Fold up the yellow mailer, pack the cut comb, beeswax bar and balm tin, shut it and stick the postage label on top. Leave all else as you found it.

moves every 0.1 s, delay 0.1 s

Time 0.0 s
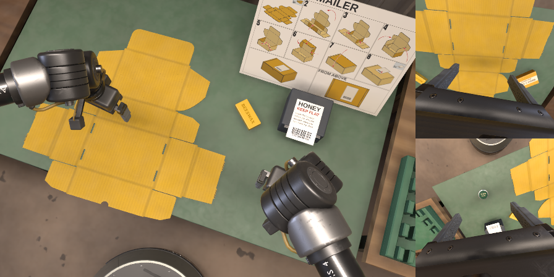C576 R538710271500600500410500544110e553632211 L434728327500600500410500543110e382644296

hold
R500497500 L500497500
R500491500e500491500 L500491500e500491500
R500482500e500482500 L500482500e500482500
R500474499e500475500 L500474499e500475500
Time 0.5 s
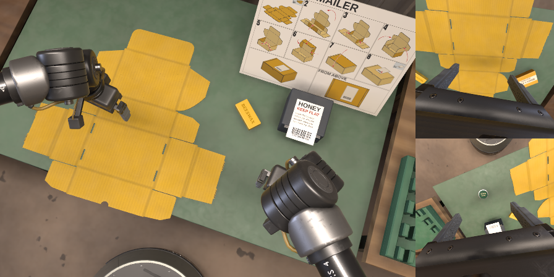C576 R538707271500600500410500544110e553629211 L434724327500600500410500543110e382641296

R500470499e498473499 L500470499e500473499
R500472500e498474499 L500472499e500474499
R500475500e499476500 L500475500e500476499
R500478500e500478500 L500478500e500478500
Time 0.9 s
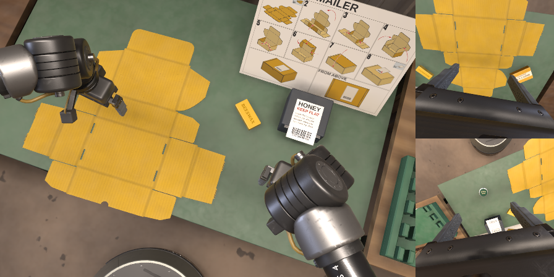C576 R538696271500600500410500544110e552619210 L434714327500600500410500543110e382631296

R500479500e501479500 L500479500e500478500
R500480500e501479501 L500480500e500479501
R500485499e503482501 L500485500e500482502
L500492500
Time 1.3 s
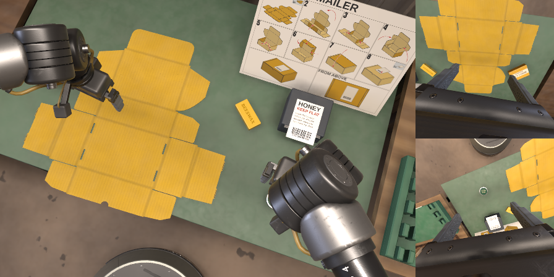C576 R538688271500600500410500544110e553611211 L434706327500600500410500543110e382623296

R500498500
hold
hold
hold
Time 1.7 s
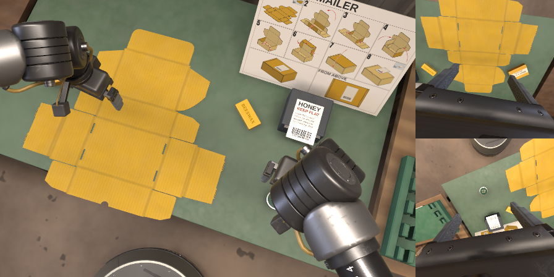C576 R538688271500600500410500544110e553610211 L434706327500600500410500543110e382622296

hold
B501500505
B503500517
B505500533
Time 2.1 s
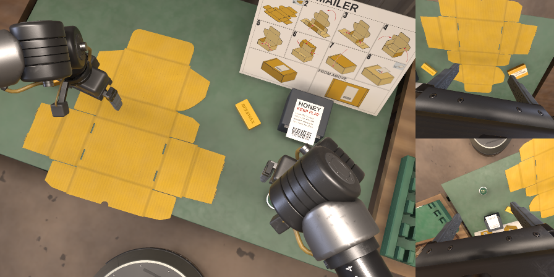C576 R537688272500600500410500543110e553610211 L433705327500600500410500543110e381622296

R498500502 L497501501 B507500548
R496500502 B509501559
B511501568
R498499501 B511501570
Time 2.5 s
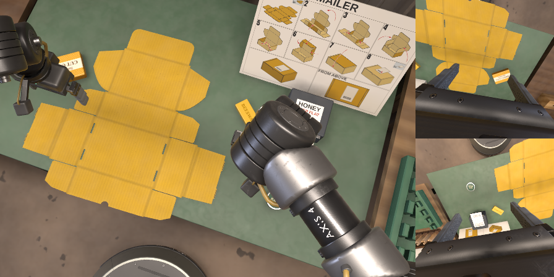C576 R518688293500600500403500526110e545610236 L406706328500600500403500526110e360622288

L499499500 B511501569
B510501563
L500499499 B509500554
R501500499 B506500540
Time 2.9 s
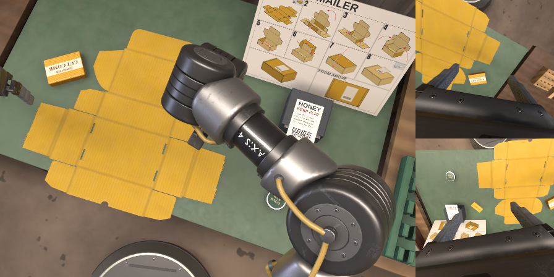C576 R495688310500600500400500508110e531610259 L378706324500600500400500508110e341622276

R502500499 L502499499 B504500526
L503499500
R504499498 L504499500
hold
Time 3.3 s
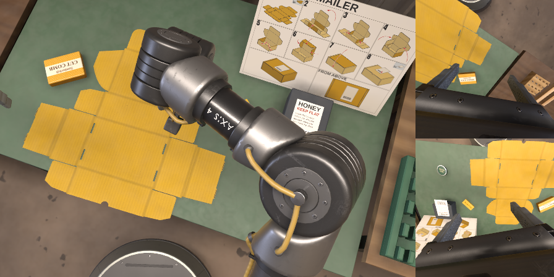C576 R489688314500600500400500503110e528610265 L372706322500600500400500503110e336622273

hold
R499500500
hold
hold
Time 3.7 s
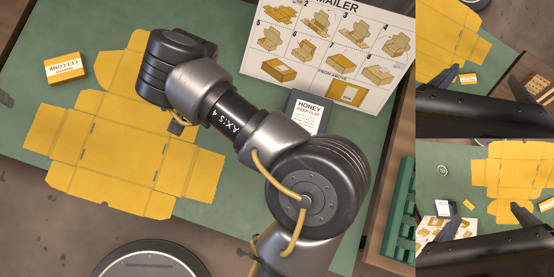C576 R490688313500600500400500503110e528610264 L372706322500600500400500503110e337622273

hold
R505508506507485496500 L517520491500514492460
R508516512514470491500 L533541483499528484460
R508520515519460488500 L542555477499536479460
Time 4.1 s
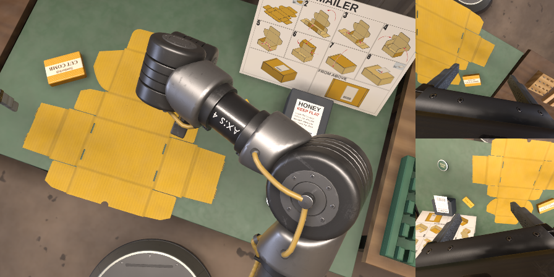C576 R491691316505600509401506485110e529610264 L378713319509600498402509520101e333627274

R505519515519459488500e513499494 L543554477499537477460e483542510
R504518513520459489500e515500494 L545554476500538476470e489544511
R503518510519460489500 L545551475501537476500
R500518507519459489500 L544547472505535475500
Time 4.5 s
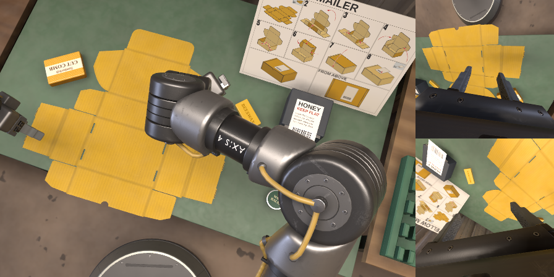C576 R493697320508594534421527445110e533610263 L393731311532594488426533558056e329639277

R498519505519460489500e530522502 L542542471509532473500
R496518503519460489500e536529502 L540536469512530470500
R495518501520459489500 L539532467515528468500
R494519500520459489500 L536527467518525468500
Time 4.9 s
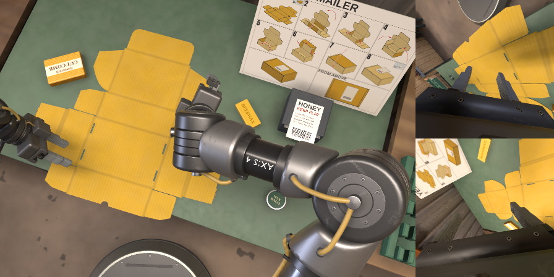C576 R492705322494580560471556423110e547620263 L410748298560577478478542588056e324662279

R493521500520459489500 L533525468520522468500e487550491
R492522502519460489500 L527520471524518469500e486546487
R492523504519461489500 L522516474527513470500
R493522504518462490500 L515511477530508472500
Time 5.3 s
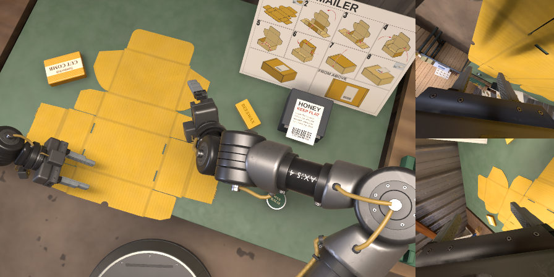C576 R488714323470566569521575437110e565640259 L421756287581554480514515598056e319680275

R494525502519461489500e536553480 L510510477532505473500
R496525501519460490500e526544482 L503508480535502476500
R497528499520458489500e517537487 L495508483538498480500
R499529498520458489500e514535489 L487507486539494485500
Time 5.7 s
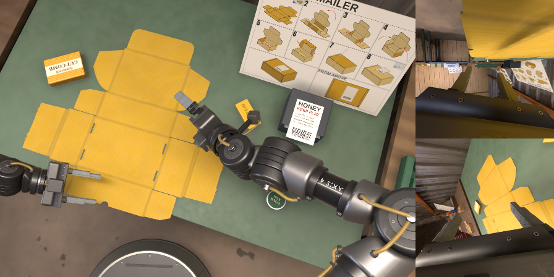C576 R487724323444557561556579478110e575657253 L423760279595531496516465592056e311696264

R502532497520458489500e506532496 L481507488540491488500
R505533496519459490500e499523503 L476506489539489493500
R507534496519460490500e493516510 L471507490538488498500
R506524498513471493500e492510509 L467505491536487504500e489510478
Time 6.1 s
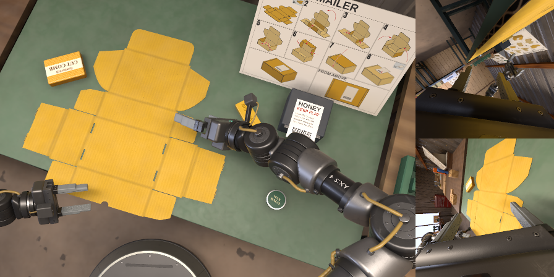C576 R488737322425554538565569532110e576667253 L415762275596516521500422563056e304705251

R503512499506486496500 L465506491534486508500e481511461
L463505491533486510500e480512454
L462506490532486510500e483514455
R500499499 L473503493523490507500
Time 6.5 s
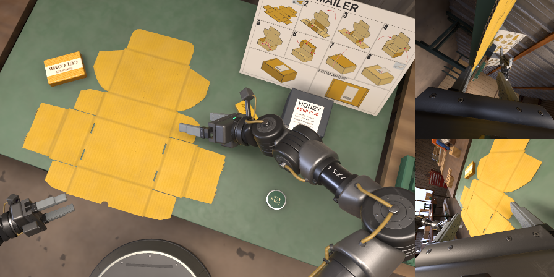C576 R489740322422554532563564544110e574668255 L401764272589512544502403523056e297709236

L488502497512495504500
L498500501
L501500500500500500500
hold
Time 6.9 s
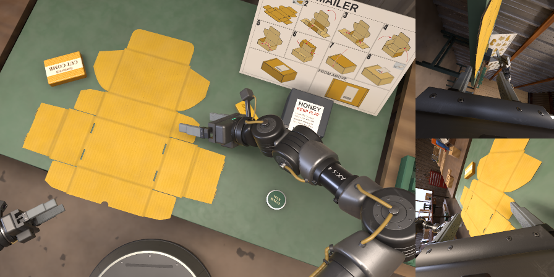C576 R489740322422554532563564543110e574668255 L397765271586510549504401513056e296710233

L500500499
R500500500500500500466 L501501501500500500480
R500503501498501503500 L509510509
R499506502495503506500 L519522518
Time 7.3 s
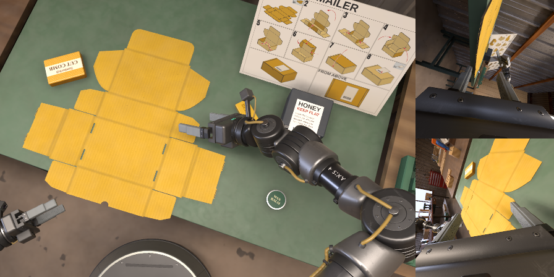C576 R489740322422554532562565543109e574668255 L398766272586510549504401513053e297711234

R499508502493505507500 L524521527
R498508502492505508500 L523511532500500500462
R499508502493505508500 L515501524
R499508502493505508500 L507498511
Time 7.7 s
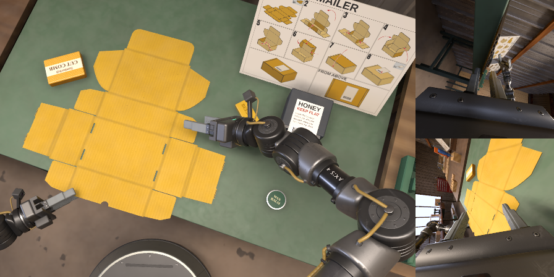C576 R488743323419549532557575532076e574674255 L407771282587510549504401513008e305718241

R499509502492506508500
R499508503492506508500 L500498500499500500500
R499509503493505508500 L500490502489500501500
R500509502493505508500 L499478504476501502500e483463511
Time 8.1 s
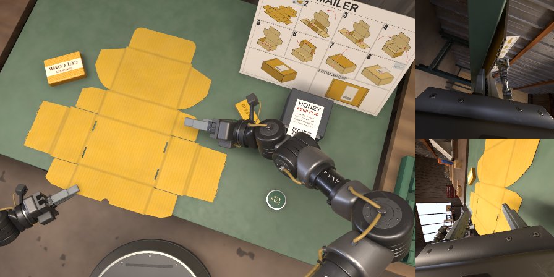C576 R488746324416543533551584520076e574680254 L407770283587512549504402517003e304716241

R499509502492505508500 L498468507466502502500e478446516
R500509502492505509500 L498466508460503503500e481439519
R499510503493505509500 L497467511457504504500e487438521
R500510503493506508500 L496467515454505504500e495438525
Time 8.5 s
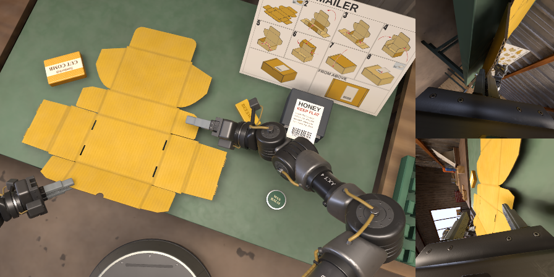C576 R488750325414537535542591508076e573686254 L406757286587536534509421560003e297695248

R499510502492505508500 L496473518454506506500e507446531
R500509503492505508500 L497479520454507508500e519453538
R500510503493505508500 L499487521455507510500e531463544
R501510503493506508500 L501493521456507511500
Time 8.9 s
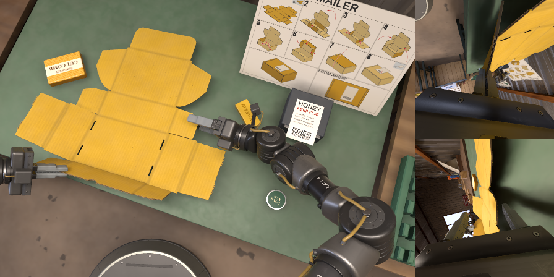C576 R488754326412531537532595496076e572692253 L405748294584555500522468592003e303677261

R500511502492506508500 L503498522456508512500
R499511503492504508500 L504501522456508513500
R481508509495493506500 L505504521457507513500
R460506516498480503500 L505506519458507512500
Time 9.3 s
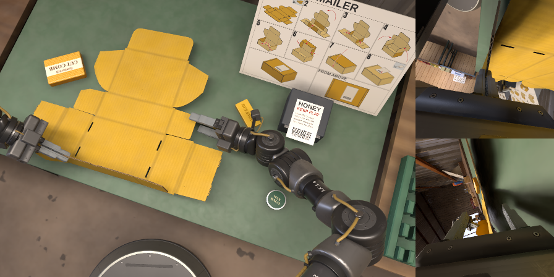C576 R487757327412526539522596486076e570697252 L406748301573558463532519593003e319673275

R443503521499475500500 L505508516462506510500
R441503522500477499460 L505508514468505509500
R459500515500486501460 L505506510477503507500
R481498506501494502460 L505503505484502504500
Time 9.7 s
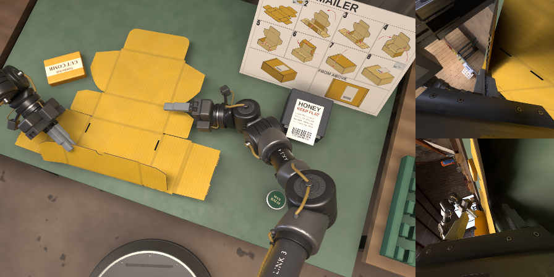C576 R465759335403524509524597493071e544703270 L408751308561542433532565569003e357679290

R499497500501499503460 L503501501491502502500
R503496499502500504460
R502497499502500504460
R502497500502500504464
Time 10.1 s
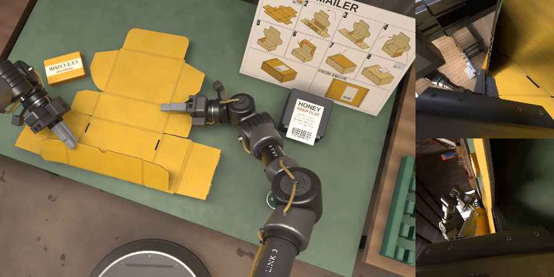C576 R466758335402520508519598495021e543705270 L409752308560538429531570564003e363683290

R500494499513498501500 L501503499500500501500
R499491498527496497500 L502505498500500503500
R498489496540494494500 L503507497504499504500
R498491493546494493500 L502508495509499503500
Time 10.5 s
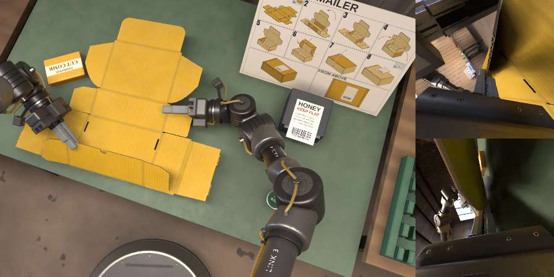C576 R465755335402520509521594525003e545702270 L409754308559541430529570565003e364683290

R498494488549495493500 L501507492517498501500
R497497484552495492500e513479501 L499505488525498498500
R497500481552496492500e513484499 L498503485532498496500e422481480
R497502480551497492500e516493493 L497503482538498494500e419485471
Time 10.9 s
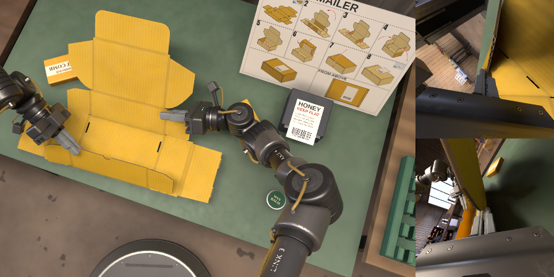C576 R464754329404522517527556579003e550695270 L410757304560560448528546585003e342676287

R497506478547498492500e518505487 L497502480540499493500
R498510479543499493500e514511486 L497504479539499492500
R498510485530499495500e508509491 L497506485527499494500
R499506495514499497500 L498507493512499497500
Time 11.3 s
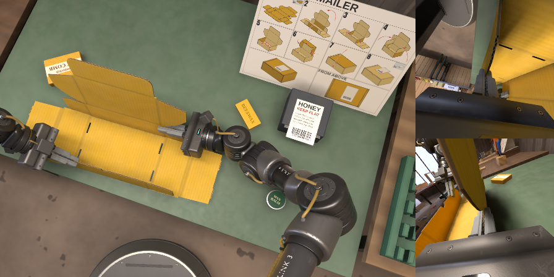C576 R463756322406520527529507596003e555696266 L409756297566572480528500596003e322672278

hold
R500501502 L500507501500500500500
hold
L500507501
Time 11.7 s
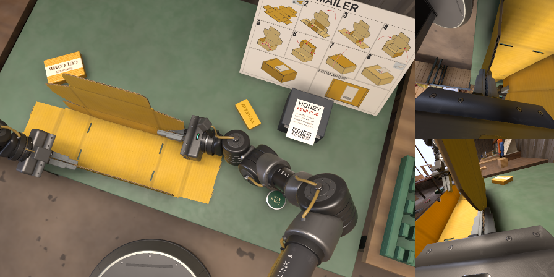C576 R463757321406520527528501596002e556697266 L408756296568572484528494596003e317672274

hold
hold
R500501503
hold
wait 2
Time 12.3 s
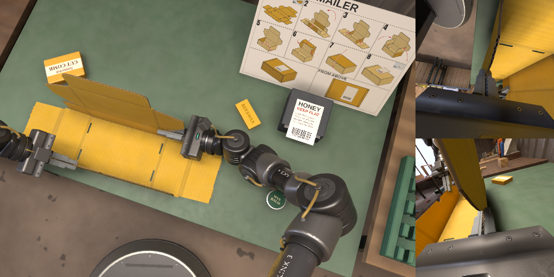C576 R463757321406520527528501596002e556697266 L408756296568572484528494596003e317672274

R500501501 L485515507497500503521
R500502501 L470524513495499505540
R501502501501499500500 L451532521496495505540
L446531528498490503540
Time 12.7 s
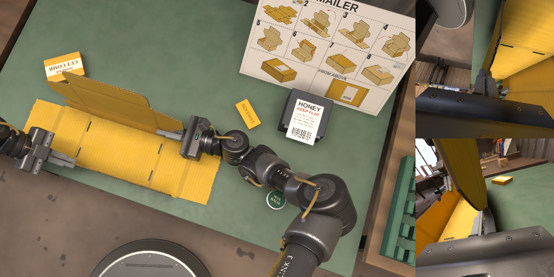C576 R463757321406519528529501596003e556697265 L402760299565574482528499596014e317674274

L463515538500489501540
L486505543500490501535
L513499539500494501500e524502517
L530498529e529500519
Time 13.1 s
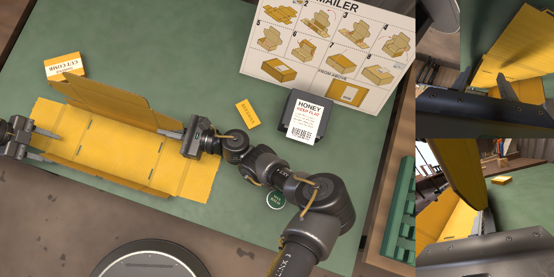C576 R463757321406519528528500596003e556697265 L391766314567574490515500599070e319677275

L540498514501501500500
R498500499 L538497504501503500514
L509498505500505500500
L474499513500507500520
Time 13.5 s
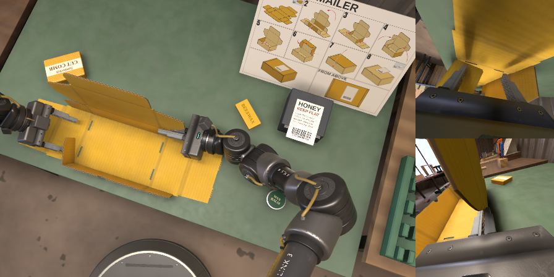C576 R463757321406519526527500596002e555697266 L404765319566574488517500598085e328677281

L451500517500507500500
R499500500 L451500516500507500512
L472500522
L496500526500503500500
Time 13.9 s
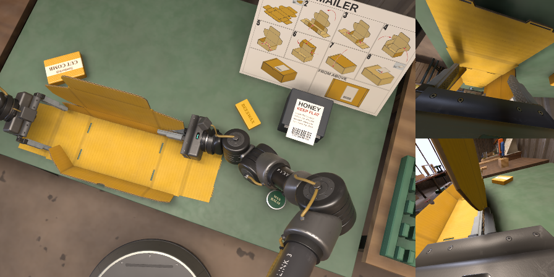C576 R463757321405519526527501596002e555697266 L389765324565574483525500597110e328676281

L516501513500509500500
L521501494500515500500
R500500500501500500500 L511500471500515500500
L501500459500511500480
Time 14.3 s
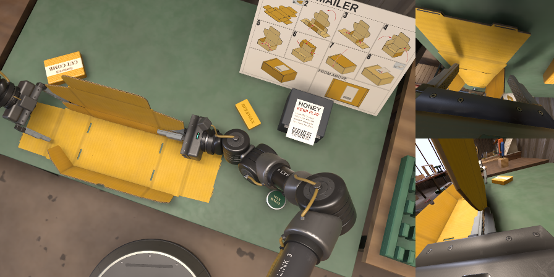C576 R463757321406519526527501596002e555697266 L392765328562574474539500592110e340676286

L508500466500499500500
L524500482500489500462
L531500496500485500500
L531499501500488500485
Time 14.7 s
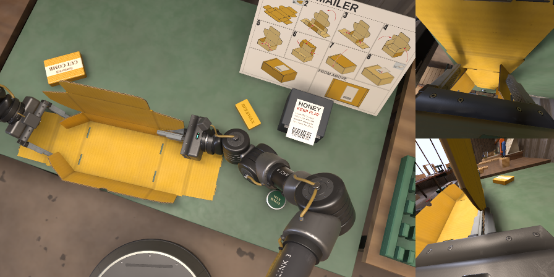C576 R463757321405519525526501597003e555697266 L397765317563574476535500594088e331676282

L531499498500493500500
L534499492500498500538
L538500489
L539501490
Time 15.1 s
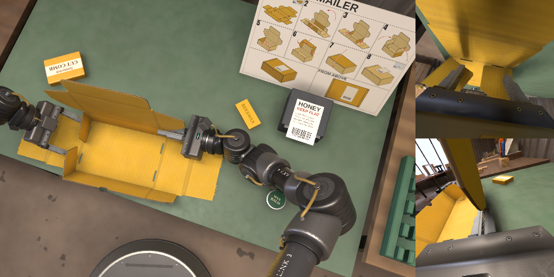C576 R463757321405519526527501596003e556697265 L409765316564575482527500596101e333678283

L529502494
L514502498
L505502500
L499502501
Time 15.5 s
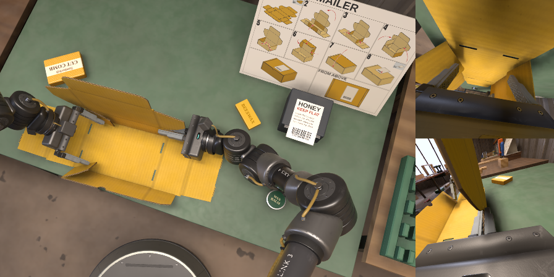C576 R463757321406519527527500596002e556697266 L418765314564575482528500596110e337680284

L479497506
L456492512501500500490
L441489515504502500460
L439490514509505499460e471483487
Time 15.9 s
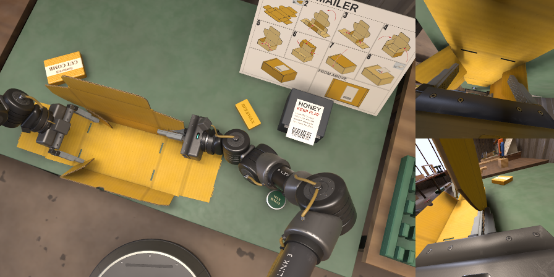C576 R463757321406519527527500596002e555697266 L408764317564575482528499596110e330677282

L446493510519511499460e469483485
L450495509528516499460e467481481
L455497506535521498460e465486478
L455498506538523498460e462497472
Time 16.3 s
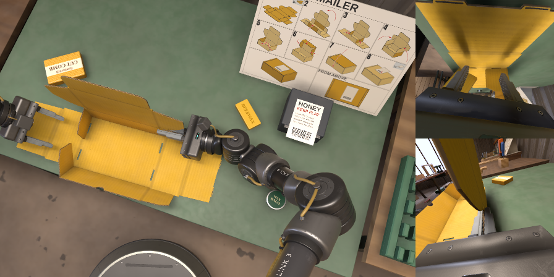C576 R463757321406519527527500596002e555697266 L387761321563577493543473586055e318670275

L456499505540523498460
L457499505540523498467e463509465
R502498500501500503500 L459502504540523499500e469510469
R504496499502500506500 L462506506540524498500e476516471
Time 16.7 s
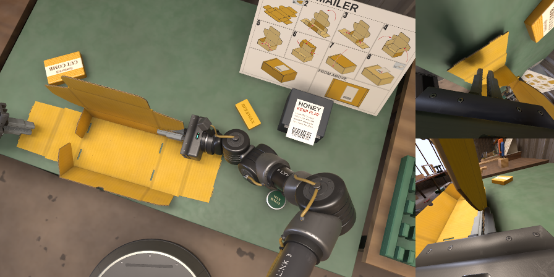C576 R463757321406519527527500596002e556698265 L371761323567573513562435544000e304673262

R505495499503500507500 L469516507541524498500e486523481
R504496499503500507500 L477524507538522498500
L487520504526515499500
R501499500
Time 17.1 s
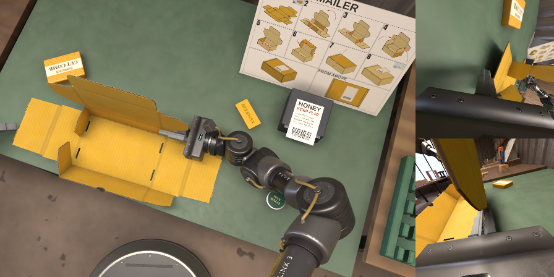C576 R464756321404511527527500596002e556702263 L359767326575561526565425487000e300682257

L500501500503501500500
hold
hold
hold
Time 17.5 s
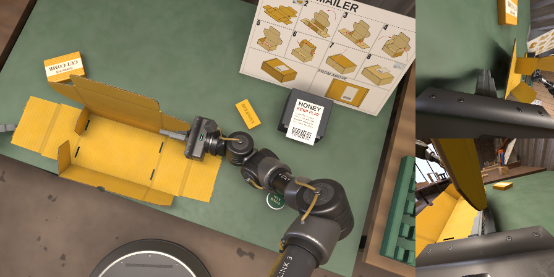C576 R465755321404510527527500596002e556702263 L359768326576559527565426481000e300682257

R500500499
R500499498
hold
hold
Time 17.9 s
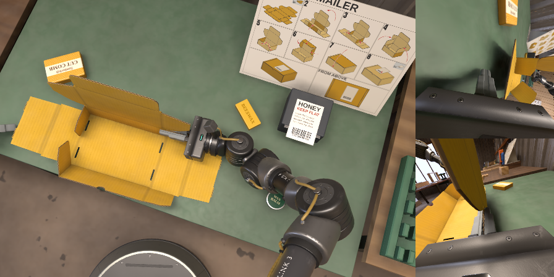C576 R464755321404510527527500596002e556702263 L359768326576559527564426482000e300682257

hold
L510502498
L520502495
L526499493
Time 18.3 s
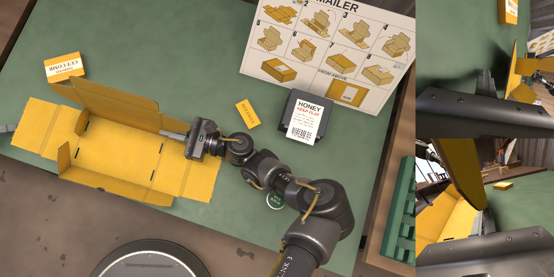C576 R464755320404510527527500596002e556702263 L362769325576559527564426482000e301683257

L524491493501499500500
L522472493504496499500
L522455492507492498522
R498501500500500498500 L524451492509490497500e482482479
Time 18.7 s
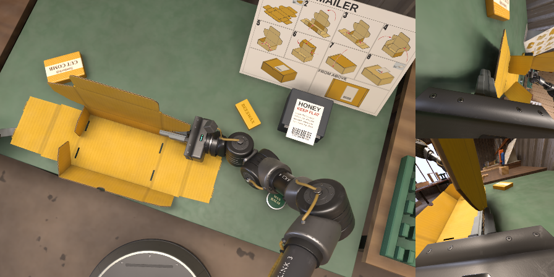C576 R464755321404510527527500596002e556702263 L371760323575557534565426482002e297679254

R497503500499500496500 L528458492509490497500e489489486
R496504501499500494500 L529465493508490497500e493493491
R496505502499500493500 L532468493509490496522
L541478489510486489500
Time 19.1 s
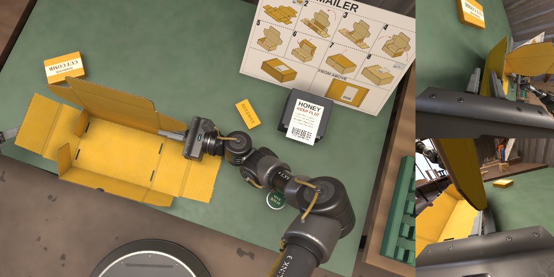C576 R463757321405516526527500596002e556699265 L382745320571549550564426482036e294675250

R499501500 L550488484512480482530
L546504479513476480500
L536516477514475482531
R500500501500501500500 L526523476514474487500
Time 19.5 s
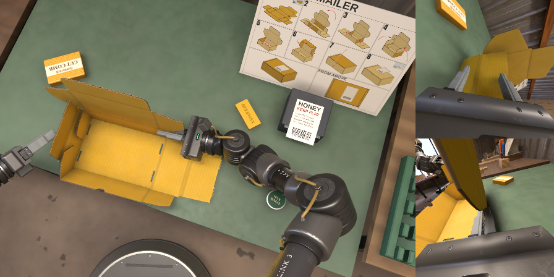C576 R463757321405519526527500596002e556697265 L399744313562523575550415485080e301699252

L522522478513475492517
L521519503509483499500
L523515535504495505497
L519513542499507511500
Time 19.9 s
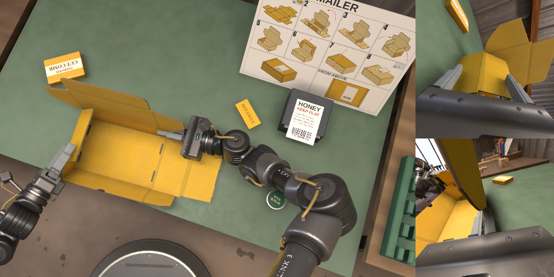C576 R463757321406519527528500596002e556697266 L406750310544510589548414486097e316724249

L513518525494514515487
L505525509492517516500
L499527503491517514488
L497523502492516510500
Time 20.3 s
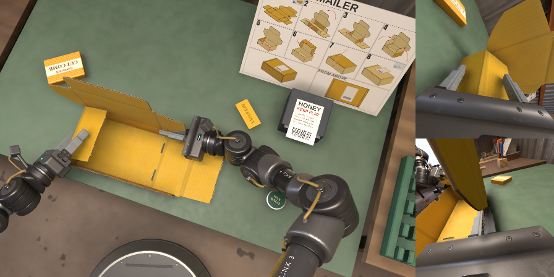C576 R464757321406519528528500596002e556697265 L411755319557529577562423484072e313708259

L498516501493513508490
L499512500495510510500
L501510498497507514490e503479513
L501510497500505523489e509477518
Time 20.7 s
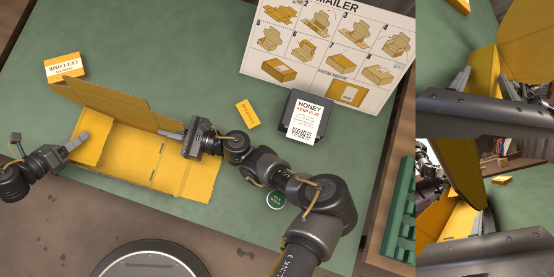C576 R463757321406519527528500596002e556697265 L410759319561542567569430481054e312699263

L503507495503505532490e518474526
L502507497505503538486e528472533
L501505499506502540490e538473537
L500503502505501535492e542476535
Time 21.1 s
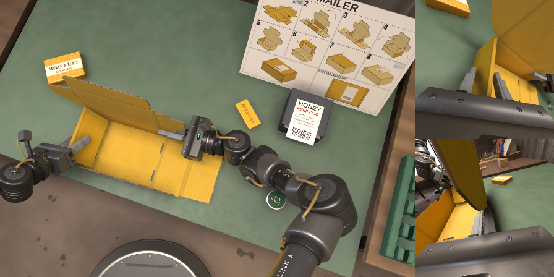C576 R464757321406519527528500596002e556697265 L410761317540562567591469474035e321689274

L499502504503501526500
R497500499 L499504507496501520500e545476528
L499506509489501518500e549472528
L498508512484500518500e553471525
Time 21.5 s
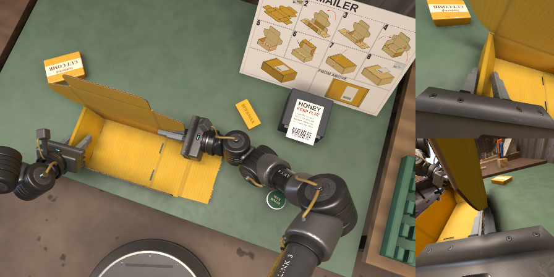C576 R463757321406519528528500596002e556697265 L410762319521573565596496472032e337680284

L498510512481499519500e552477520
L496508511483498517490
L494505508489498510490
L492503504495498503490
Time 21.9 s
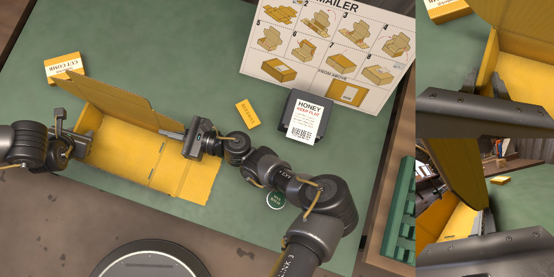C576 R464757321406519529530500596003e556697265 L410765323506587549595509472034e351673290

L493503502497499497490
L495503501497498496490
L498503501498498499490
L499503501499499501490
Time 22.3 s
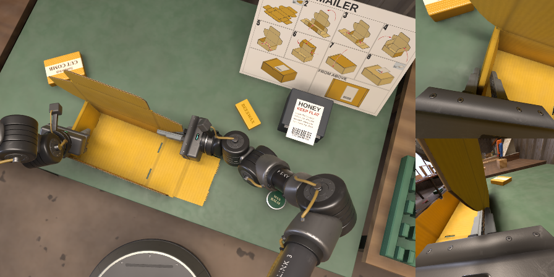C576 R463757321406519529529500596003e556698265 L408765323513588546596501472022e345674288

L499503501500499503490
L498503501500498503490
L497503502500498504491
L498503502499498504491
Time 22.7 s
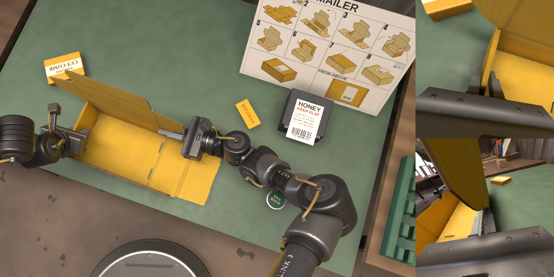C576 R464757321406519529529500596003e556698265 L408764323514587546596500471017e343674287

L498503502499498505492
L498504502499497505492
L498504502500497504493
L500504502500497504495
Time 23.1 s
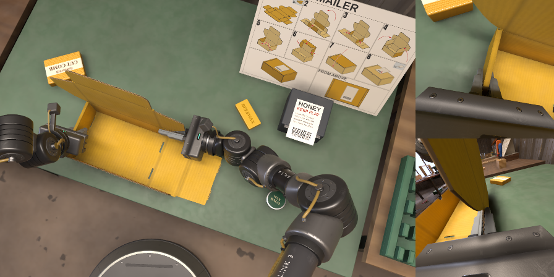C576 R464757321406519529529500596003e556697265 L408764323514588546595500470011e343674287

L500503502499497504495
L500503502499497503495
hold
L500504504500498503507
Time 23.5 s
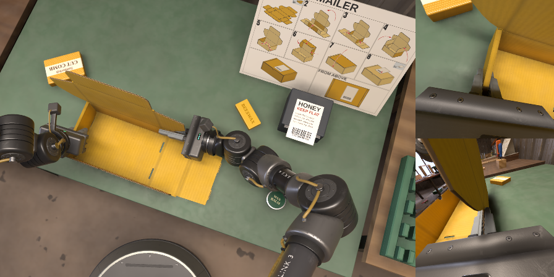C576 R464757322406519529529500596003e556697265 L408764323514588546595501470010e343674287

L503504509499502502500
L505506511499505500500
L504509509
L503512505500501500500
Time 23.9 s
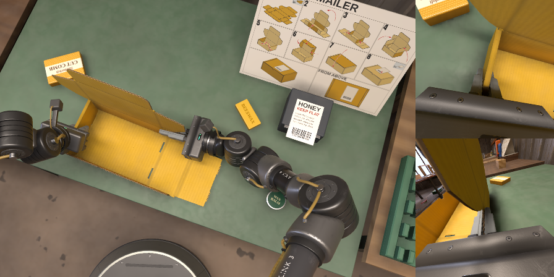C576 R464757321406519529530500595003e557697265 L409765325516588544594500465011e343674287

L502515502
L501518500
L501521500
L501521500
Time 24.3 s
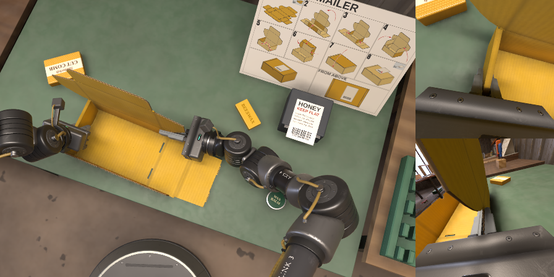C576 R464757321406519529530499595003e557697265 L409767326516589542593500464010e343676287

L501520501
hold
hold
hold
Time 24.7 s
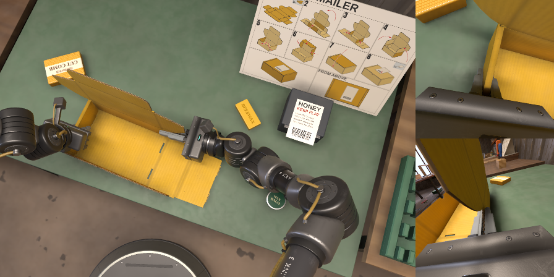C576 R464757321406519529530499595003e557697265 L409768325516590540593500464010e344676287

hold
hold
L501508503
L501500501505498499490
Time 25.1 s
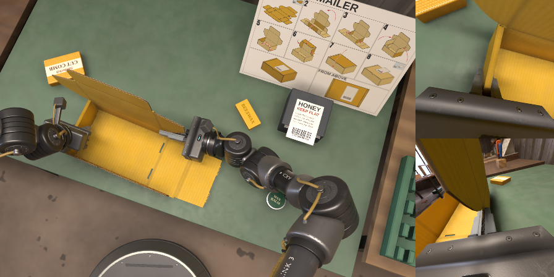C576 R464757321406519529530499596003e557697265 L409768325515590540593500464010e344676288

L499497496505495499500
L497497490504492499500
L496499486503491500500
L497501486503491500500
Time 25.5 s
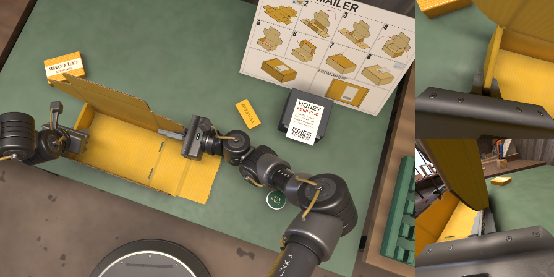C576 R463756321406519528528499596003e556697265 L408767322513589544596500471009e344676287

L497502491502493500500
hold
hold
hold
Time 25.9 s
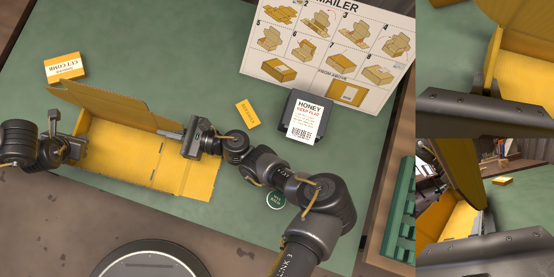C576 R463757321406519527527499596002e556697265 L407767319511589544597500475009e344676287

R509504494498500495521 L500500502502500500500
R518506487497499490540e518483493 L501500501502502500500
R529513478495496480540e527471489 L500500501502501500500
R531514471493492473540e526464490
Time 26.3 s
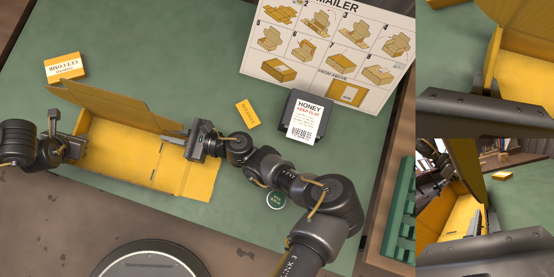C576 R468759317408531525526499597030e561692263 L408767319512589545596500473009e343676287

R525517463492490465538e516457498
R514517457493490462526e501459508
R496511462496492472500e491472513
R480505473
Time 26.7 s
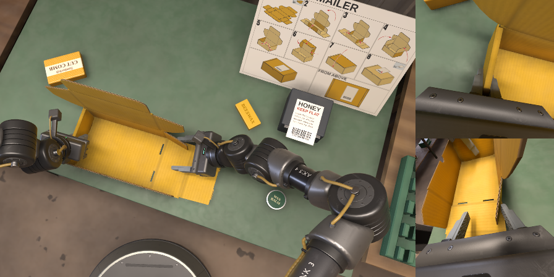C576 R474764302428568511515499599070e564678264 L408767319513589544596500471009e343676287

R468502486498500496500
R470500496499503499514
R494500496500506500500
R524500490500507500520
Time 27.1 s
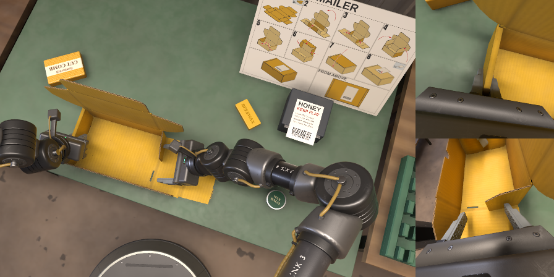C576 R465765299430571513518500598084e560679267 L408767319513589544596500473009e343676287

R546500487500508500500
R548500486500507500512
R528501479
R503500474500503500500e516509481
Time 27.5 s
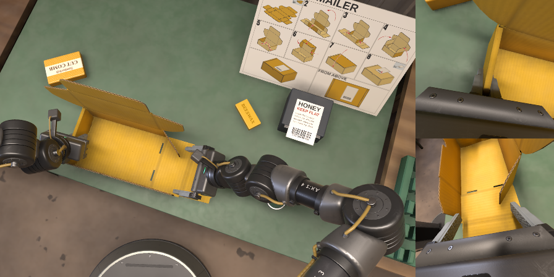C576 R481765292432571519527500596110e573679255 L408767319513589545596500473009e343676287

R485500486500508500500
R480500506500514500500
R488500529500515500500
R497500541500511500480
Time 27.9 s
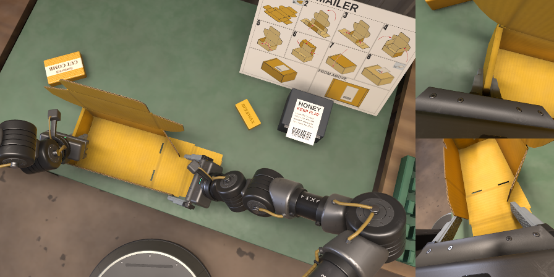C576 R475765293435571528540500592110e572683256 L408767319513589545596500473009e343676287

R491500534500500500500
R477500518500489500465
R470500504500486500500e474497524
R470500499500488500500
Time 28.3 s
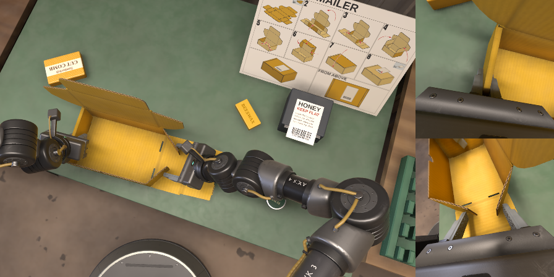C576 R469765302433571523533500595072e564683263 L408767319512589545597500474009e344676287

R469501501500493500508
R465502506500497500538
R462504509
R463504509
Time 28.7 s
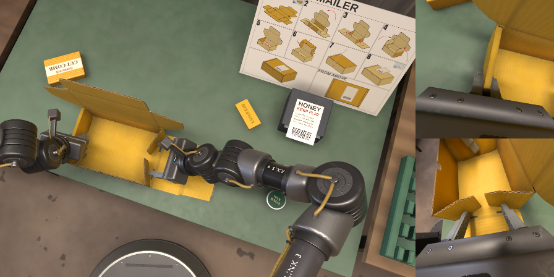C576 R457766303432571519527500596086e554684271 L407767319512589545596500474009e344676287

R473503506
R485501503
R494500502
R501499500
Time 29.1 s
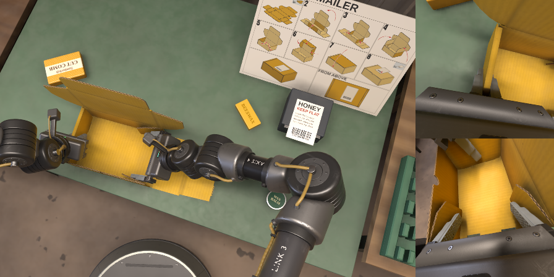C576 R449766305432571519527500596109e548686274 L407767319512589545596500473009e343676287

R522495495
R546490488500501501490e541486477
R561488485498504502490
R560489484495509505460
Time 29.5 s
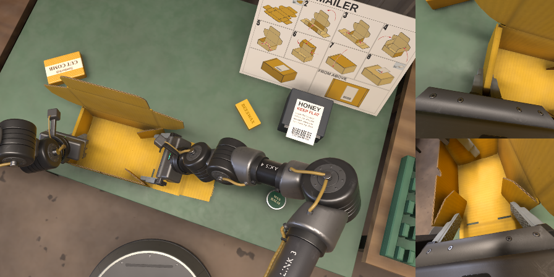C576 R463763302432570520529501596104e560682267 L408767319512589544596500473009e343676287

R554493487490518509460
R548495489485527513460
R544497491481533516460
R543498491480537518460e534508451
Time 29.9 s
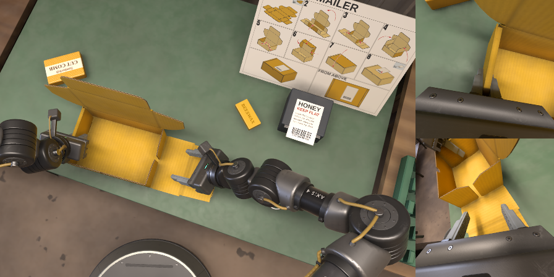C576 R482761297429564531555523580057e578683248 L408767319513589544596500473009e343676287

R543498492480539518460e529505453
R542499492480538518460
R540502493479538518472 L499501500500500497500
R537507494480538518500 L499501501499500494500
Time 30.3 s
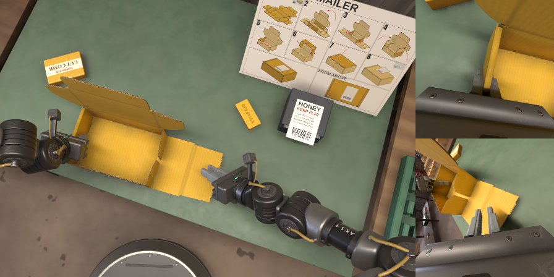C576 R499761293435558550576556533000e588685231 L408767319513589544596499473009e343677287

R531517496480539518500 L498501501499500492500
R524524498481536517500 L498501501499500492500e482503492
R513519499487524512500
R506510500494511505500
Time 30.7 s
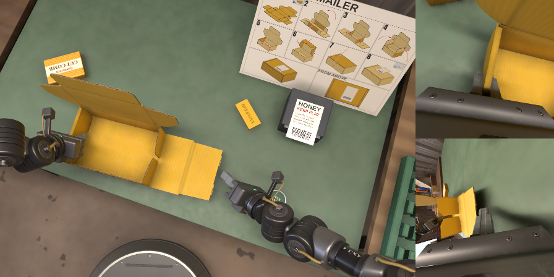C576 R508768292448559562565574484000e589689224 L407767319521588542596490473009e337677285

R501502501
L500501500501500499500
hold
hold
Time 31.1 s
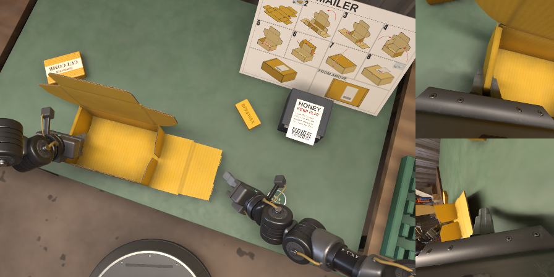C576 R509768292449559563564574482000e589690224 L407767319521588542596490473009e336677284

R489502503
R480503505
R474500507e489508521
R476492507
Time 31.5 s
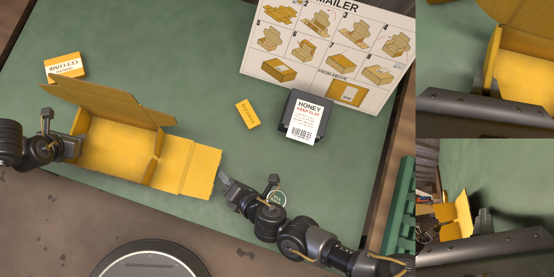C576 R503769294449559563564574482000e587692229 L407767319521588542596490473009e336677284

R477472506
R476455505500500500520
R474452507 L503501500502500501500
R471458508 L502502500502500505500
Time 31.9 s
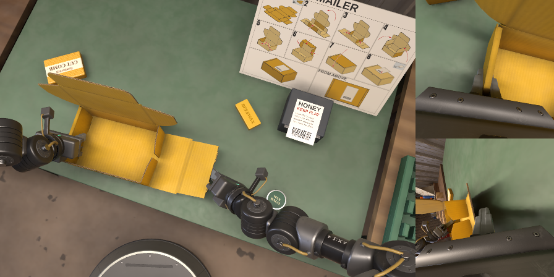C576 R494755296449559563564574482006e585688234 L407767319521588543596490473009e337677285

R470465508e488483529 L502502499502500507500
R469468510500500501522 L502502499503500507500
R460475515501500502500 L501501500503500505500
R449484519501500503530
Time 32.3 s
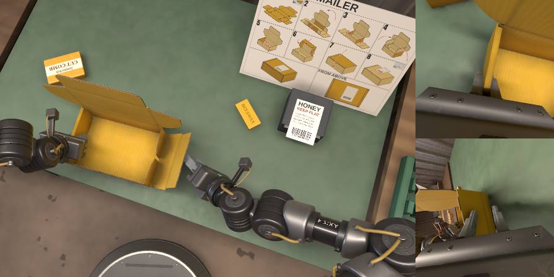C576 R481743300449558563564575483041e579683247 L408767319513589544596499473009e343676287

R447501520e457510547
R453515515500500501522e460518537
R469522509e471520522
R481521504500500500513
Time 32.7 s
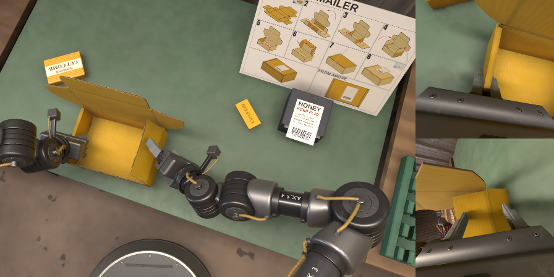C576 R463746307447557563562577483078e565688262 L408767319512589544596500473009e344676287

R490520502500500499500
R489519502499500496496
R487520502496499487500e466484530
R486520502493499477487e438458550
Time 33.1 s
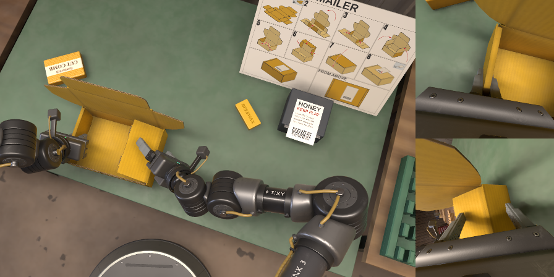C576 R459754307451561562567572481086e557691267 L408767319512589544596500473009e343676287

R488518503492499470500e414445556
R493517504492500467486e402448549
R498514504492501469500e408463533
R500512502493501474490e424478519
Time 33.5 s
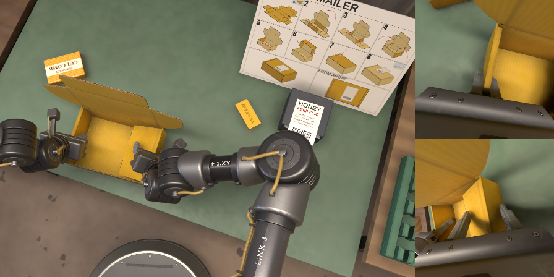C576 R456760308479581554589539476064e525672285 L407767319511589544597501474009e344676287

R504512500494501477490
R506511499495501478490
R510511498494500477490e445490502
R513510497493500475490e439485499
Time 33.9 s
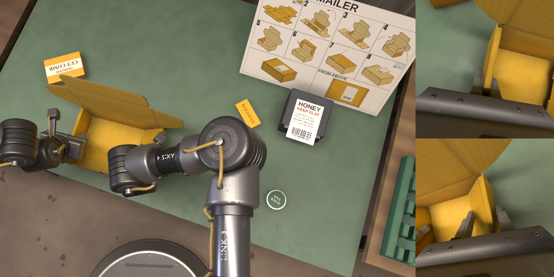C576 R458764308506588547596508474045e502668288 L407767319512589544596500474009e344676287

R515506497495500480460e455487497
R513502498497501490463e479490498
R510502498499501499500e503497500
R509503500500501502500
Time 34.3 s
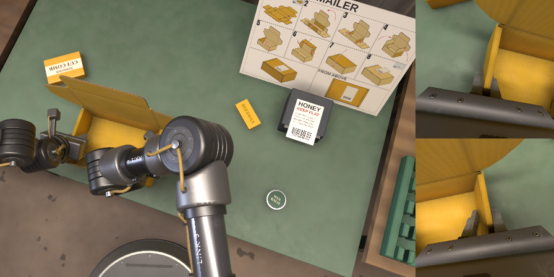C576 R461765307517588544596495474023e494663287 L408767319513589544596499473009e344676287

R506503500501501502500
hold
R501502500499501497500
hold
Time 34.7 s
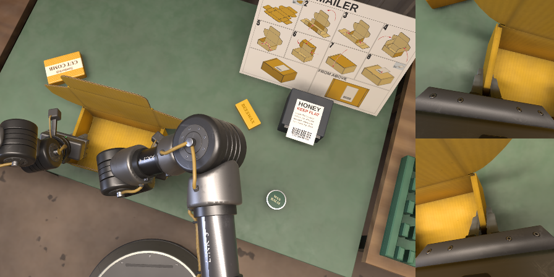C576 R463765307513588546597499474009e497664288 L408767319512589544596500474009e344676287

L500501500502501500500
R501503500499501498509 L501501500502501500509
R501503501499500499500
R501504501500499501500
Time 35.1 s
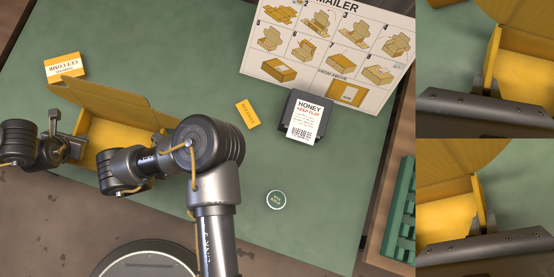C576 R463765307513588545597499474009e497664288 L408767319512589544596500474010e344676287

R501507502
R502509501
R502513500 L501504500
R501516500 L500508500
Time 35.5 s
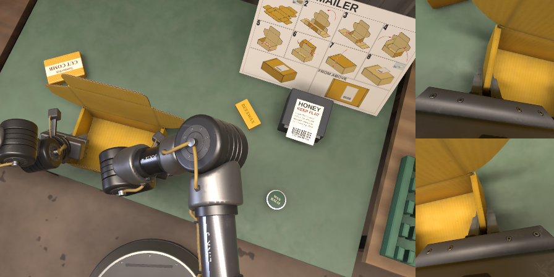C576 R463767307512589545597500475010e499665288 L408767319512589544597500474010e344676287

R501519500 L500511500
R502520501 L500514500
R502519502
L501514501
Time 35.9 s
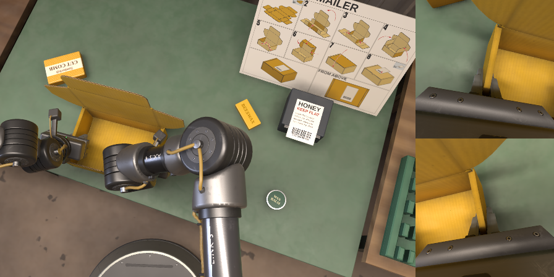C576 R462768306511591540597500475010e501666288 L408767319511590543597500474010e345676288

hold
hold
R503515504 L501511502
R503507504 L501505502
R503498504507500498516 L501500502504501498516
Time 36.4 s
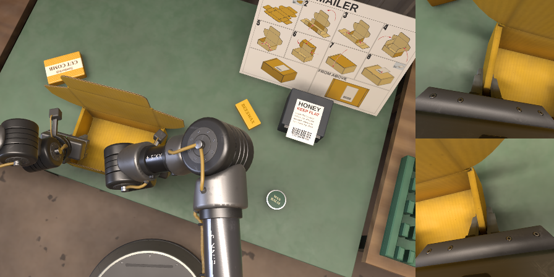C576 R462768306511591540597500475010e501666288 L408768319511590542597500474010e345676288

R502497504 L501498502
R502498504506500498500 L501498502504501499500
hold
R501498500 L500498499
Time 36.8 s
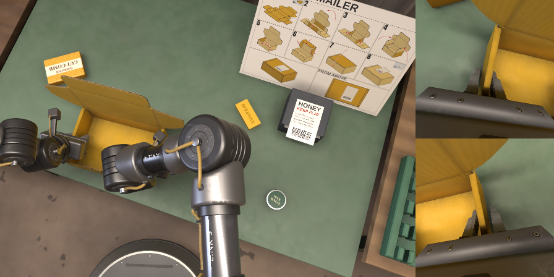C576 R463767307512589543597500474026e499666288 L408767319512589544596500474026e344676287

R500483494 L499483494
R498466489 L497466489e496472500
R496453485e488453495 L497453486
R500453483500500500540e489447492 L493453487500502500540
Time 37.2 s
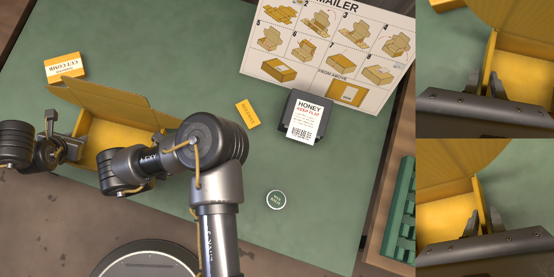C576 R462759305512588545597500474026e497656287 L407758317513588545596500473026e342667287

R520466483496500501540e518457493 L480464506499510501540
R542482483491501502540 L465478527497519503540
R557495483488501503540 L456489542496524503540
R561503482487501504536 L455494544496526503540
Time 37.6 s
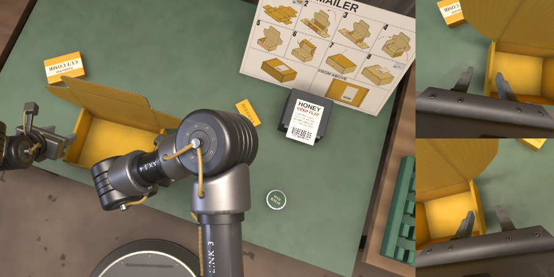C576 R471747298511591539597499474062e512644284 L398746320518589541591501458066e328660281

R561510481488501504500 L455501542497526502537
R560514480488501503500e578511480 L456508541497526502500
R558518481488501503500e573516475 L456518540497526502500
R557519482488501503500e574525469 L456524540497525503500
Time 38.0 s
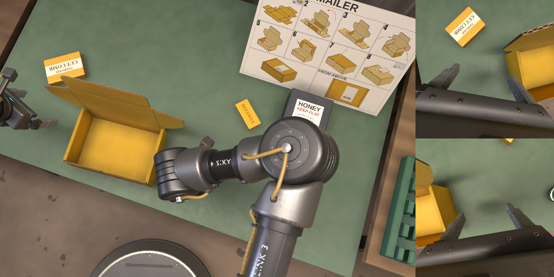C576 R492749291507596526596500473091e535646280 L383746335526592530574501433110e321661277

R556519483488501503500e571527464 L458527539497524503500
R555518483489501503500e562522461 L462524537498522503500
R556517483489501503500e557523457 L473516525499516502500
R554517482489501503500 L487506511
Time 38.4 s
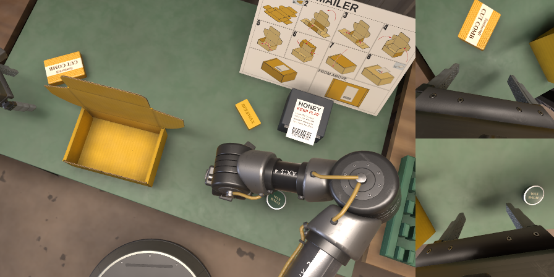C576 R516757283503600509596500472091e567657262 L366757352531594515546499411110e333667284

R539512487492501502500
R520506493
hold
hold
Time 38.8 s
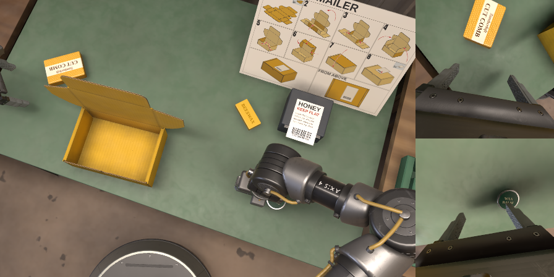C576 R529761279500600500596500471091e575661254 L364757353531594515543500410110e334667284

L499501501
hold
hold
hold
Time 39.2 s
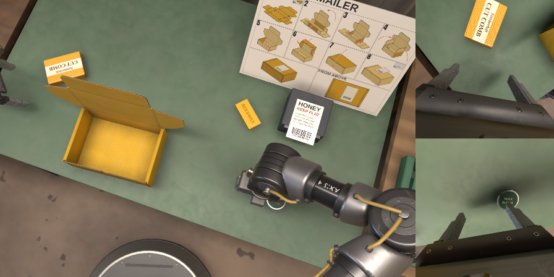C576 R529761279500600500596500471091e575661254 L364757353531594515543500410110e334668284

hold
B505500492
B513500475
R501501500 L503501501 B521499459
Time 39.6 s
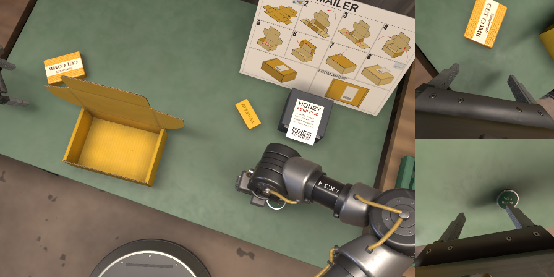C576 R530761279500600500595500470091e577661252 L366757355531594514541500409110e337668290

B524499455
R503502501 L504501502 B521499464
B512500480
R497497497 L496498497
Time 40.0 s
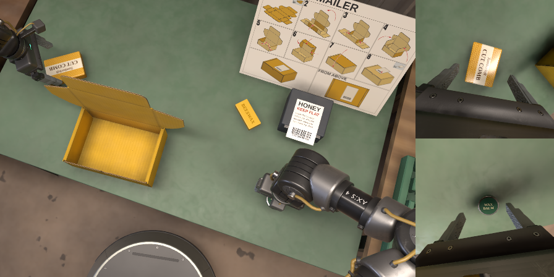C576 R543762277500600500591500459091e584661245 L389758371532594510531500405110e349668306

R496497498 L494498496
hold
hold
hold
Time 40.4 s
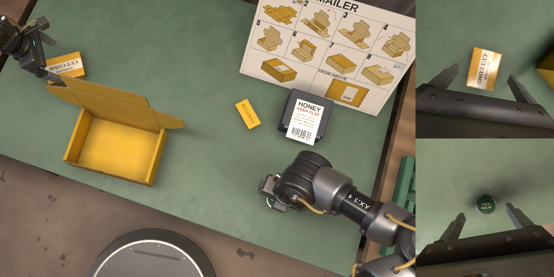C576 R543761276500600500591500458091e585661245 L389757372533594510530500405110e350668308

hold
hold
hold
hold
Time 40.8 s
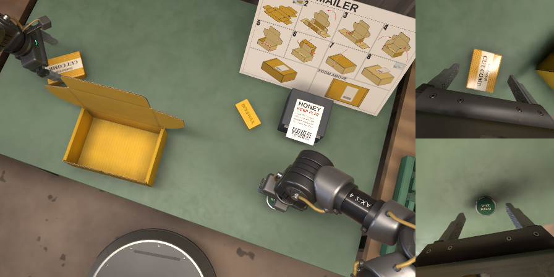C576 R543761276500600500591500458091e585661245 L390757372533594510530500405110e351668308

hold
R501512499 L502517500500501500500
R501522498500500500484 L502532500500502500490
R500528498 L502538500
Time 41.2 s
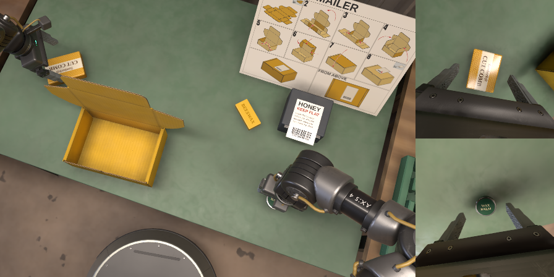C576 R543764275500600500591500458091e585664245 L390761372533594510529500404110e353672308

R500526500 L502530501
R500517500 L500517500
hold
hold
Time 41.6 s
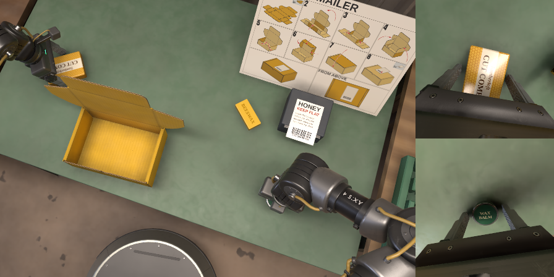C576 R543773276500600500591500458075e584668246 L391771372533594509528500404100e355677308

R500499499500500500474 L500500500500500500474
L500500500
hold
hold
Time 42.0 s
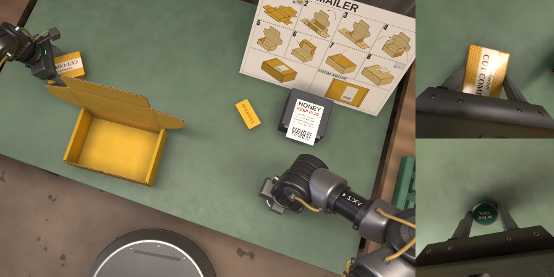C576 R543772275500600500591500458053e584668246 L391771372533594510528500404080e355677308

hold
R500500500500500500496
R500497500 L500496500
R500478500 L500478500
R500461500 L500460500
R500465499 L500464500
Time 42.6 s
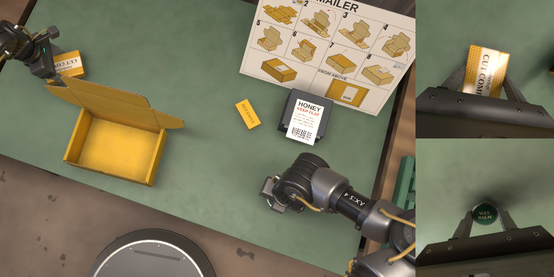C576 R544765276500600500591500458053e585664245 L391764373533594510528500404080e353672308

Re501487498 L499482498
R500498500
hold
hold
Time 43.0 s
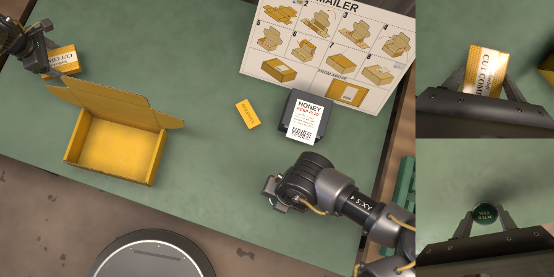C576 R543761276500600500591500458053e585661244 L391760372533594509528500404080e352669308

hold
hold
R500499498 L500498499
L500498499
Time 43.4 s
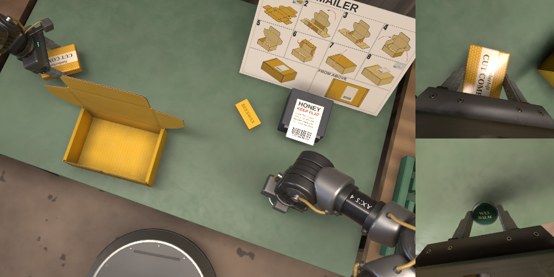C576 R543761275500600500591500458053e585661244 L391760372533594509528500404080e352669308

hold
hold
hold
hold
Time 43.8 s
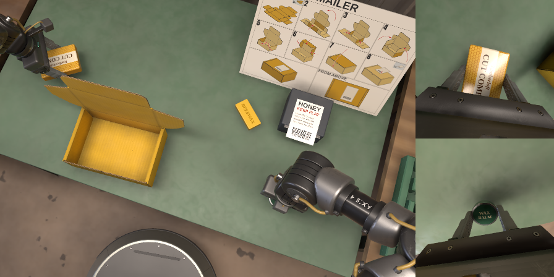C576 R543761275500600500591500458053e585661244 L391759372533594509528500404080e352669308

L480495484500495500500
L460491468500490500500
L444487456500486500500
L445487454500486499500
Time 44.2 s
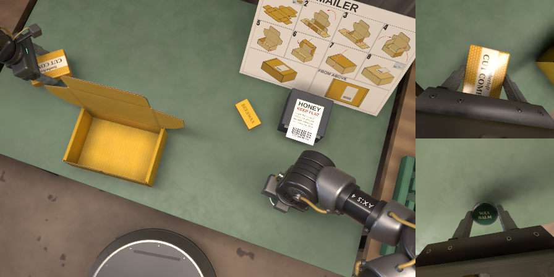C576 R544761275500600500591500458053e585661244 L379757363531594513539500408080e333666301

L448488453500486499500
L452488451500486500500
L457488448499486500500
L462488444499486500500
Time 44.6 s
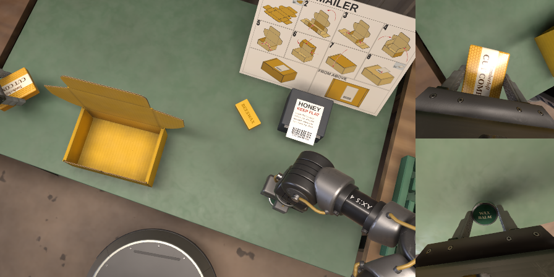C576 R544761275500600500591500458053e585661244 L359753344528594519555501417080e309663283

L476488442499486500500e460499450
L493488443500487500500e471499458
L516489449499487500500e484497476
L536489456499486500500e499495498
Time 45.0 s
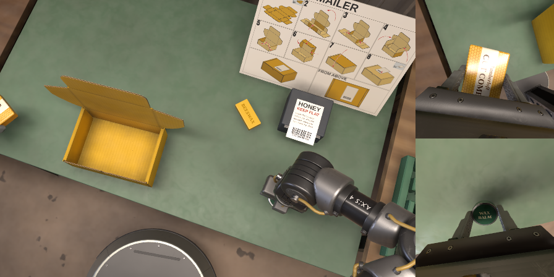C576 R543761275500600500591500458053e585661244 L355748323524594524570500428080e296663266

L553488468499486500500e517490525
L562489479500487500500e533486545
L568489488500487500500e551481560
L568490493500487500500e565479564
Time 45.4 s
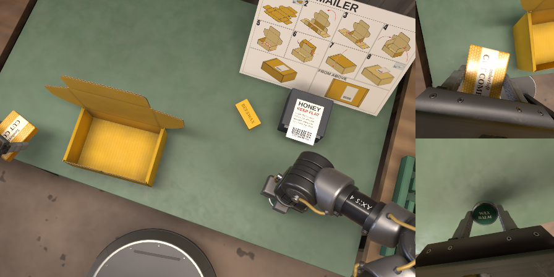C576 R543761275500600500591500458053e585660244 L377744313519594528582500442080e307658281

L570491497500486500500e579480564
L570493499500486499500e587480556
L570497501500486499500e594483547
L569499503500486500500e597485536
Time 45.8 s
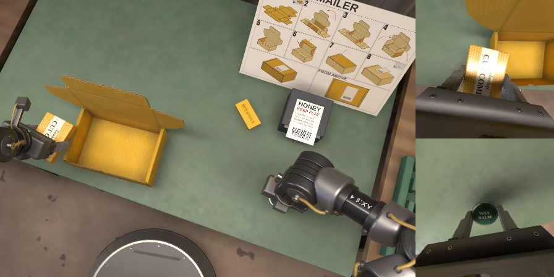C576 R543761275500600500591500458053e585661244 L404742312514594531591500458080e340651302

L569502504500486500500
L565508504500487500500
L542526503500491500500
R496498499500502500500 L518545502
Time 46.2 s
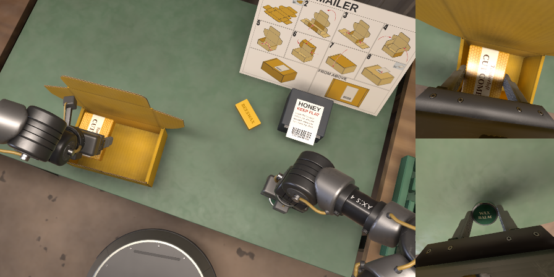C576 R544761275500600500591500458053e585661244 L428746314508594533597501474080e372652310

R476493494500509500500 L501557502e508548506
R454488489500517500500 L497558502e501548504
R441486487500521500500 L497544501e498536502
R443487488500521500500 L498527500e497524500
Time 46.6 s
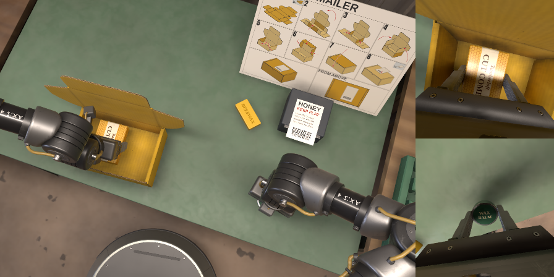C576 R530758272500600500582500442053e579659253 L428767314508594533597500475080e375669311

R462491492500514500500 L498511500e497509500
R483496497
R498499499499502501500
hold
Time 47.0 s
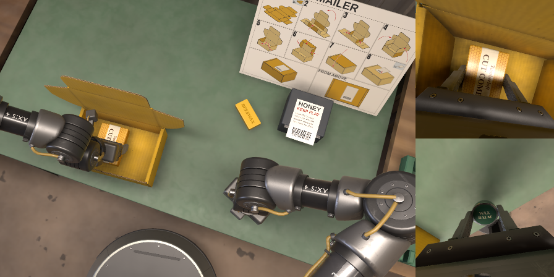C576 R520755270500600500574500433053e572657260 L428770314508594533597500475080e374671311

R501500500
hold
hold
hold
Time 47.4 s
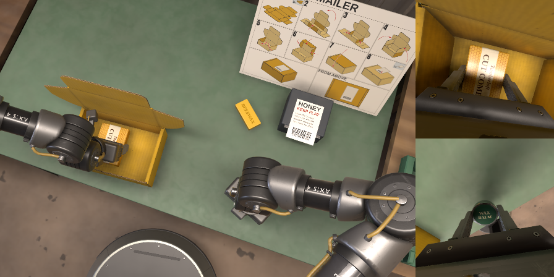C576 R520755270500600500574500432053e573657260 L428770314508594533597500475080e374671311

R499500501 L500500501
hold
R499500501
hold
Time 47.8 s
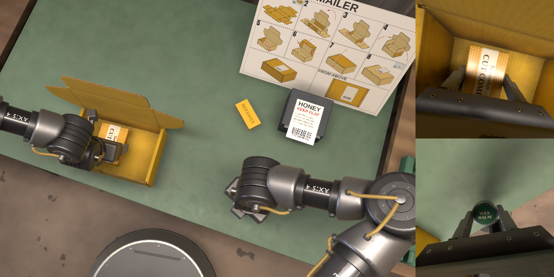C576 R520756271500600500574500432053e572658260 L428770315508594533597500475080e374672311

hold
hold
R477494499500508500500 L500500500500500500512
R454489499500517500500
R439486502500522499500 L499499500
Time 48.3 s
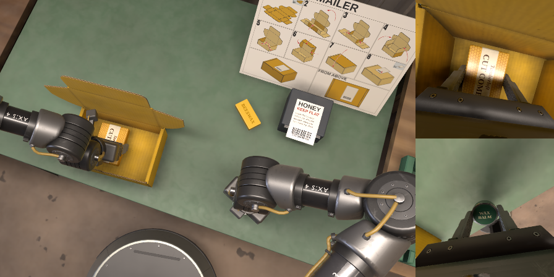C576 R515754271499600500569500428053e565656267 L428770315508594533597501475080e374672311

R437485505500523499500e437486539 L498494500
R438485510500523500500e436484533 L500476500
R441486514500523501500e440485525 L501456500
R443486519500523501500 L501444500
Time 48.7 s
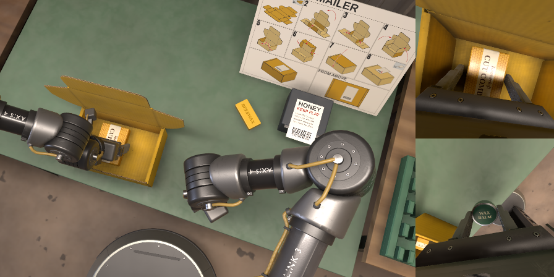C576 R494750273500600500547500412053e547652278 L428767315509594533597500475092e374669311

R443487524500523500500 L498442499500501500478
R444488529500523500500 L488442500501509497500
R446491533500523500500 L478444501503519495500
R449495537501523500500 L467455502504528493500e410481476
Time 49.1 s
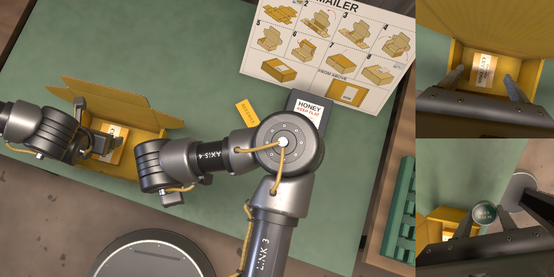C576 R472745282500600500519499402053e526648285 L427745315511594533596499471082e369652310

R451498539501523500500 L462469501505533491500e397501465
R455502541501522500500 L459484501505536490500
R460506541500521501500 L458496502506537489500
R474523530501514501500 L456503502506539489500
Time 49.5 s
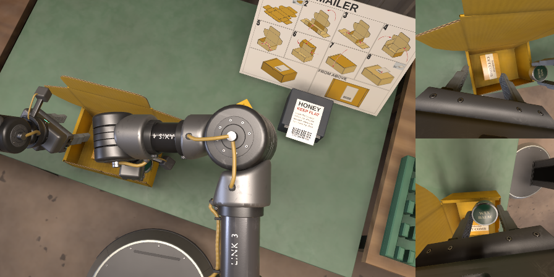C576 R451744299500600499484499401053e504652288 L411731316537588528571492430070e322654293

R489543517501507500500e480530503 L454504503507542488500
R499558505 L453504502507543488500
R503560503 L453504502507543488500
R503549501 L453505502507543488500
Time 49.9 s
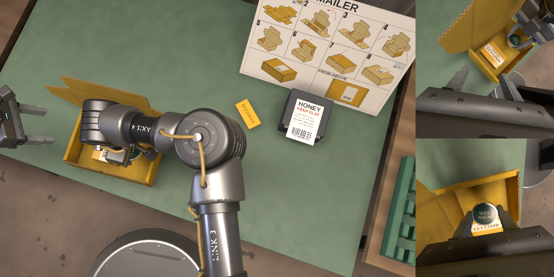C576 R446760305500600499475500403053e497665289 L393733317561579508523492403070e301663274

R503531501501500501514 L455504502506541488500
R502514500 L468502501505529492500
R501505500 L485500500502514496500
hold
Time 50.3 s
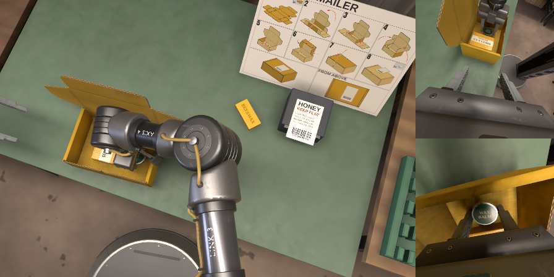C576 R446771306500600500474500403063e497672289 L379734318569571484479499402070e301664274

hold
R501499500
R500497500
R500480500
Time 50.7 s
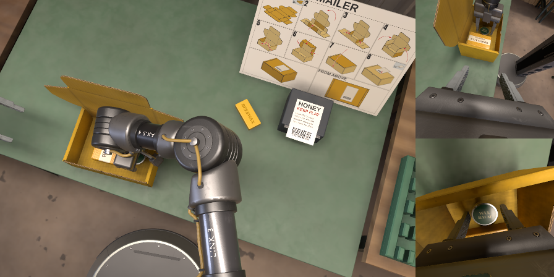C576 R446771306500600500475500403067e497671289 L378734317569570482475500403070e302664274

R500460499e505470500
R501445500e506458499 Le501496501
R501443500
R501459500
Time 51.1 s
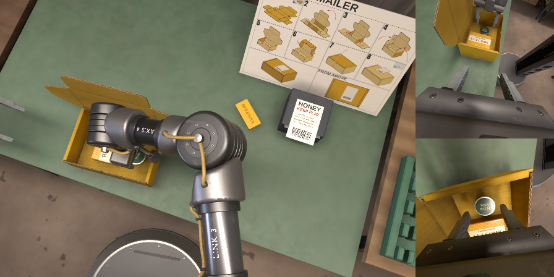C576 R446756306499600501474501403067e500658289 L378734318569570482475500403070e302662275

R500481500
hold
hold
hold
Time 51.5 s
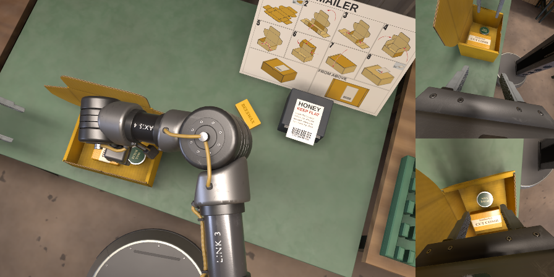C576 R446748306499600500475500403067e500655288 L378734318569570482475500403070e302663275

hold
R501500499
L501501499
R502501499
hold
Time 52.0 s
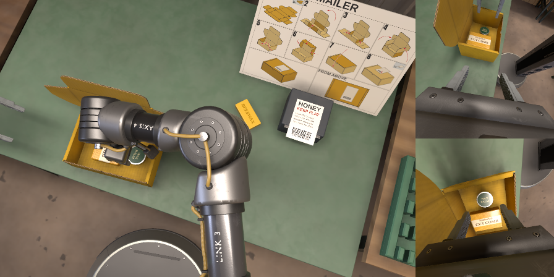C576 R447748306500600500475500403067e500655288 L378734317569570482475500403070e302663275

R501500500
hold
hold
R520494485502486498509
R541490471504472496500
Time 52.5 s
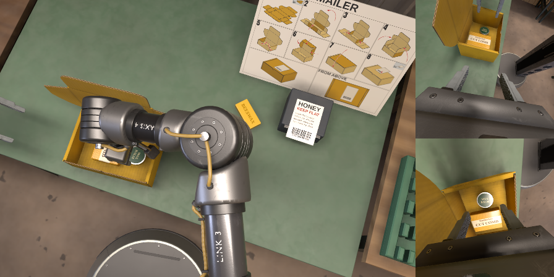C576 R447748305500600500475500403067e502654288 L378734317569570482475500403070e302663275

R557490463505463495500
R560495464505462496500e547479492
R562502469506462496500e549486491
R563507474505462495500
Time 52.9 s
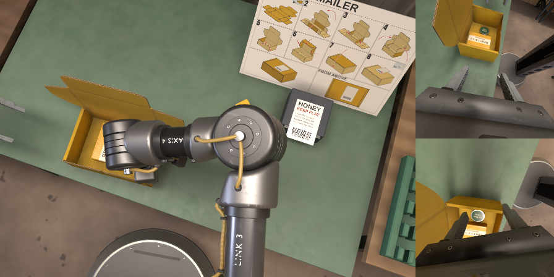C576 R468745292503600509522508403076e521646285 L378734317569571482475500403070e302663274

R565510483505462495500 L500500501
R566511492505462495500
R564512505506463496500
R561512517506463495500
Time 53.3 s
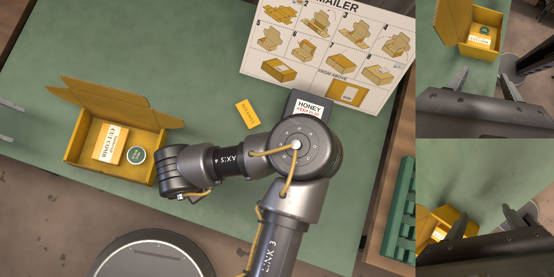C576 R492749286503598518568511427076e545649278 L378734317569570482475500403070e302663275

R555511532506463495500e564514465
R547511543506462495500e551512467
R539511552506462495500
R531511558506462495500
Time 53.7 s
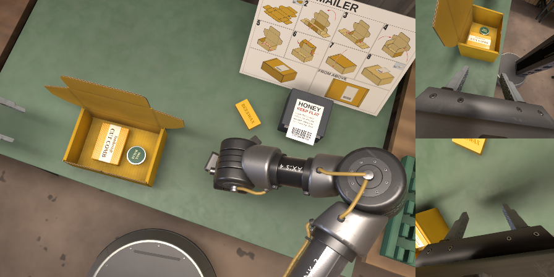C576 R513754299498597526595510470076e566655266 L378734317569571482475500403070e302663275

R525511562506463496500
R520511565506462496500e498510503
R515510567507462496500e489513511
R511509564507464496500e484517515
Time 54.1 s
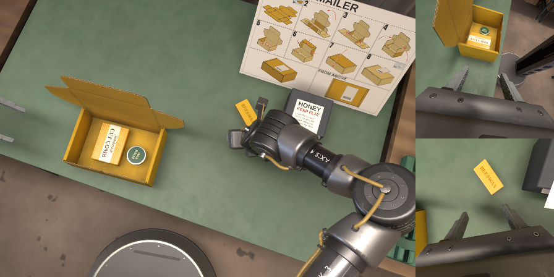C576 R523758323490595529598505520076e567660266 L378734317569571482475500403070e302663275

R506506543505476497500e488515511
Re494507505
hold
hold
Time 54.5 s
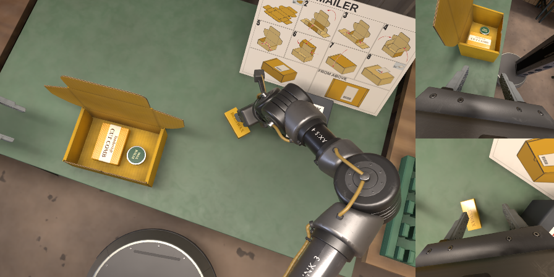C576 R526761337485594530589500546076e564664269 L378734318569571482475500403070e302663275

R498499500
R487501492500498500500
R468501476500495500500
R462506470500495500500
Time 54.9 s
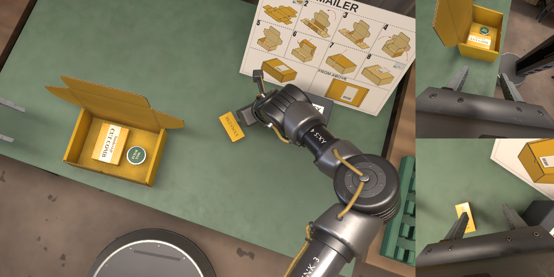C576 R523761335484594530588500547076e564664269 L378734318569571482475500403070e302663275

R475516480500497500500
R492525493499499500484
R500529500
R501522501500500501461
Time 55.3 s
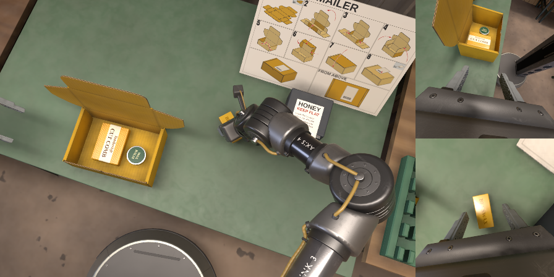C576 R514767328483594529586500550065e562669270 L378734317569570482475500403070e302663274

R500511500
hold
hold
R500500500
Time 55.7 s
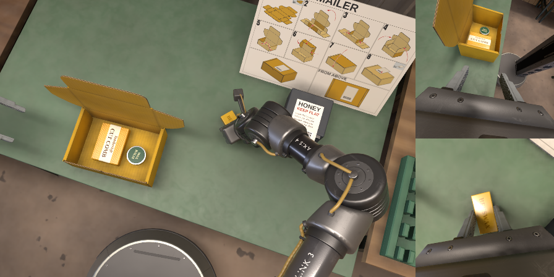C576 R515771328483594529586500550039e562671270 L378734317569571482475500403070e302663275

hold
R500488500
R500467500e504475497
R500460500
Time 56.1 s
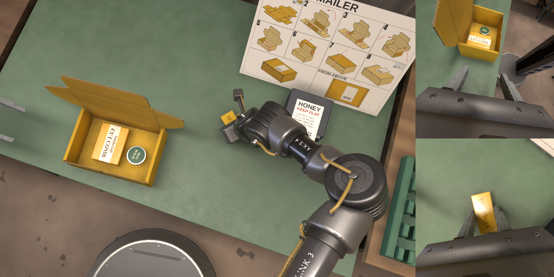C576 R515771328483594529586500550039e562670270 L378734318569571482475500403070e302663275

R500475499
R500494499
hold
hold
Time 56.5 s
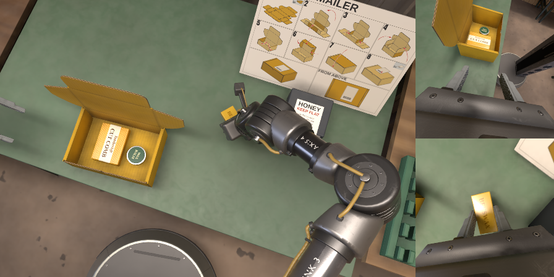C576 R515760328483594530586500550039e563663269 L378734317569570482475500403070e302662275

hold
hold
R500499499
hold
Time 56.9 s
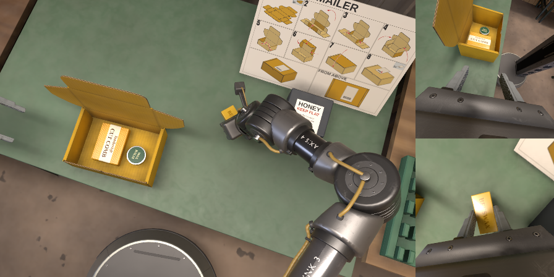C576 R515760328483594530586500550039e563663269 L378734317569570482475500403070e302662275

R500499500
hold
hold
R492494478500495500500
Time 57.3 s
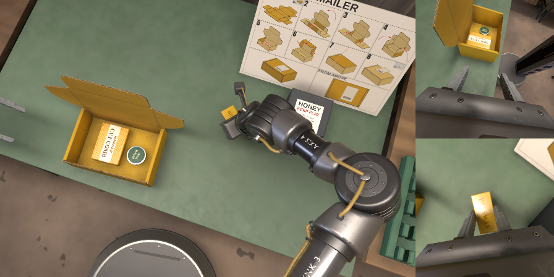C576 R515760328483594529586500550039e563663269 L378734317569570482475500403070e302662275

R483488456500491500500
R477484442500489500500
R475484441500489500500e508486491
R471484443499488500500
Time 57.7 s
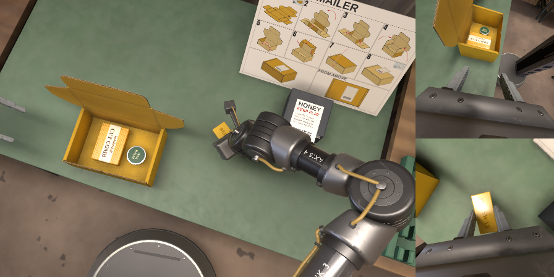C576 R507755310479594528579500561039e568659265 L378734317569571482475500403070e302663275

R467484446499488500500
R462484451499488500500
R458485455499488500500
R453485462500488500500e465485524
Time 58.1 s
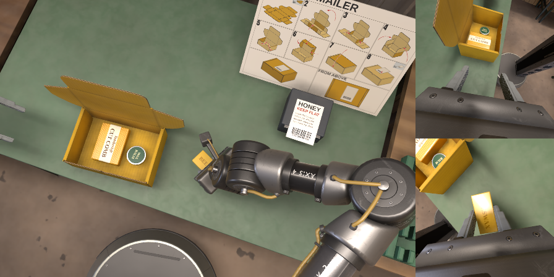C576 R493749290475594524569500573039e564654267 L378734317569571482475500403070e302663275

R448484470500488500500e454482528
R443486481500488500500e446482529
R441488491499489500500
R439491503499489500500
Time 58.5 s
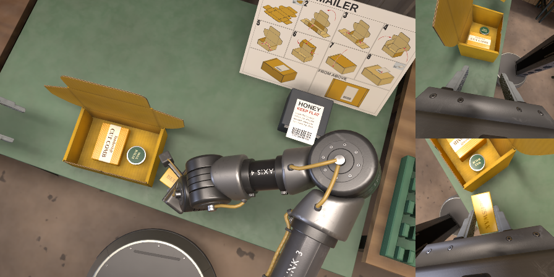C576 R471743282472594519556500583039e544648279 L378734317569571482475500403070e302663275

R440495513500488500500
R441498522500488501500e452502515
R443499528500488501500
R446500534500488501500
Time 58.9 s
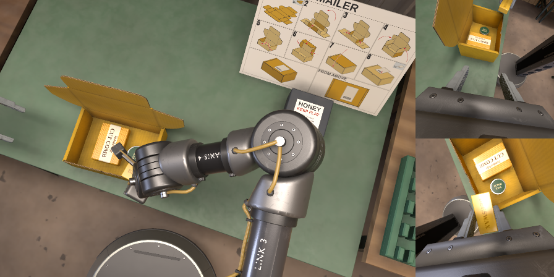C576 R448742290469594514543500590039e524648285 L378734317569571482475500403070e302663275

R448501537501488501500
R452503540501489501500
R456507539501490500500
R472520528501493500500
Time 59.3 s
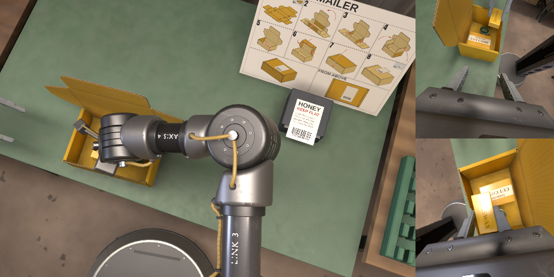C576 R429744305467594509528501596039e507652288 L378734317569571482475500403070e302663275

R489533514
R501542505e495530503
R504542503e497529502
R502533501e496522501
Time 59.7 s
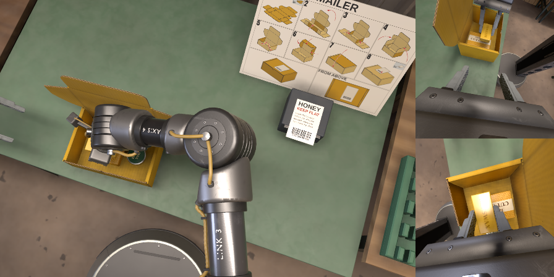C576 R426756308467594509525500597039e502660289 L378734317569570482475500403070e302663275

R500523500500500500513
R500510500
R501504500
hold
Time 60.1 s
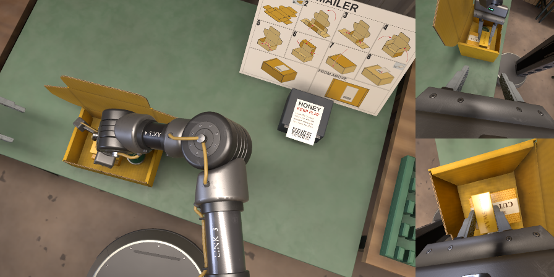C576 R426764309467594508525500597039e501667289 L378734317569570482475500403070e302663275

hold
hold
hold
hold
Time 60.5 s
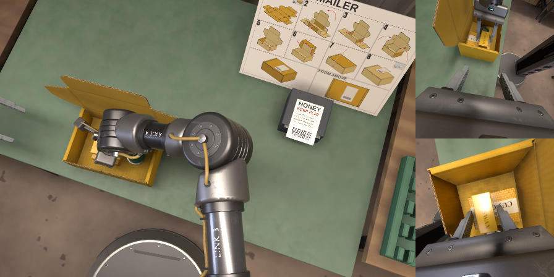C576 R426764309467594509525500597052e501667289 L378734317569570482475500403070e302663275

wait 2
R500496500
R500482500
R500468500
R501460500
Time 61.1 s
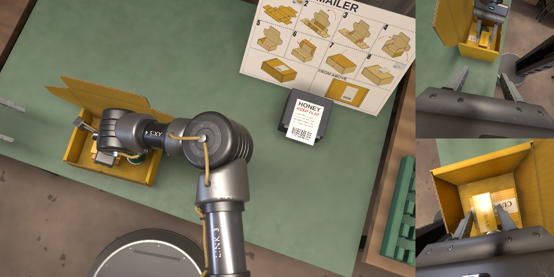C576 R426761309467594509525500597052e502665289 L378734318569570482475500403070e302663275

R500461499
R500474499
R500488500
hold
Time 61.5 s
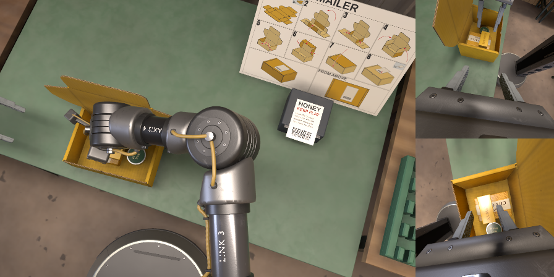C576 R426747309467594509525500597052e503655288 L378734317569570482475500403070e302663275

hold
hold
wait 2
R500501500
hold
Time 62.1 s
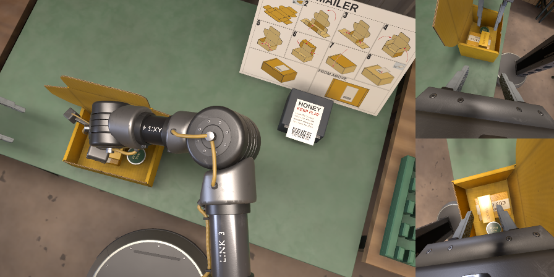C576 R426747309467594509525500597052e504655288 L378734317569570482475500403070e302663275

hold
hold
R518502485502500507482 L506495513499496492510
R535504471504500514500 L512491526498492483500
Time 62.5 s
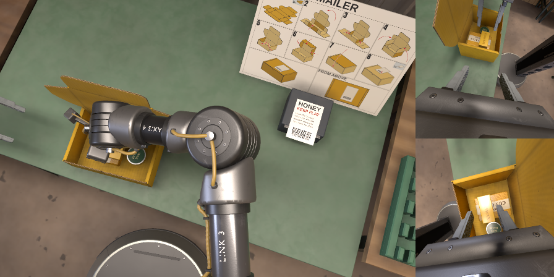C576 R427747309467594509525500597052e507655288 L378734318569570482475500403070e302663275

R547505461504500519500 L515490535497490479500
R548504460504500519500e591527481 L516490537497490479500
R546504459504500519500 L512493539497492481500
R540505463504500517500 L508498540498494483500
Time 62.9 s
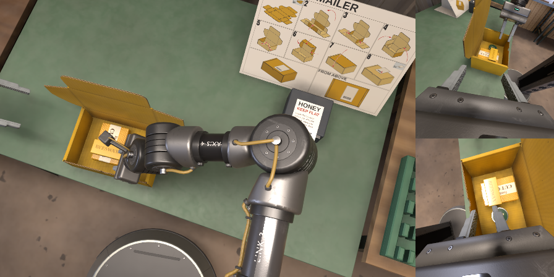C576 R444749294446583514526500597034e541666282 L384730331587549489488500401080e304672278

R520511477503500512500 L507502543499497486500
R498519493 L508505544499498488500
R482524503 L510507542499499490500
R478523506499499500466 L511509537499499491500
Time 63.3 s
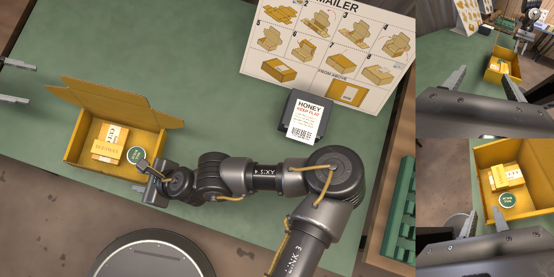C576 R449754286435574518526500597034e551679276 L387731347594532492491499400080e315681288

R485515504 L520508525500500493500
R494506501500500500500 L531506514
R500501499 L541505504
L541505498
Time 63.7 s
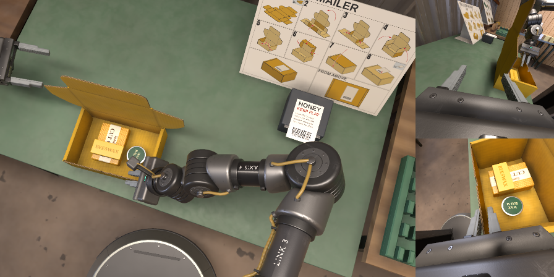C576 R444759288435574516525500597008e548682278 L394734356597525491491500400080e324687293

R499501500 L528504497500499499500
hold
hold
hold
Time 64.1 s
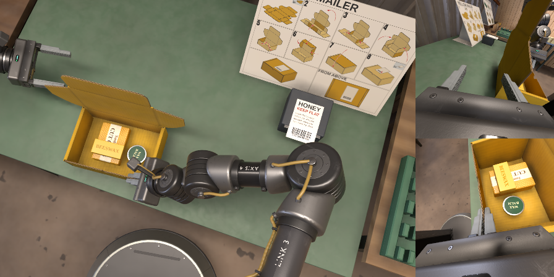C576 R444759288435574517525500597003e548682278 L405735355597524492492500400080e327690294

R500501500
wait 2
L500500501
hold
L500500501
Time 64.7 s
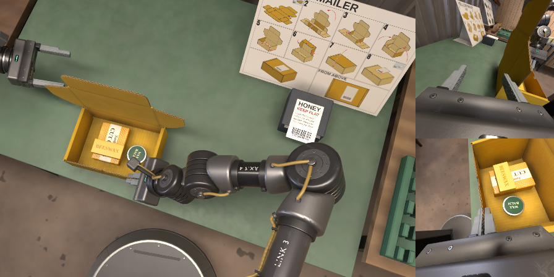C576 R444759288435574517525500597003e548682278 L405735355597524492492500400080e327690294

hold
hold
L495500488500501500500
L492500476500502500500
L494500466500505500500
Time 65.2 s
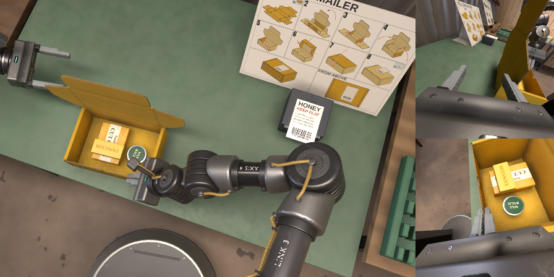C576 R444759288435574517525500597003e547682278 L403735351597524491491500400080e323689292

L502499463500509500500
L513499462500511500500
L522499465500511500500
L528499470500508500500
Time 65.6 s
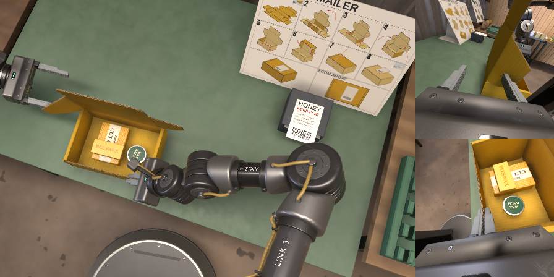C576 R444759288435574517525500597003e548683278 L406735338595524480479500402080e319687290

L530500476499505500497
L535500484
L539500492499501500465
L535499498500500500500
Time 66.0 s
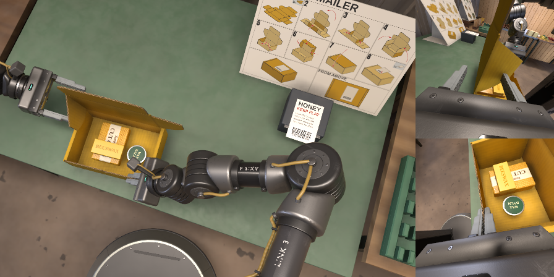C576 R444759288435574517525500597003e548682278 L419735331594524475474500403063e322689292

R500501500500500500533 L525500502500500500460
R500500500 L514500504500499500460
R503497499 L508500504500499500466
R517482497
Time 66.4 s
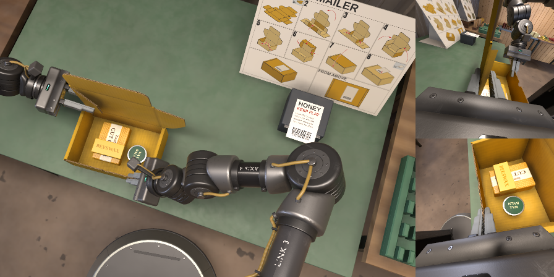C576 R445759288435574517526500597017e548682278 L426735331594524475474500403010e327690294

R532466495501500501540
R544461500502501504540
R548466507502502508535
R551472519503503512500e559493451 L501500500
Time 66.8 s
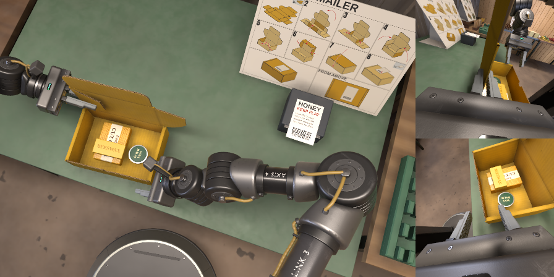C576 R459746288432571519527499596074e565674268 L426735332594524475474500403009e327690294

R552477526505504514500
R554481531506505515500
R553483533506505516500
R548486539505505517500
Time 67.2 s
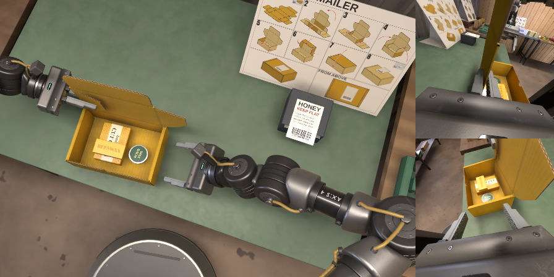C576 R477739297423557527532499595080e580674252 L426735332594524475474500403009e327690294

R541489544505505517500
R532493551506505516500e502515494
R524495556506505515500
R509498554505504513500
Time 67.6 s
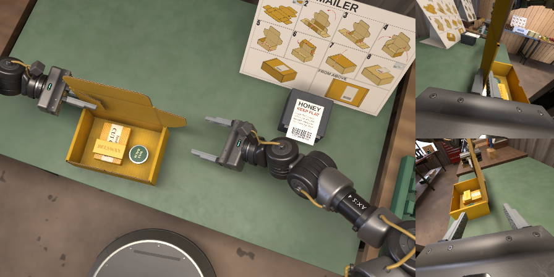C576 R494735317414535537539499592080e585681243 L427735332594524475475500403009e327690294

R494500547503503510500
R473501538502502507500
R459502528
R464502505
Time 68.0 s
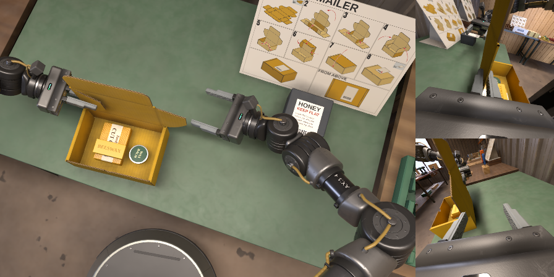C576 R487735333411524539541501591080e576689254 L427735332594524475474500403009e327690294

R479501483501499500500
R486500469500496500500
R481500467500492500500
R470500471500489500500e494497508
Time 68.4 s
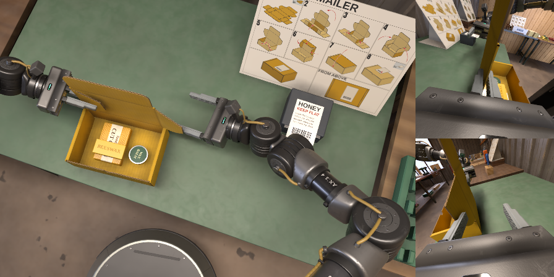C576 R479735325410524536537500593080e576690253 L427735331593524474473500404009e327690295

R463500478500489500500e487498515
R461500485500492500500
R462500492500495500496
R461500502
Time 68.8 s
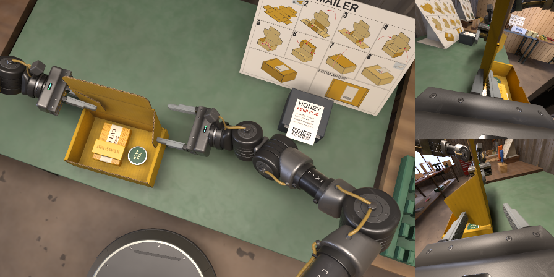C576 R465735319406524526527500596078e571690259 L426735331593524474473500404009e327690295

R462500512500499500466
R469500515
R479500513500500500460
R490499509500500500460
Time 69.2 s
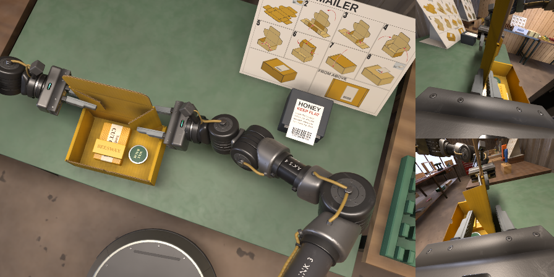C576 R453735323406524525525500597033e562692266 L426735332594524475475500403009e327690294

R496499506500500500467
R498499503
hold
L501500500500499500500
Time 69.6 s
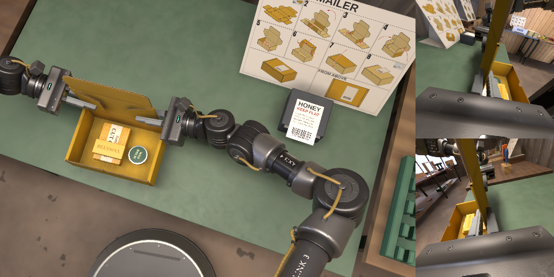C576 R452735325406524523524500597009e561692267 L426735332594524475474500403009e327690294

L501500500
hold
L500500500500499500540
L498500499500499500540
L492500499500499500540
L484500500500499500540
L471498504500499502540
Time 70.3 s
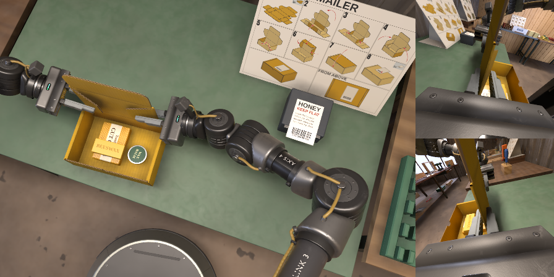C576 R452735325406524524525500597009e560692267 L424735331594524475474500403036e325689293

L455494509501500505527
L449487515502500507515
L453481519502500509500
L468473524501501510500
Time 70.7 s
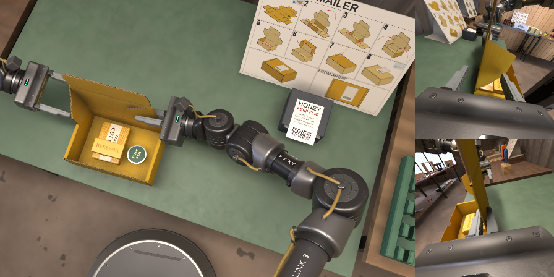C576 R452735325406524524525500597009e560692267 L408732336592531476475500403072e319680291

L484463529500501511500
L499455533499501511500
L509452534499501511500
L518455528499501512500
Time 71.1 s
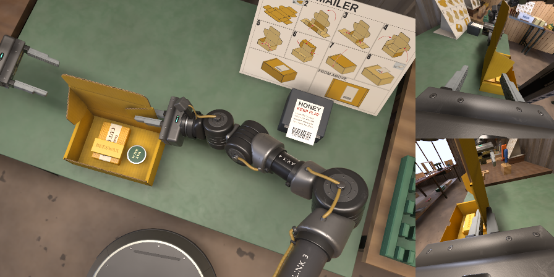C576 R452735325406524524525500597009e560692267 L402718347587543475475496403072e328664298

L528462518499501512500
L540471505499501512500
L551480493499501512500
L557486484499501512500
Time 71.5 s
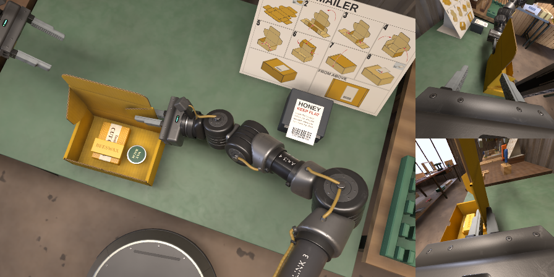C576 R452735325406524524525500597009e560692267 L414705353579555474474491404072e341652303

L561488480499501512500
L556492472499501510500
L549497457
L534504450
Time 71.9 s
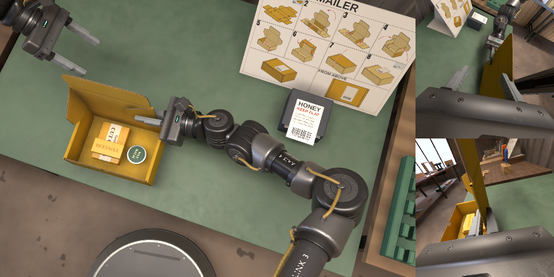C576 R452735325406524524525500597009e560692267 L436701343570566472475486404072e350647305

L519511453
L511518461
L509525468
L509529477500500501500
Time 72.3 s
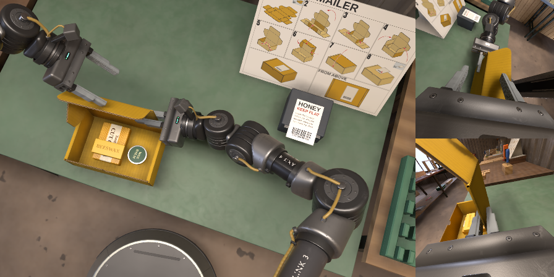C576 R452735324406524523524498597009e561692267 L444705327569567472475486404072e344652304

L510531485501500504500
L510530492501501505494
L509527495501501504500
L505520498501500503500
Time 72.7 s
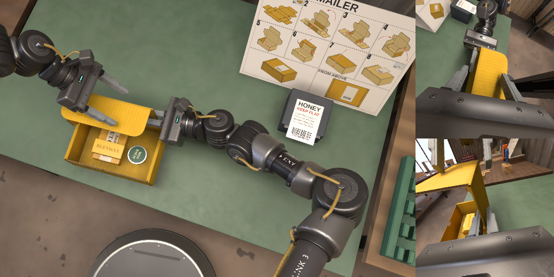C576 R452735325406524524524499597009e560692267 L447716321566570472475486404072e348656306

hold
hold
L499501501
hold
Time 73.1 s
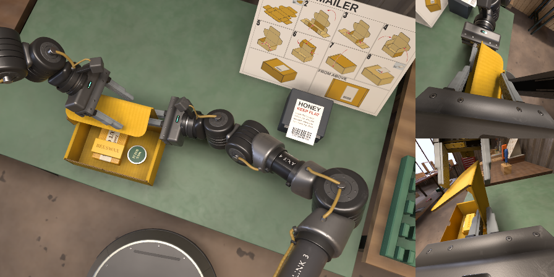C576 R452735325406524524525500597009e560692267 L448720321564571472475486404066e349657307

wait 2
R502499500500501500540
R505499499500502500540
R512499496500502500540
R520500492499501500540
R536504490499500499540
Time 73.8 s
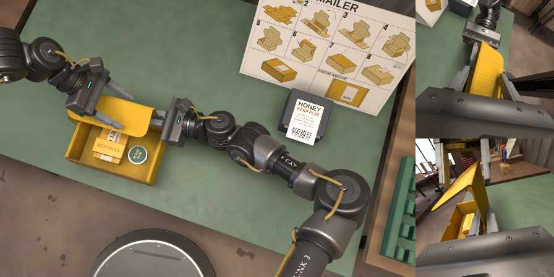C576 R455735324407524526527500596009e564692265 L448720321564571472475486404066e349657307

R547510493498500496505e525488482
R545520511493501492500
R530528529488502489500 L500502500500500500494
R500533531488500486500 L498505494500501501500
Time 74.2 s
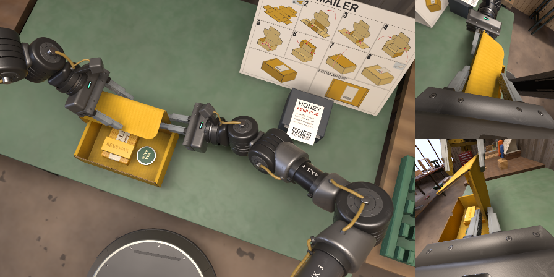C576 R470740324408531525528503596015e568688262 L448719321564572473475486404067e349657307

R474536521491498485500 L495509486502502503492
R456535508495498489500 L494512477508502505500
R454535499 L493516471515501506500
R466530495 L494522469520501506500
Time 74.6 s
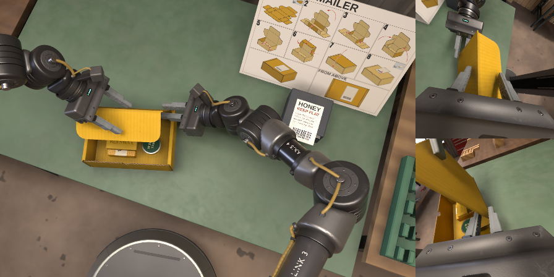C576 R462750332414546520526508596020e555688272 L446723315561576477474492404060e346656306

L496527472522501507504
R501501505499501500500 L500496512492500499500
hold
hold
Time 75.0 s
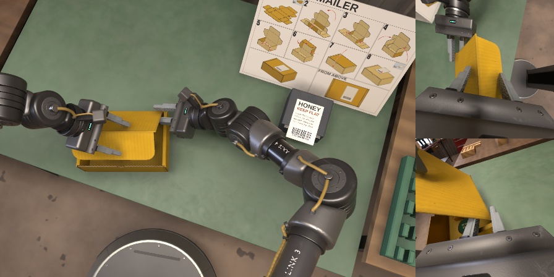C576 R460751331414546520526505597023e555688272 L446727308557582490474506404064e346655306

hold
L502500497
R500499499499501501500 L504501498501498500495
L506504501503492501500
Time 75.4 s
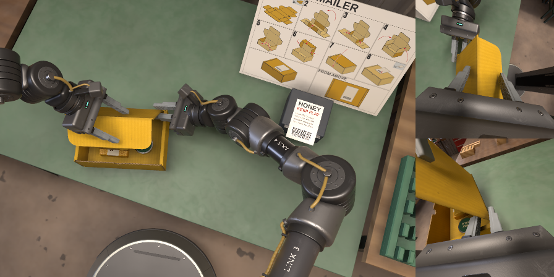C576 R460751332414547520526507596018e555688273 L446724313559578481475496403064e346656305

R499499501499501501510 L506507503505487502500
R499499501499501501506 L507508504506485502500
R500499500501496501522 L506507503505487502500
R503498498504484501500
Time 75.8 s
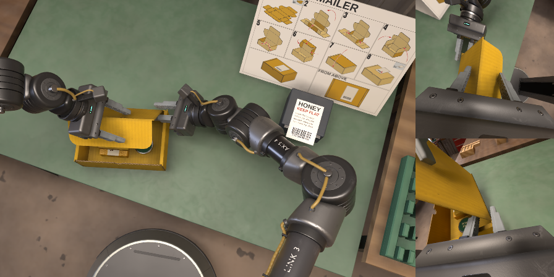C576 R460751333414547520526507596025e554688273 L448726314560580496491502400060e347657306

R505497495506479500531
R503497493504485500500
R501499490501495500519 L500501501
R500499488
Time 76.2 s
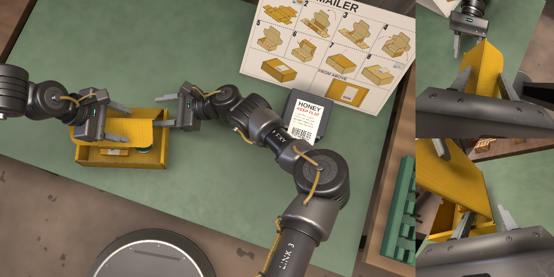C576 R461750331412547505506501600057e551685276 L449726315559581500495503400060e347656306

R500499489500500500519
R500499489
R499500490
R500500489
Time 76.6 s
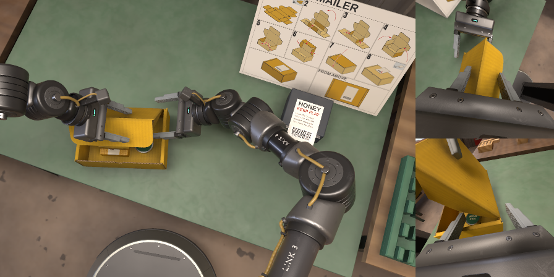C576 R461750326412546504505501600090e554685274 L449726315559581500495503400060e347656306

R511496492
R533488498
R547482507499500501460
R545483519498501503460
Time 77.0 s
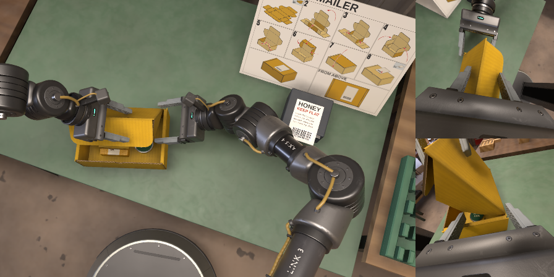C576 R468747324412547504505501600090e561681270 L449726315559581500495503400060e347657306

R528490532496502506460
R509497548494503508460
R497502547494502508460
R494502529497502505468
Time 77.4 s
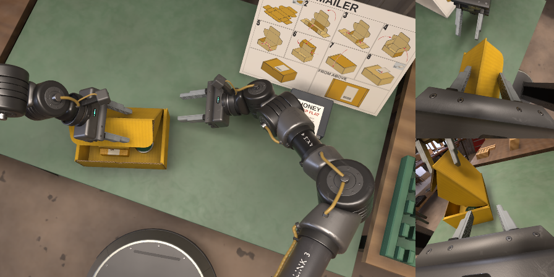C576 R478743338408539504508507599038e554686274 L449726315559581500495503400060e347656306

hold
hold
R500499500500500500500
R500500501
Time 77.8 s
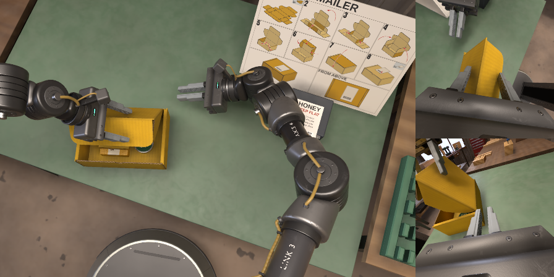C576 R477744342407537505509509599013e551688275 L449726315559581500495503400060e347657306

hold
R497502500500500499500
R475512501500498493500
R450524503499495487500 L500502500501499500500
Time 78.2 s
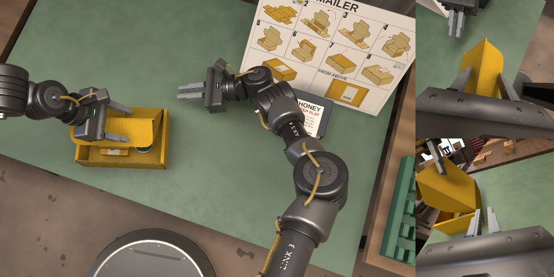C576 R477744342407537504508509599013e551688275 L449726315559581500495503400060e347656306

R438532499499495488500 L501508500505499503500
R446533493500498494500 L502516499510498506503
R468523491 L503523493514498509500
R489510495 L504527487517498511504e534495508
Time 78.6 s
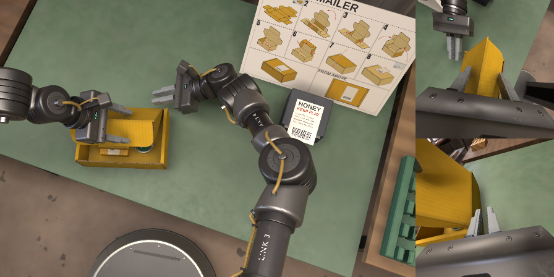C576 R455756341413549499504510599013e534691282 L449730314555583507497511401062e352656307

L502528486519497512500e543496509
R500501499 L501527488519497511500e549497508
L500524492516497508500
L500521495513498506497
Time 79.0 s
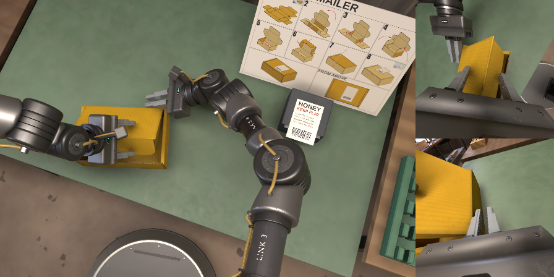C576 R454757341412548500505509599013e534691282 L449740309542586530497534406065e369655310

L500517497509498505500
R501499500 L500515496506498504525
R513491504 L498514489500499503500
R528480509 L495514481494500502540
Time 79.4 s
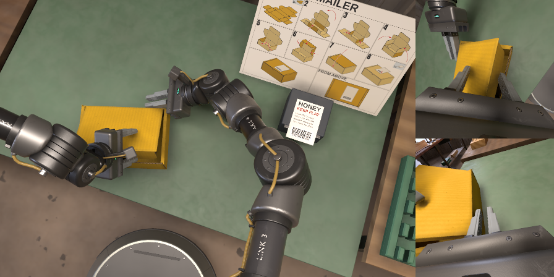C576 R454757341412548500505509599013e535691282 L449746307536584541497545411070e381657311

R538471513 L493514477490500501533
R539472510499501501526 L493515477489500500500
R537482490492510508500 L495514483490500500500
R537493466484521516500 L496514489491500500500
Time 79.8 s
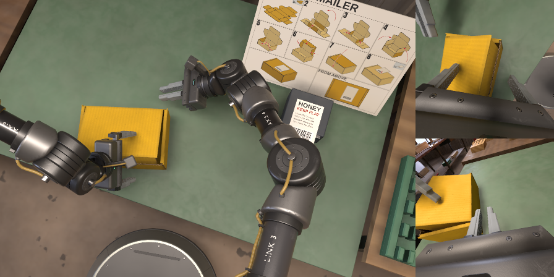C576 R468747344412547501506510599013e545685279 L447751299536588531496534406110e378661311

R540501450479528522500 L499511495492500501500
R545501448478531524500e578542420 L500510497493499501500
R547502451478530524500e562539417 L501505498
R548504455478531524500e550533416 L500503499498500499500
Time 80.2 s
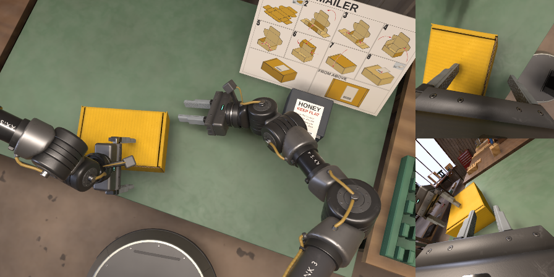C576 R484747327407525525534541585039e575699250 L447755297534591523497525403110e375665311

R551505460478531525500
R556505464478531525500 L499501500
R560505471478531525500
R562505477479530524500
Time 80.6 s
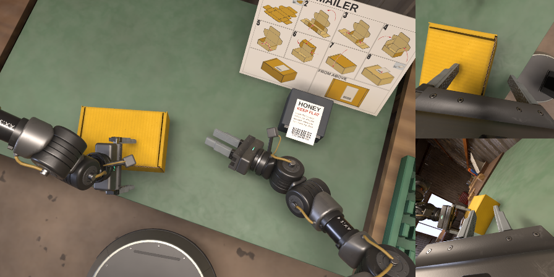C576 R504748311418509557544574552039e587707220 L446755297535591522496525403110e374665311

R563505483478531525500
R564505488478531524500
R566505494478531525500e509489468
R566505500479531524500e508486478
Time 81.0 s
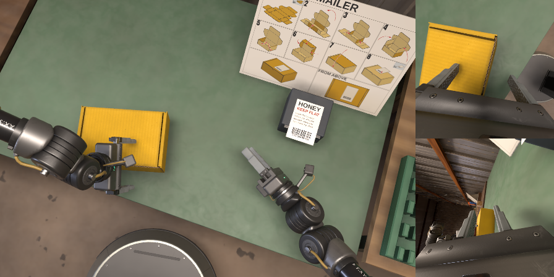C576 R528750305445507583529595511039e592705203 L446755297535591522496525403110e374665311

R566506505478531524500
R563506507479530523500
R544503506485521516500
R520501503493510507500
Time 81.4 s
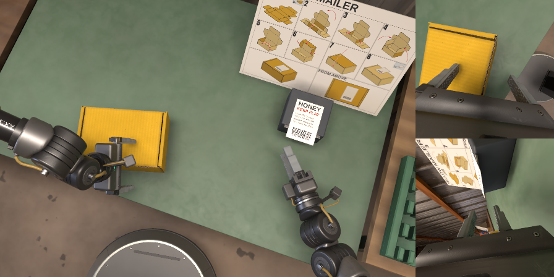C576 R553752306476520595496598479039e595699198 L446755297535591522496525403110e374665311

hold
R500500500500501500500
R499500500
hold
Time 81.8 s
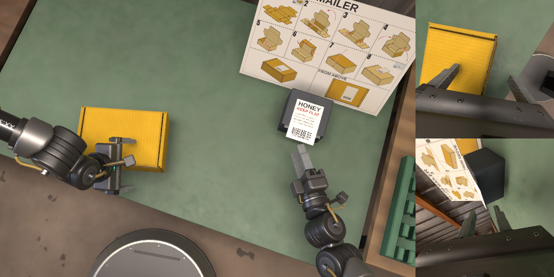C576 R555752307480522595491597476039e595699198 L446755297536591522496525403110e374665311

R501501506500500500490 L495493506499500501460
R505503516 L487476518499499501460
R507503524 L478464532499499501460
R507503524 L471464540498499501500e455466490
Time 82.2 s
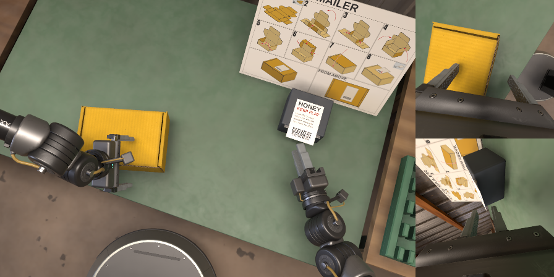C576 R557753310480522596491597476029e594701200 L444750301534591522497524403102e367658310

R505501518500500499470 L467473544498500502460e455478489
R503500509 L464481547499500502460e457487488
L462486549499500501460e458494487
R500501500 L461490550499500501460e466496488
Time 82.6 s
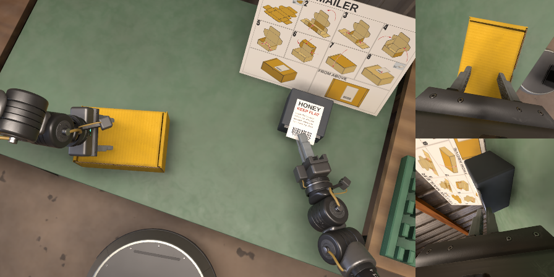C576 R559753316480521596492597477000e593702203 L431740319532593520496522403044e350652306

R500500499 L467491543499499501463e473496490
R499494498 L481495525
R498480494
R497458490
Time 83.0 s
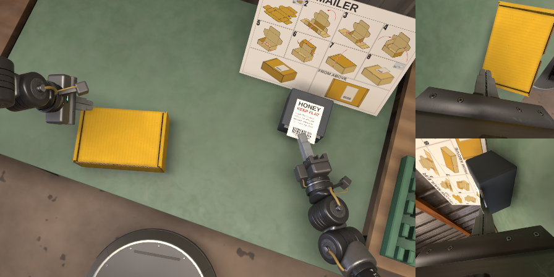C576 R559752317481522596492597476000e594700202 L420737333532593518497520402000e343651304

R497452488
R497468493
hold
hold
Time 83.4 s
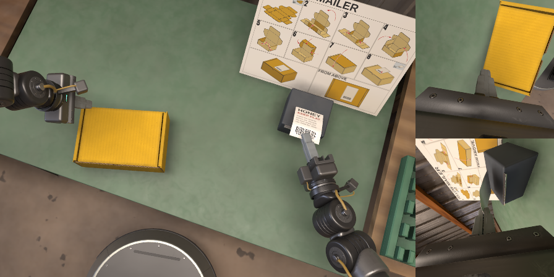C576 R557738313481522596492597476000e597692198 L420737332531593519497521402000e343651304

hold
hold
hold
hold
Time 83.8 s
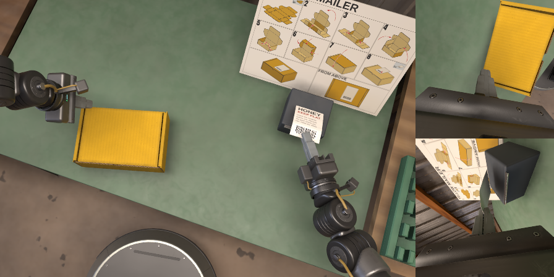C576 R557738313480522596492597476000e597692198 L420737332531593519497521402000e343651304

R500500500
L500500499
L500500499
hold
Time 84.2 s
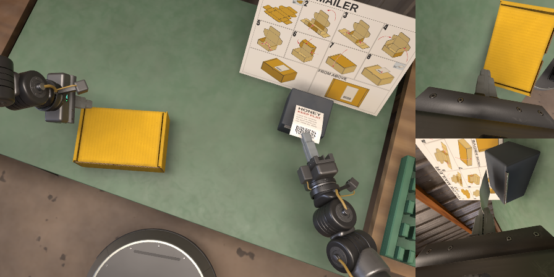C576 R557738313480522596492597476000e597692198 L420737332531593519497521402000e343651304

hold
R475495498500499500500
R451491497500497500500
R434490496500496501500e494517517
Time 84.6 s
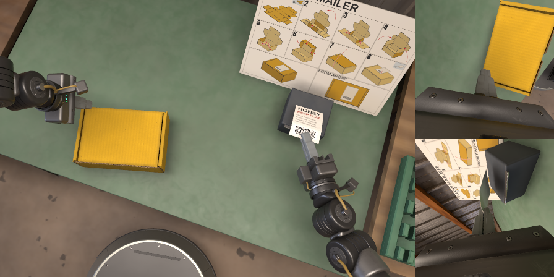C576 R555737313480522595492597476000e597692198 L420737332531593519497521402000e343651304

R433491496500495500500
R434494496500495500500
R435496495500495500500
R434497495500496500500
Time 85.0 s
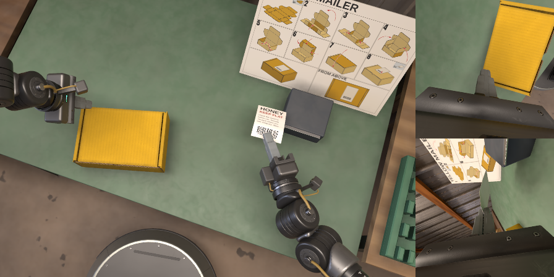C576 R526734312474522594494597475000e592704208 L420737332531593519497521402000e343651304

R434497495500496500500
R433497496500495500500e469541531
R434496496500495500500e463542531
R433496496500495500500e456545530
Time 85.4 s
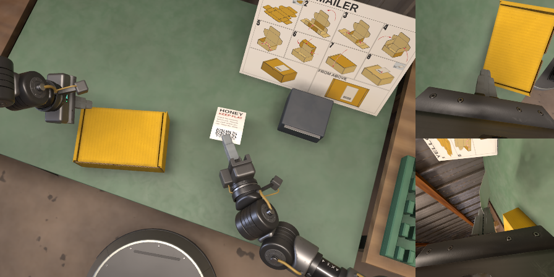C576 R501733310468522592495597475000e580720220 L420737332531593519497521402000e343651304

R434497495500496500500e448548525
R434497495500496500500e441548522
R434499495500496500500 L504501499
R435502496500496500500 L525506498500501500500
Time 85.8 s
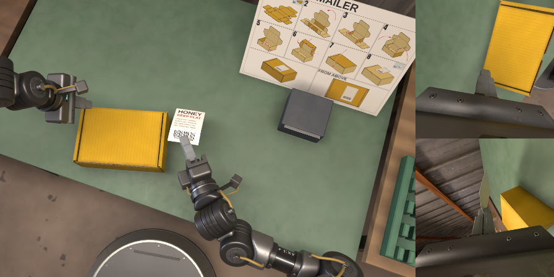C576 R475731309463522590497597475000e558738229 L420737332531593519497521402000e343651304

R434506496500496500500 L550510496500502500500
R436510496500496500500e433530504 L566514495500503500500
R440514496500496501500e442522503 L566515494
R460522496500497500500 L543518495
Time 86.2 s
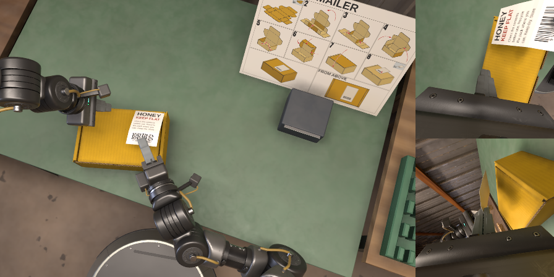C576 R450734308458522588498597474000e532751231 L439741331532593518494521402000e363655310

R482529496 L518520497
R497532495 L501522499
R500529494 L499521499
R501518495 L499514499500501500500
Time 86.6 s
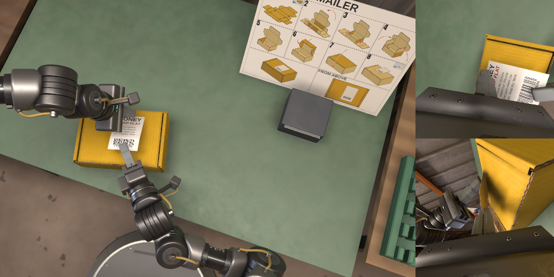C576 R442745306456523587499597474000e530754227 L447749329532593518494521402000e368661311

R500507498 L500506500
hold
R500500499
hold
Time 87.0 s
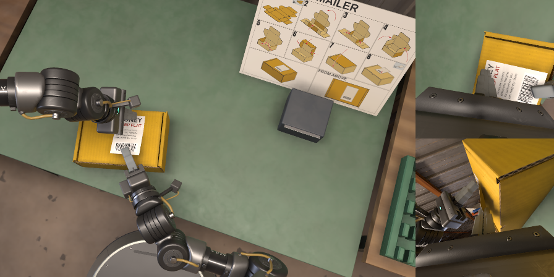C576 R442748305457523587498597474000e530754226 L447751329532593518493521402000e368661311

R500499499500500500514
R500497499
R499494487
R498490464
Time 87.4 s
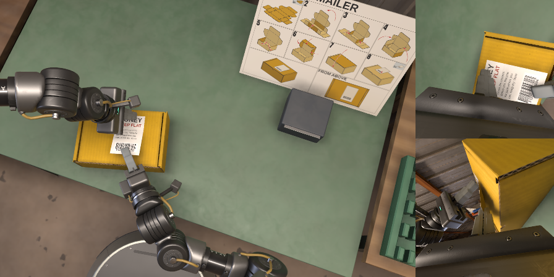C576 R442748305457522587498597474007e530754225 L447751329532593518493521402000e368661311

R497496451
R499507459e494511463
R499522484500500500500e505502484
R500533505e513496501 L498503501
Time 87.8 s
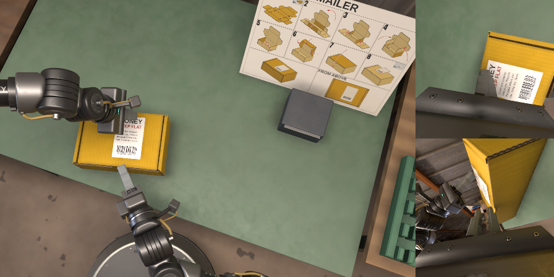C576 R441748290456522587498597474014e527758212 L447751329532593518493521402000e369662311

R500531513 L497503492
R501518509 L497504477
L497505462e500500500
R501506504 L497505457e502498500
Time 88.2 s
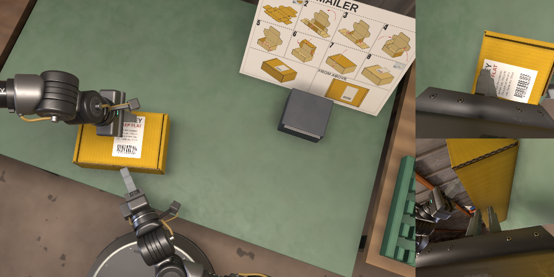C576 R441757293456521587498597475015e530757213 L446751324532593519494522403000e368661311

L497505456
L497505454
L498498462
R500500503 L499484478
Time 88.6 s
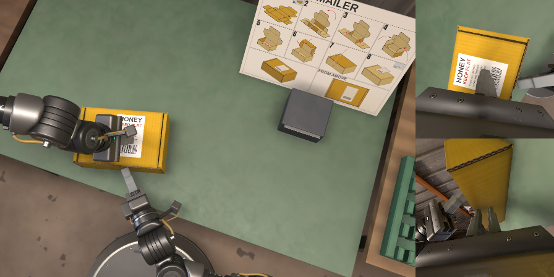C576 R441758293456522587498597475014e530757214 L445751308532593519494522403000e370660311

R499497497 L500477493
R499491487 L500484499
R499489484
R499493490
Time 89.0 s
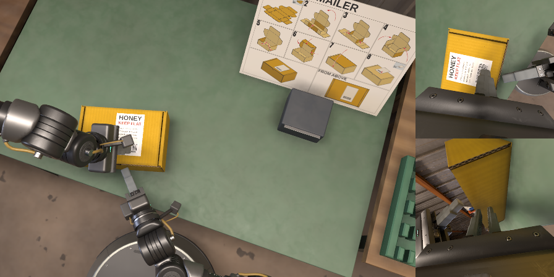C576 R441756291456523587499597474014e529758211 L445746305532593518493521402000e370656310

hold
hold
hold
hold
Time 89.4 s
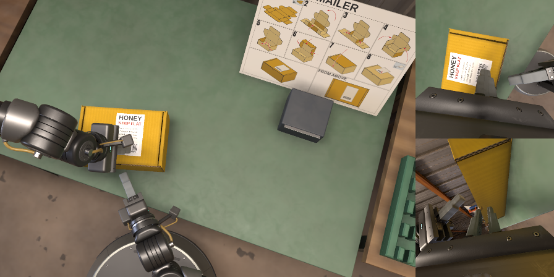C576 R441755289456523587499597474014e529758210 L445746305532593518493521402000e370656310

hold
R513490499500488502540 L482490502500500500540
R526482498500477503540 L464479505500500500540
R537477498500470503540 L452472507500500500540e445476485
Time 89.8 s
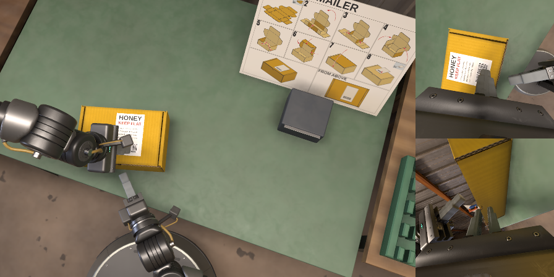C576 R444752289448521583499597475014e545751217 L441743305532593518493521402002e362653309

R537479497498468503540 L452473506500500500540
R537479497498467502539e579408536 L451473505500500500540
R537479496498467502500e560414523 L451472505500500500532
R536479496498467502500 L451472505
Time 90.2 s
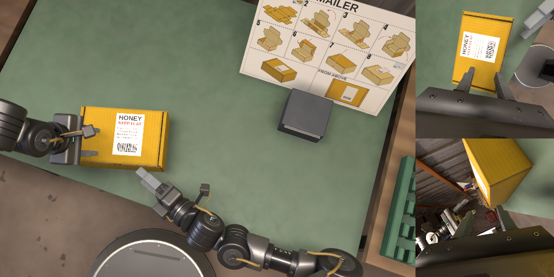C576 R457744288419519555506597475067e576719231 L422733308532593518493521403059e340645301

R535480496497469502500 L454474505
R524487498498479502500 L470483503
R512494499
R503499499499497500500
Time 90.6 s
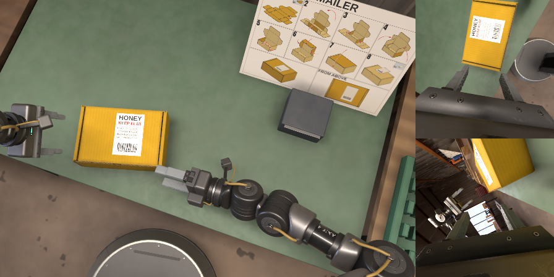C576 R468737287405518525512596476070e583705233 L407724309532593518493521403070e326643293

hold
hold
R499500500 L499500500
hold
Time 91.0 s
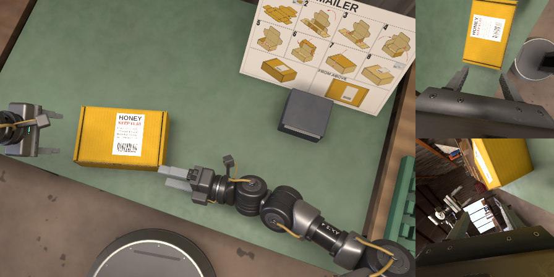C576 R469737287405518524512596476070e584704233 L408724310532593518493521402070e327643293

hold
R500501501
hold
hold
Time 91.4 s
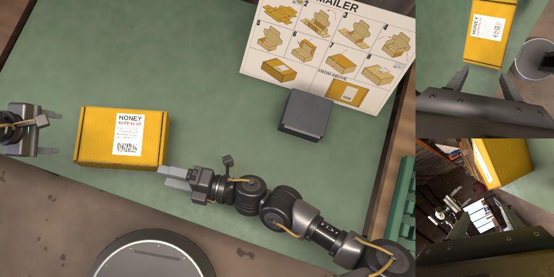C576 R469737287405518524512596476070e583704233 L407724310532593518493521402070e327643293

hold
hold
hold
hold
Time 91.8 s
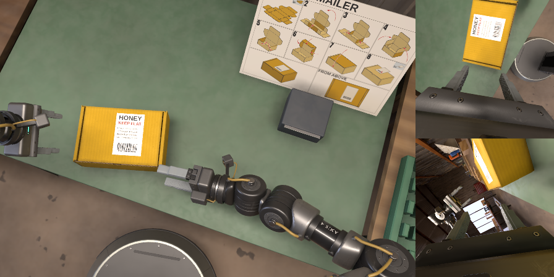C576 R469738287405518524512596476070e583704233 L407724310532593518493521402070e327643293

hold
hold
hold
hold
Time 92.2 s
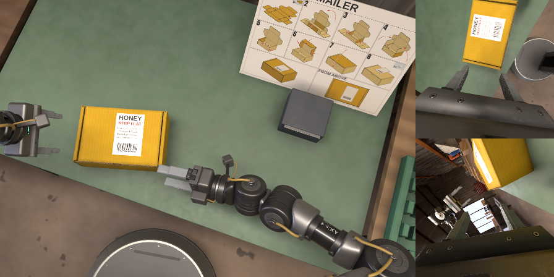C576 R469738287405518524512596476070e583704233 L407724310532593518493521402070e327643293

done
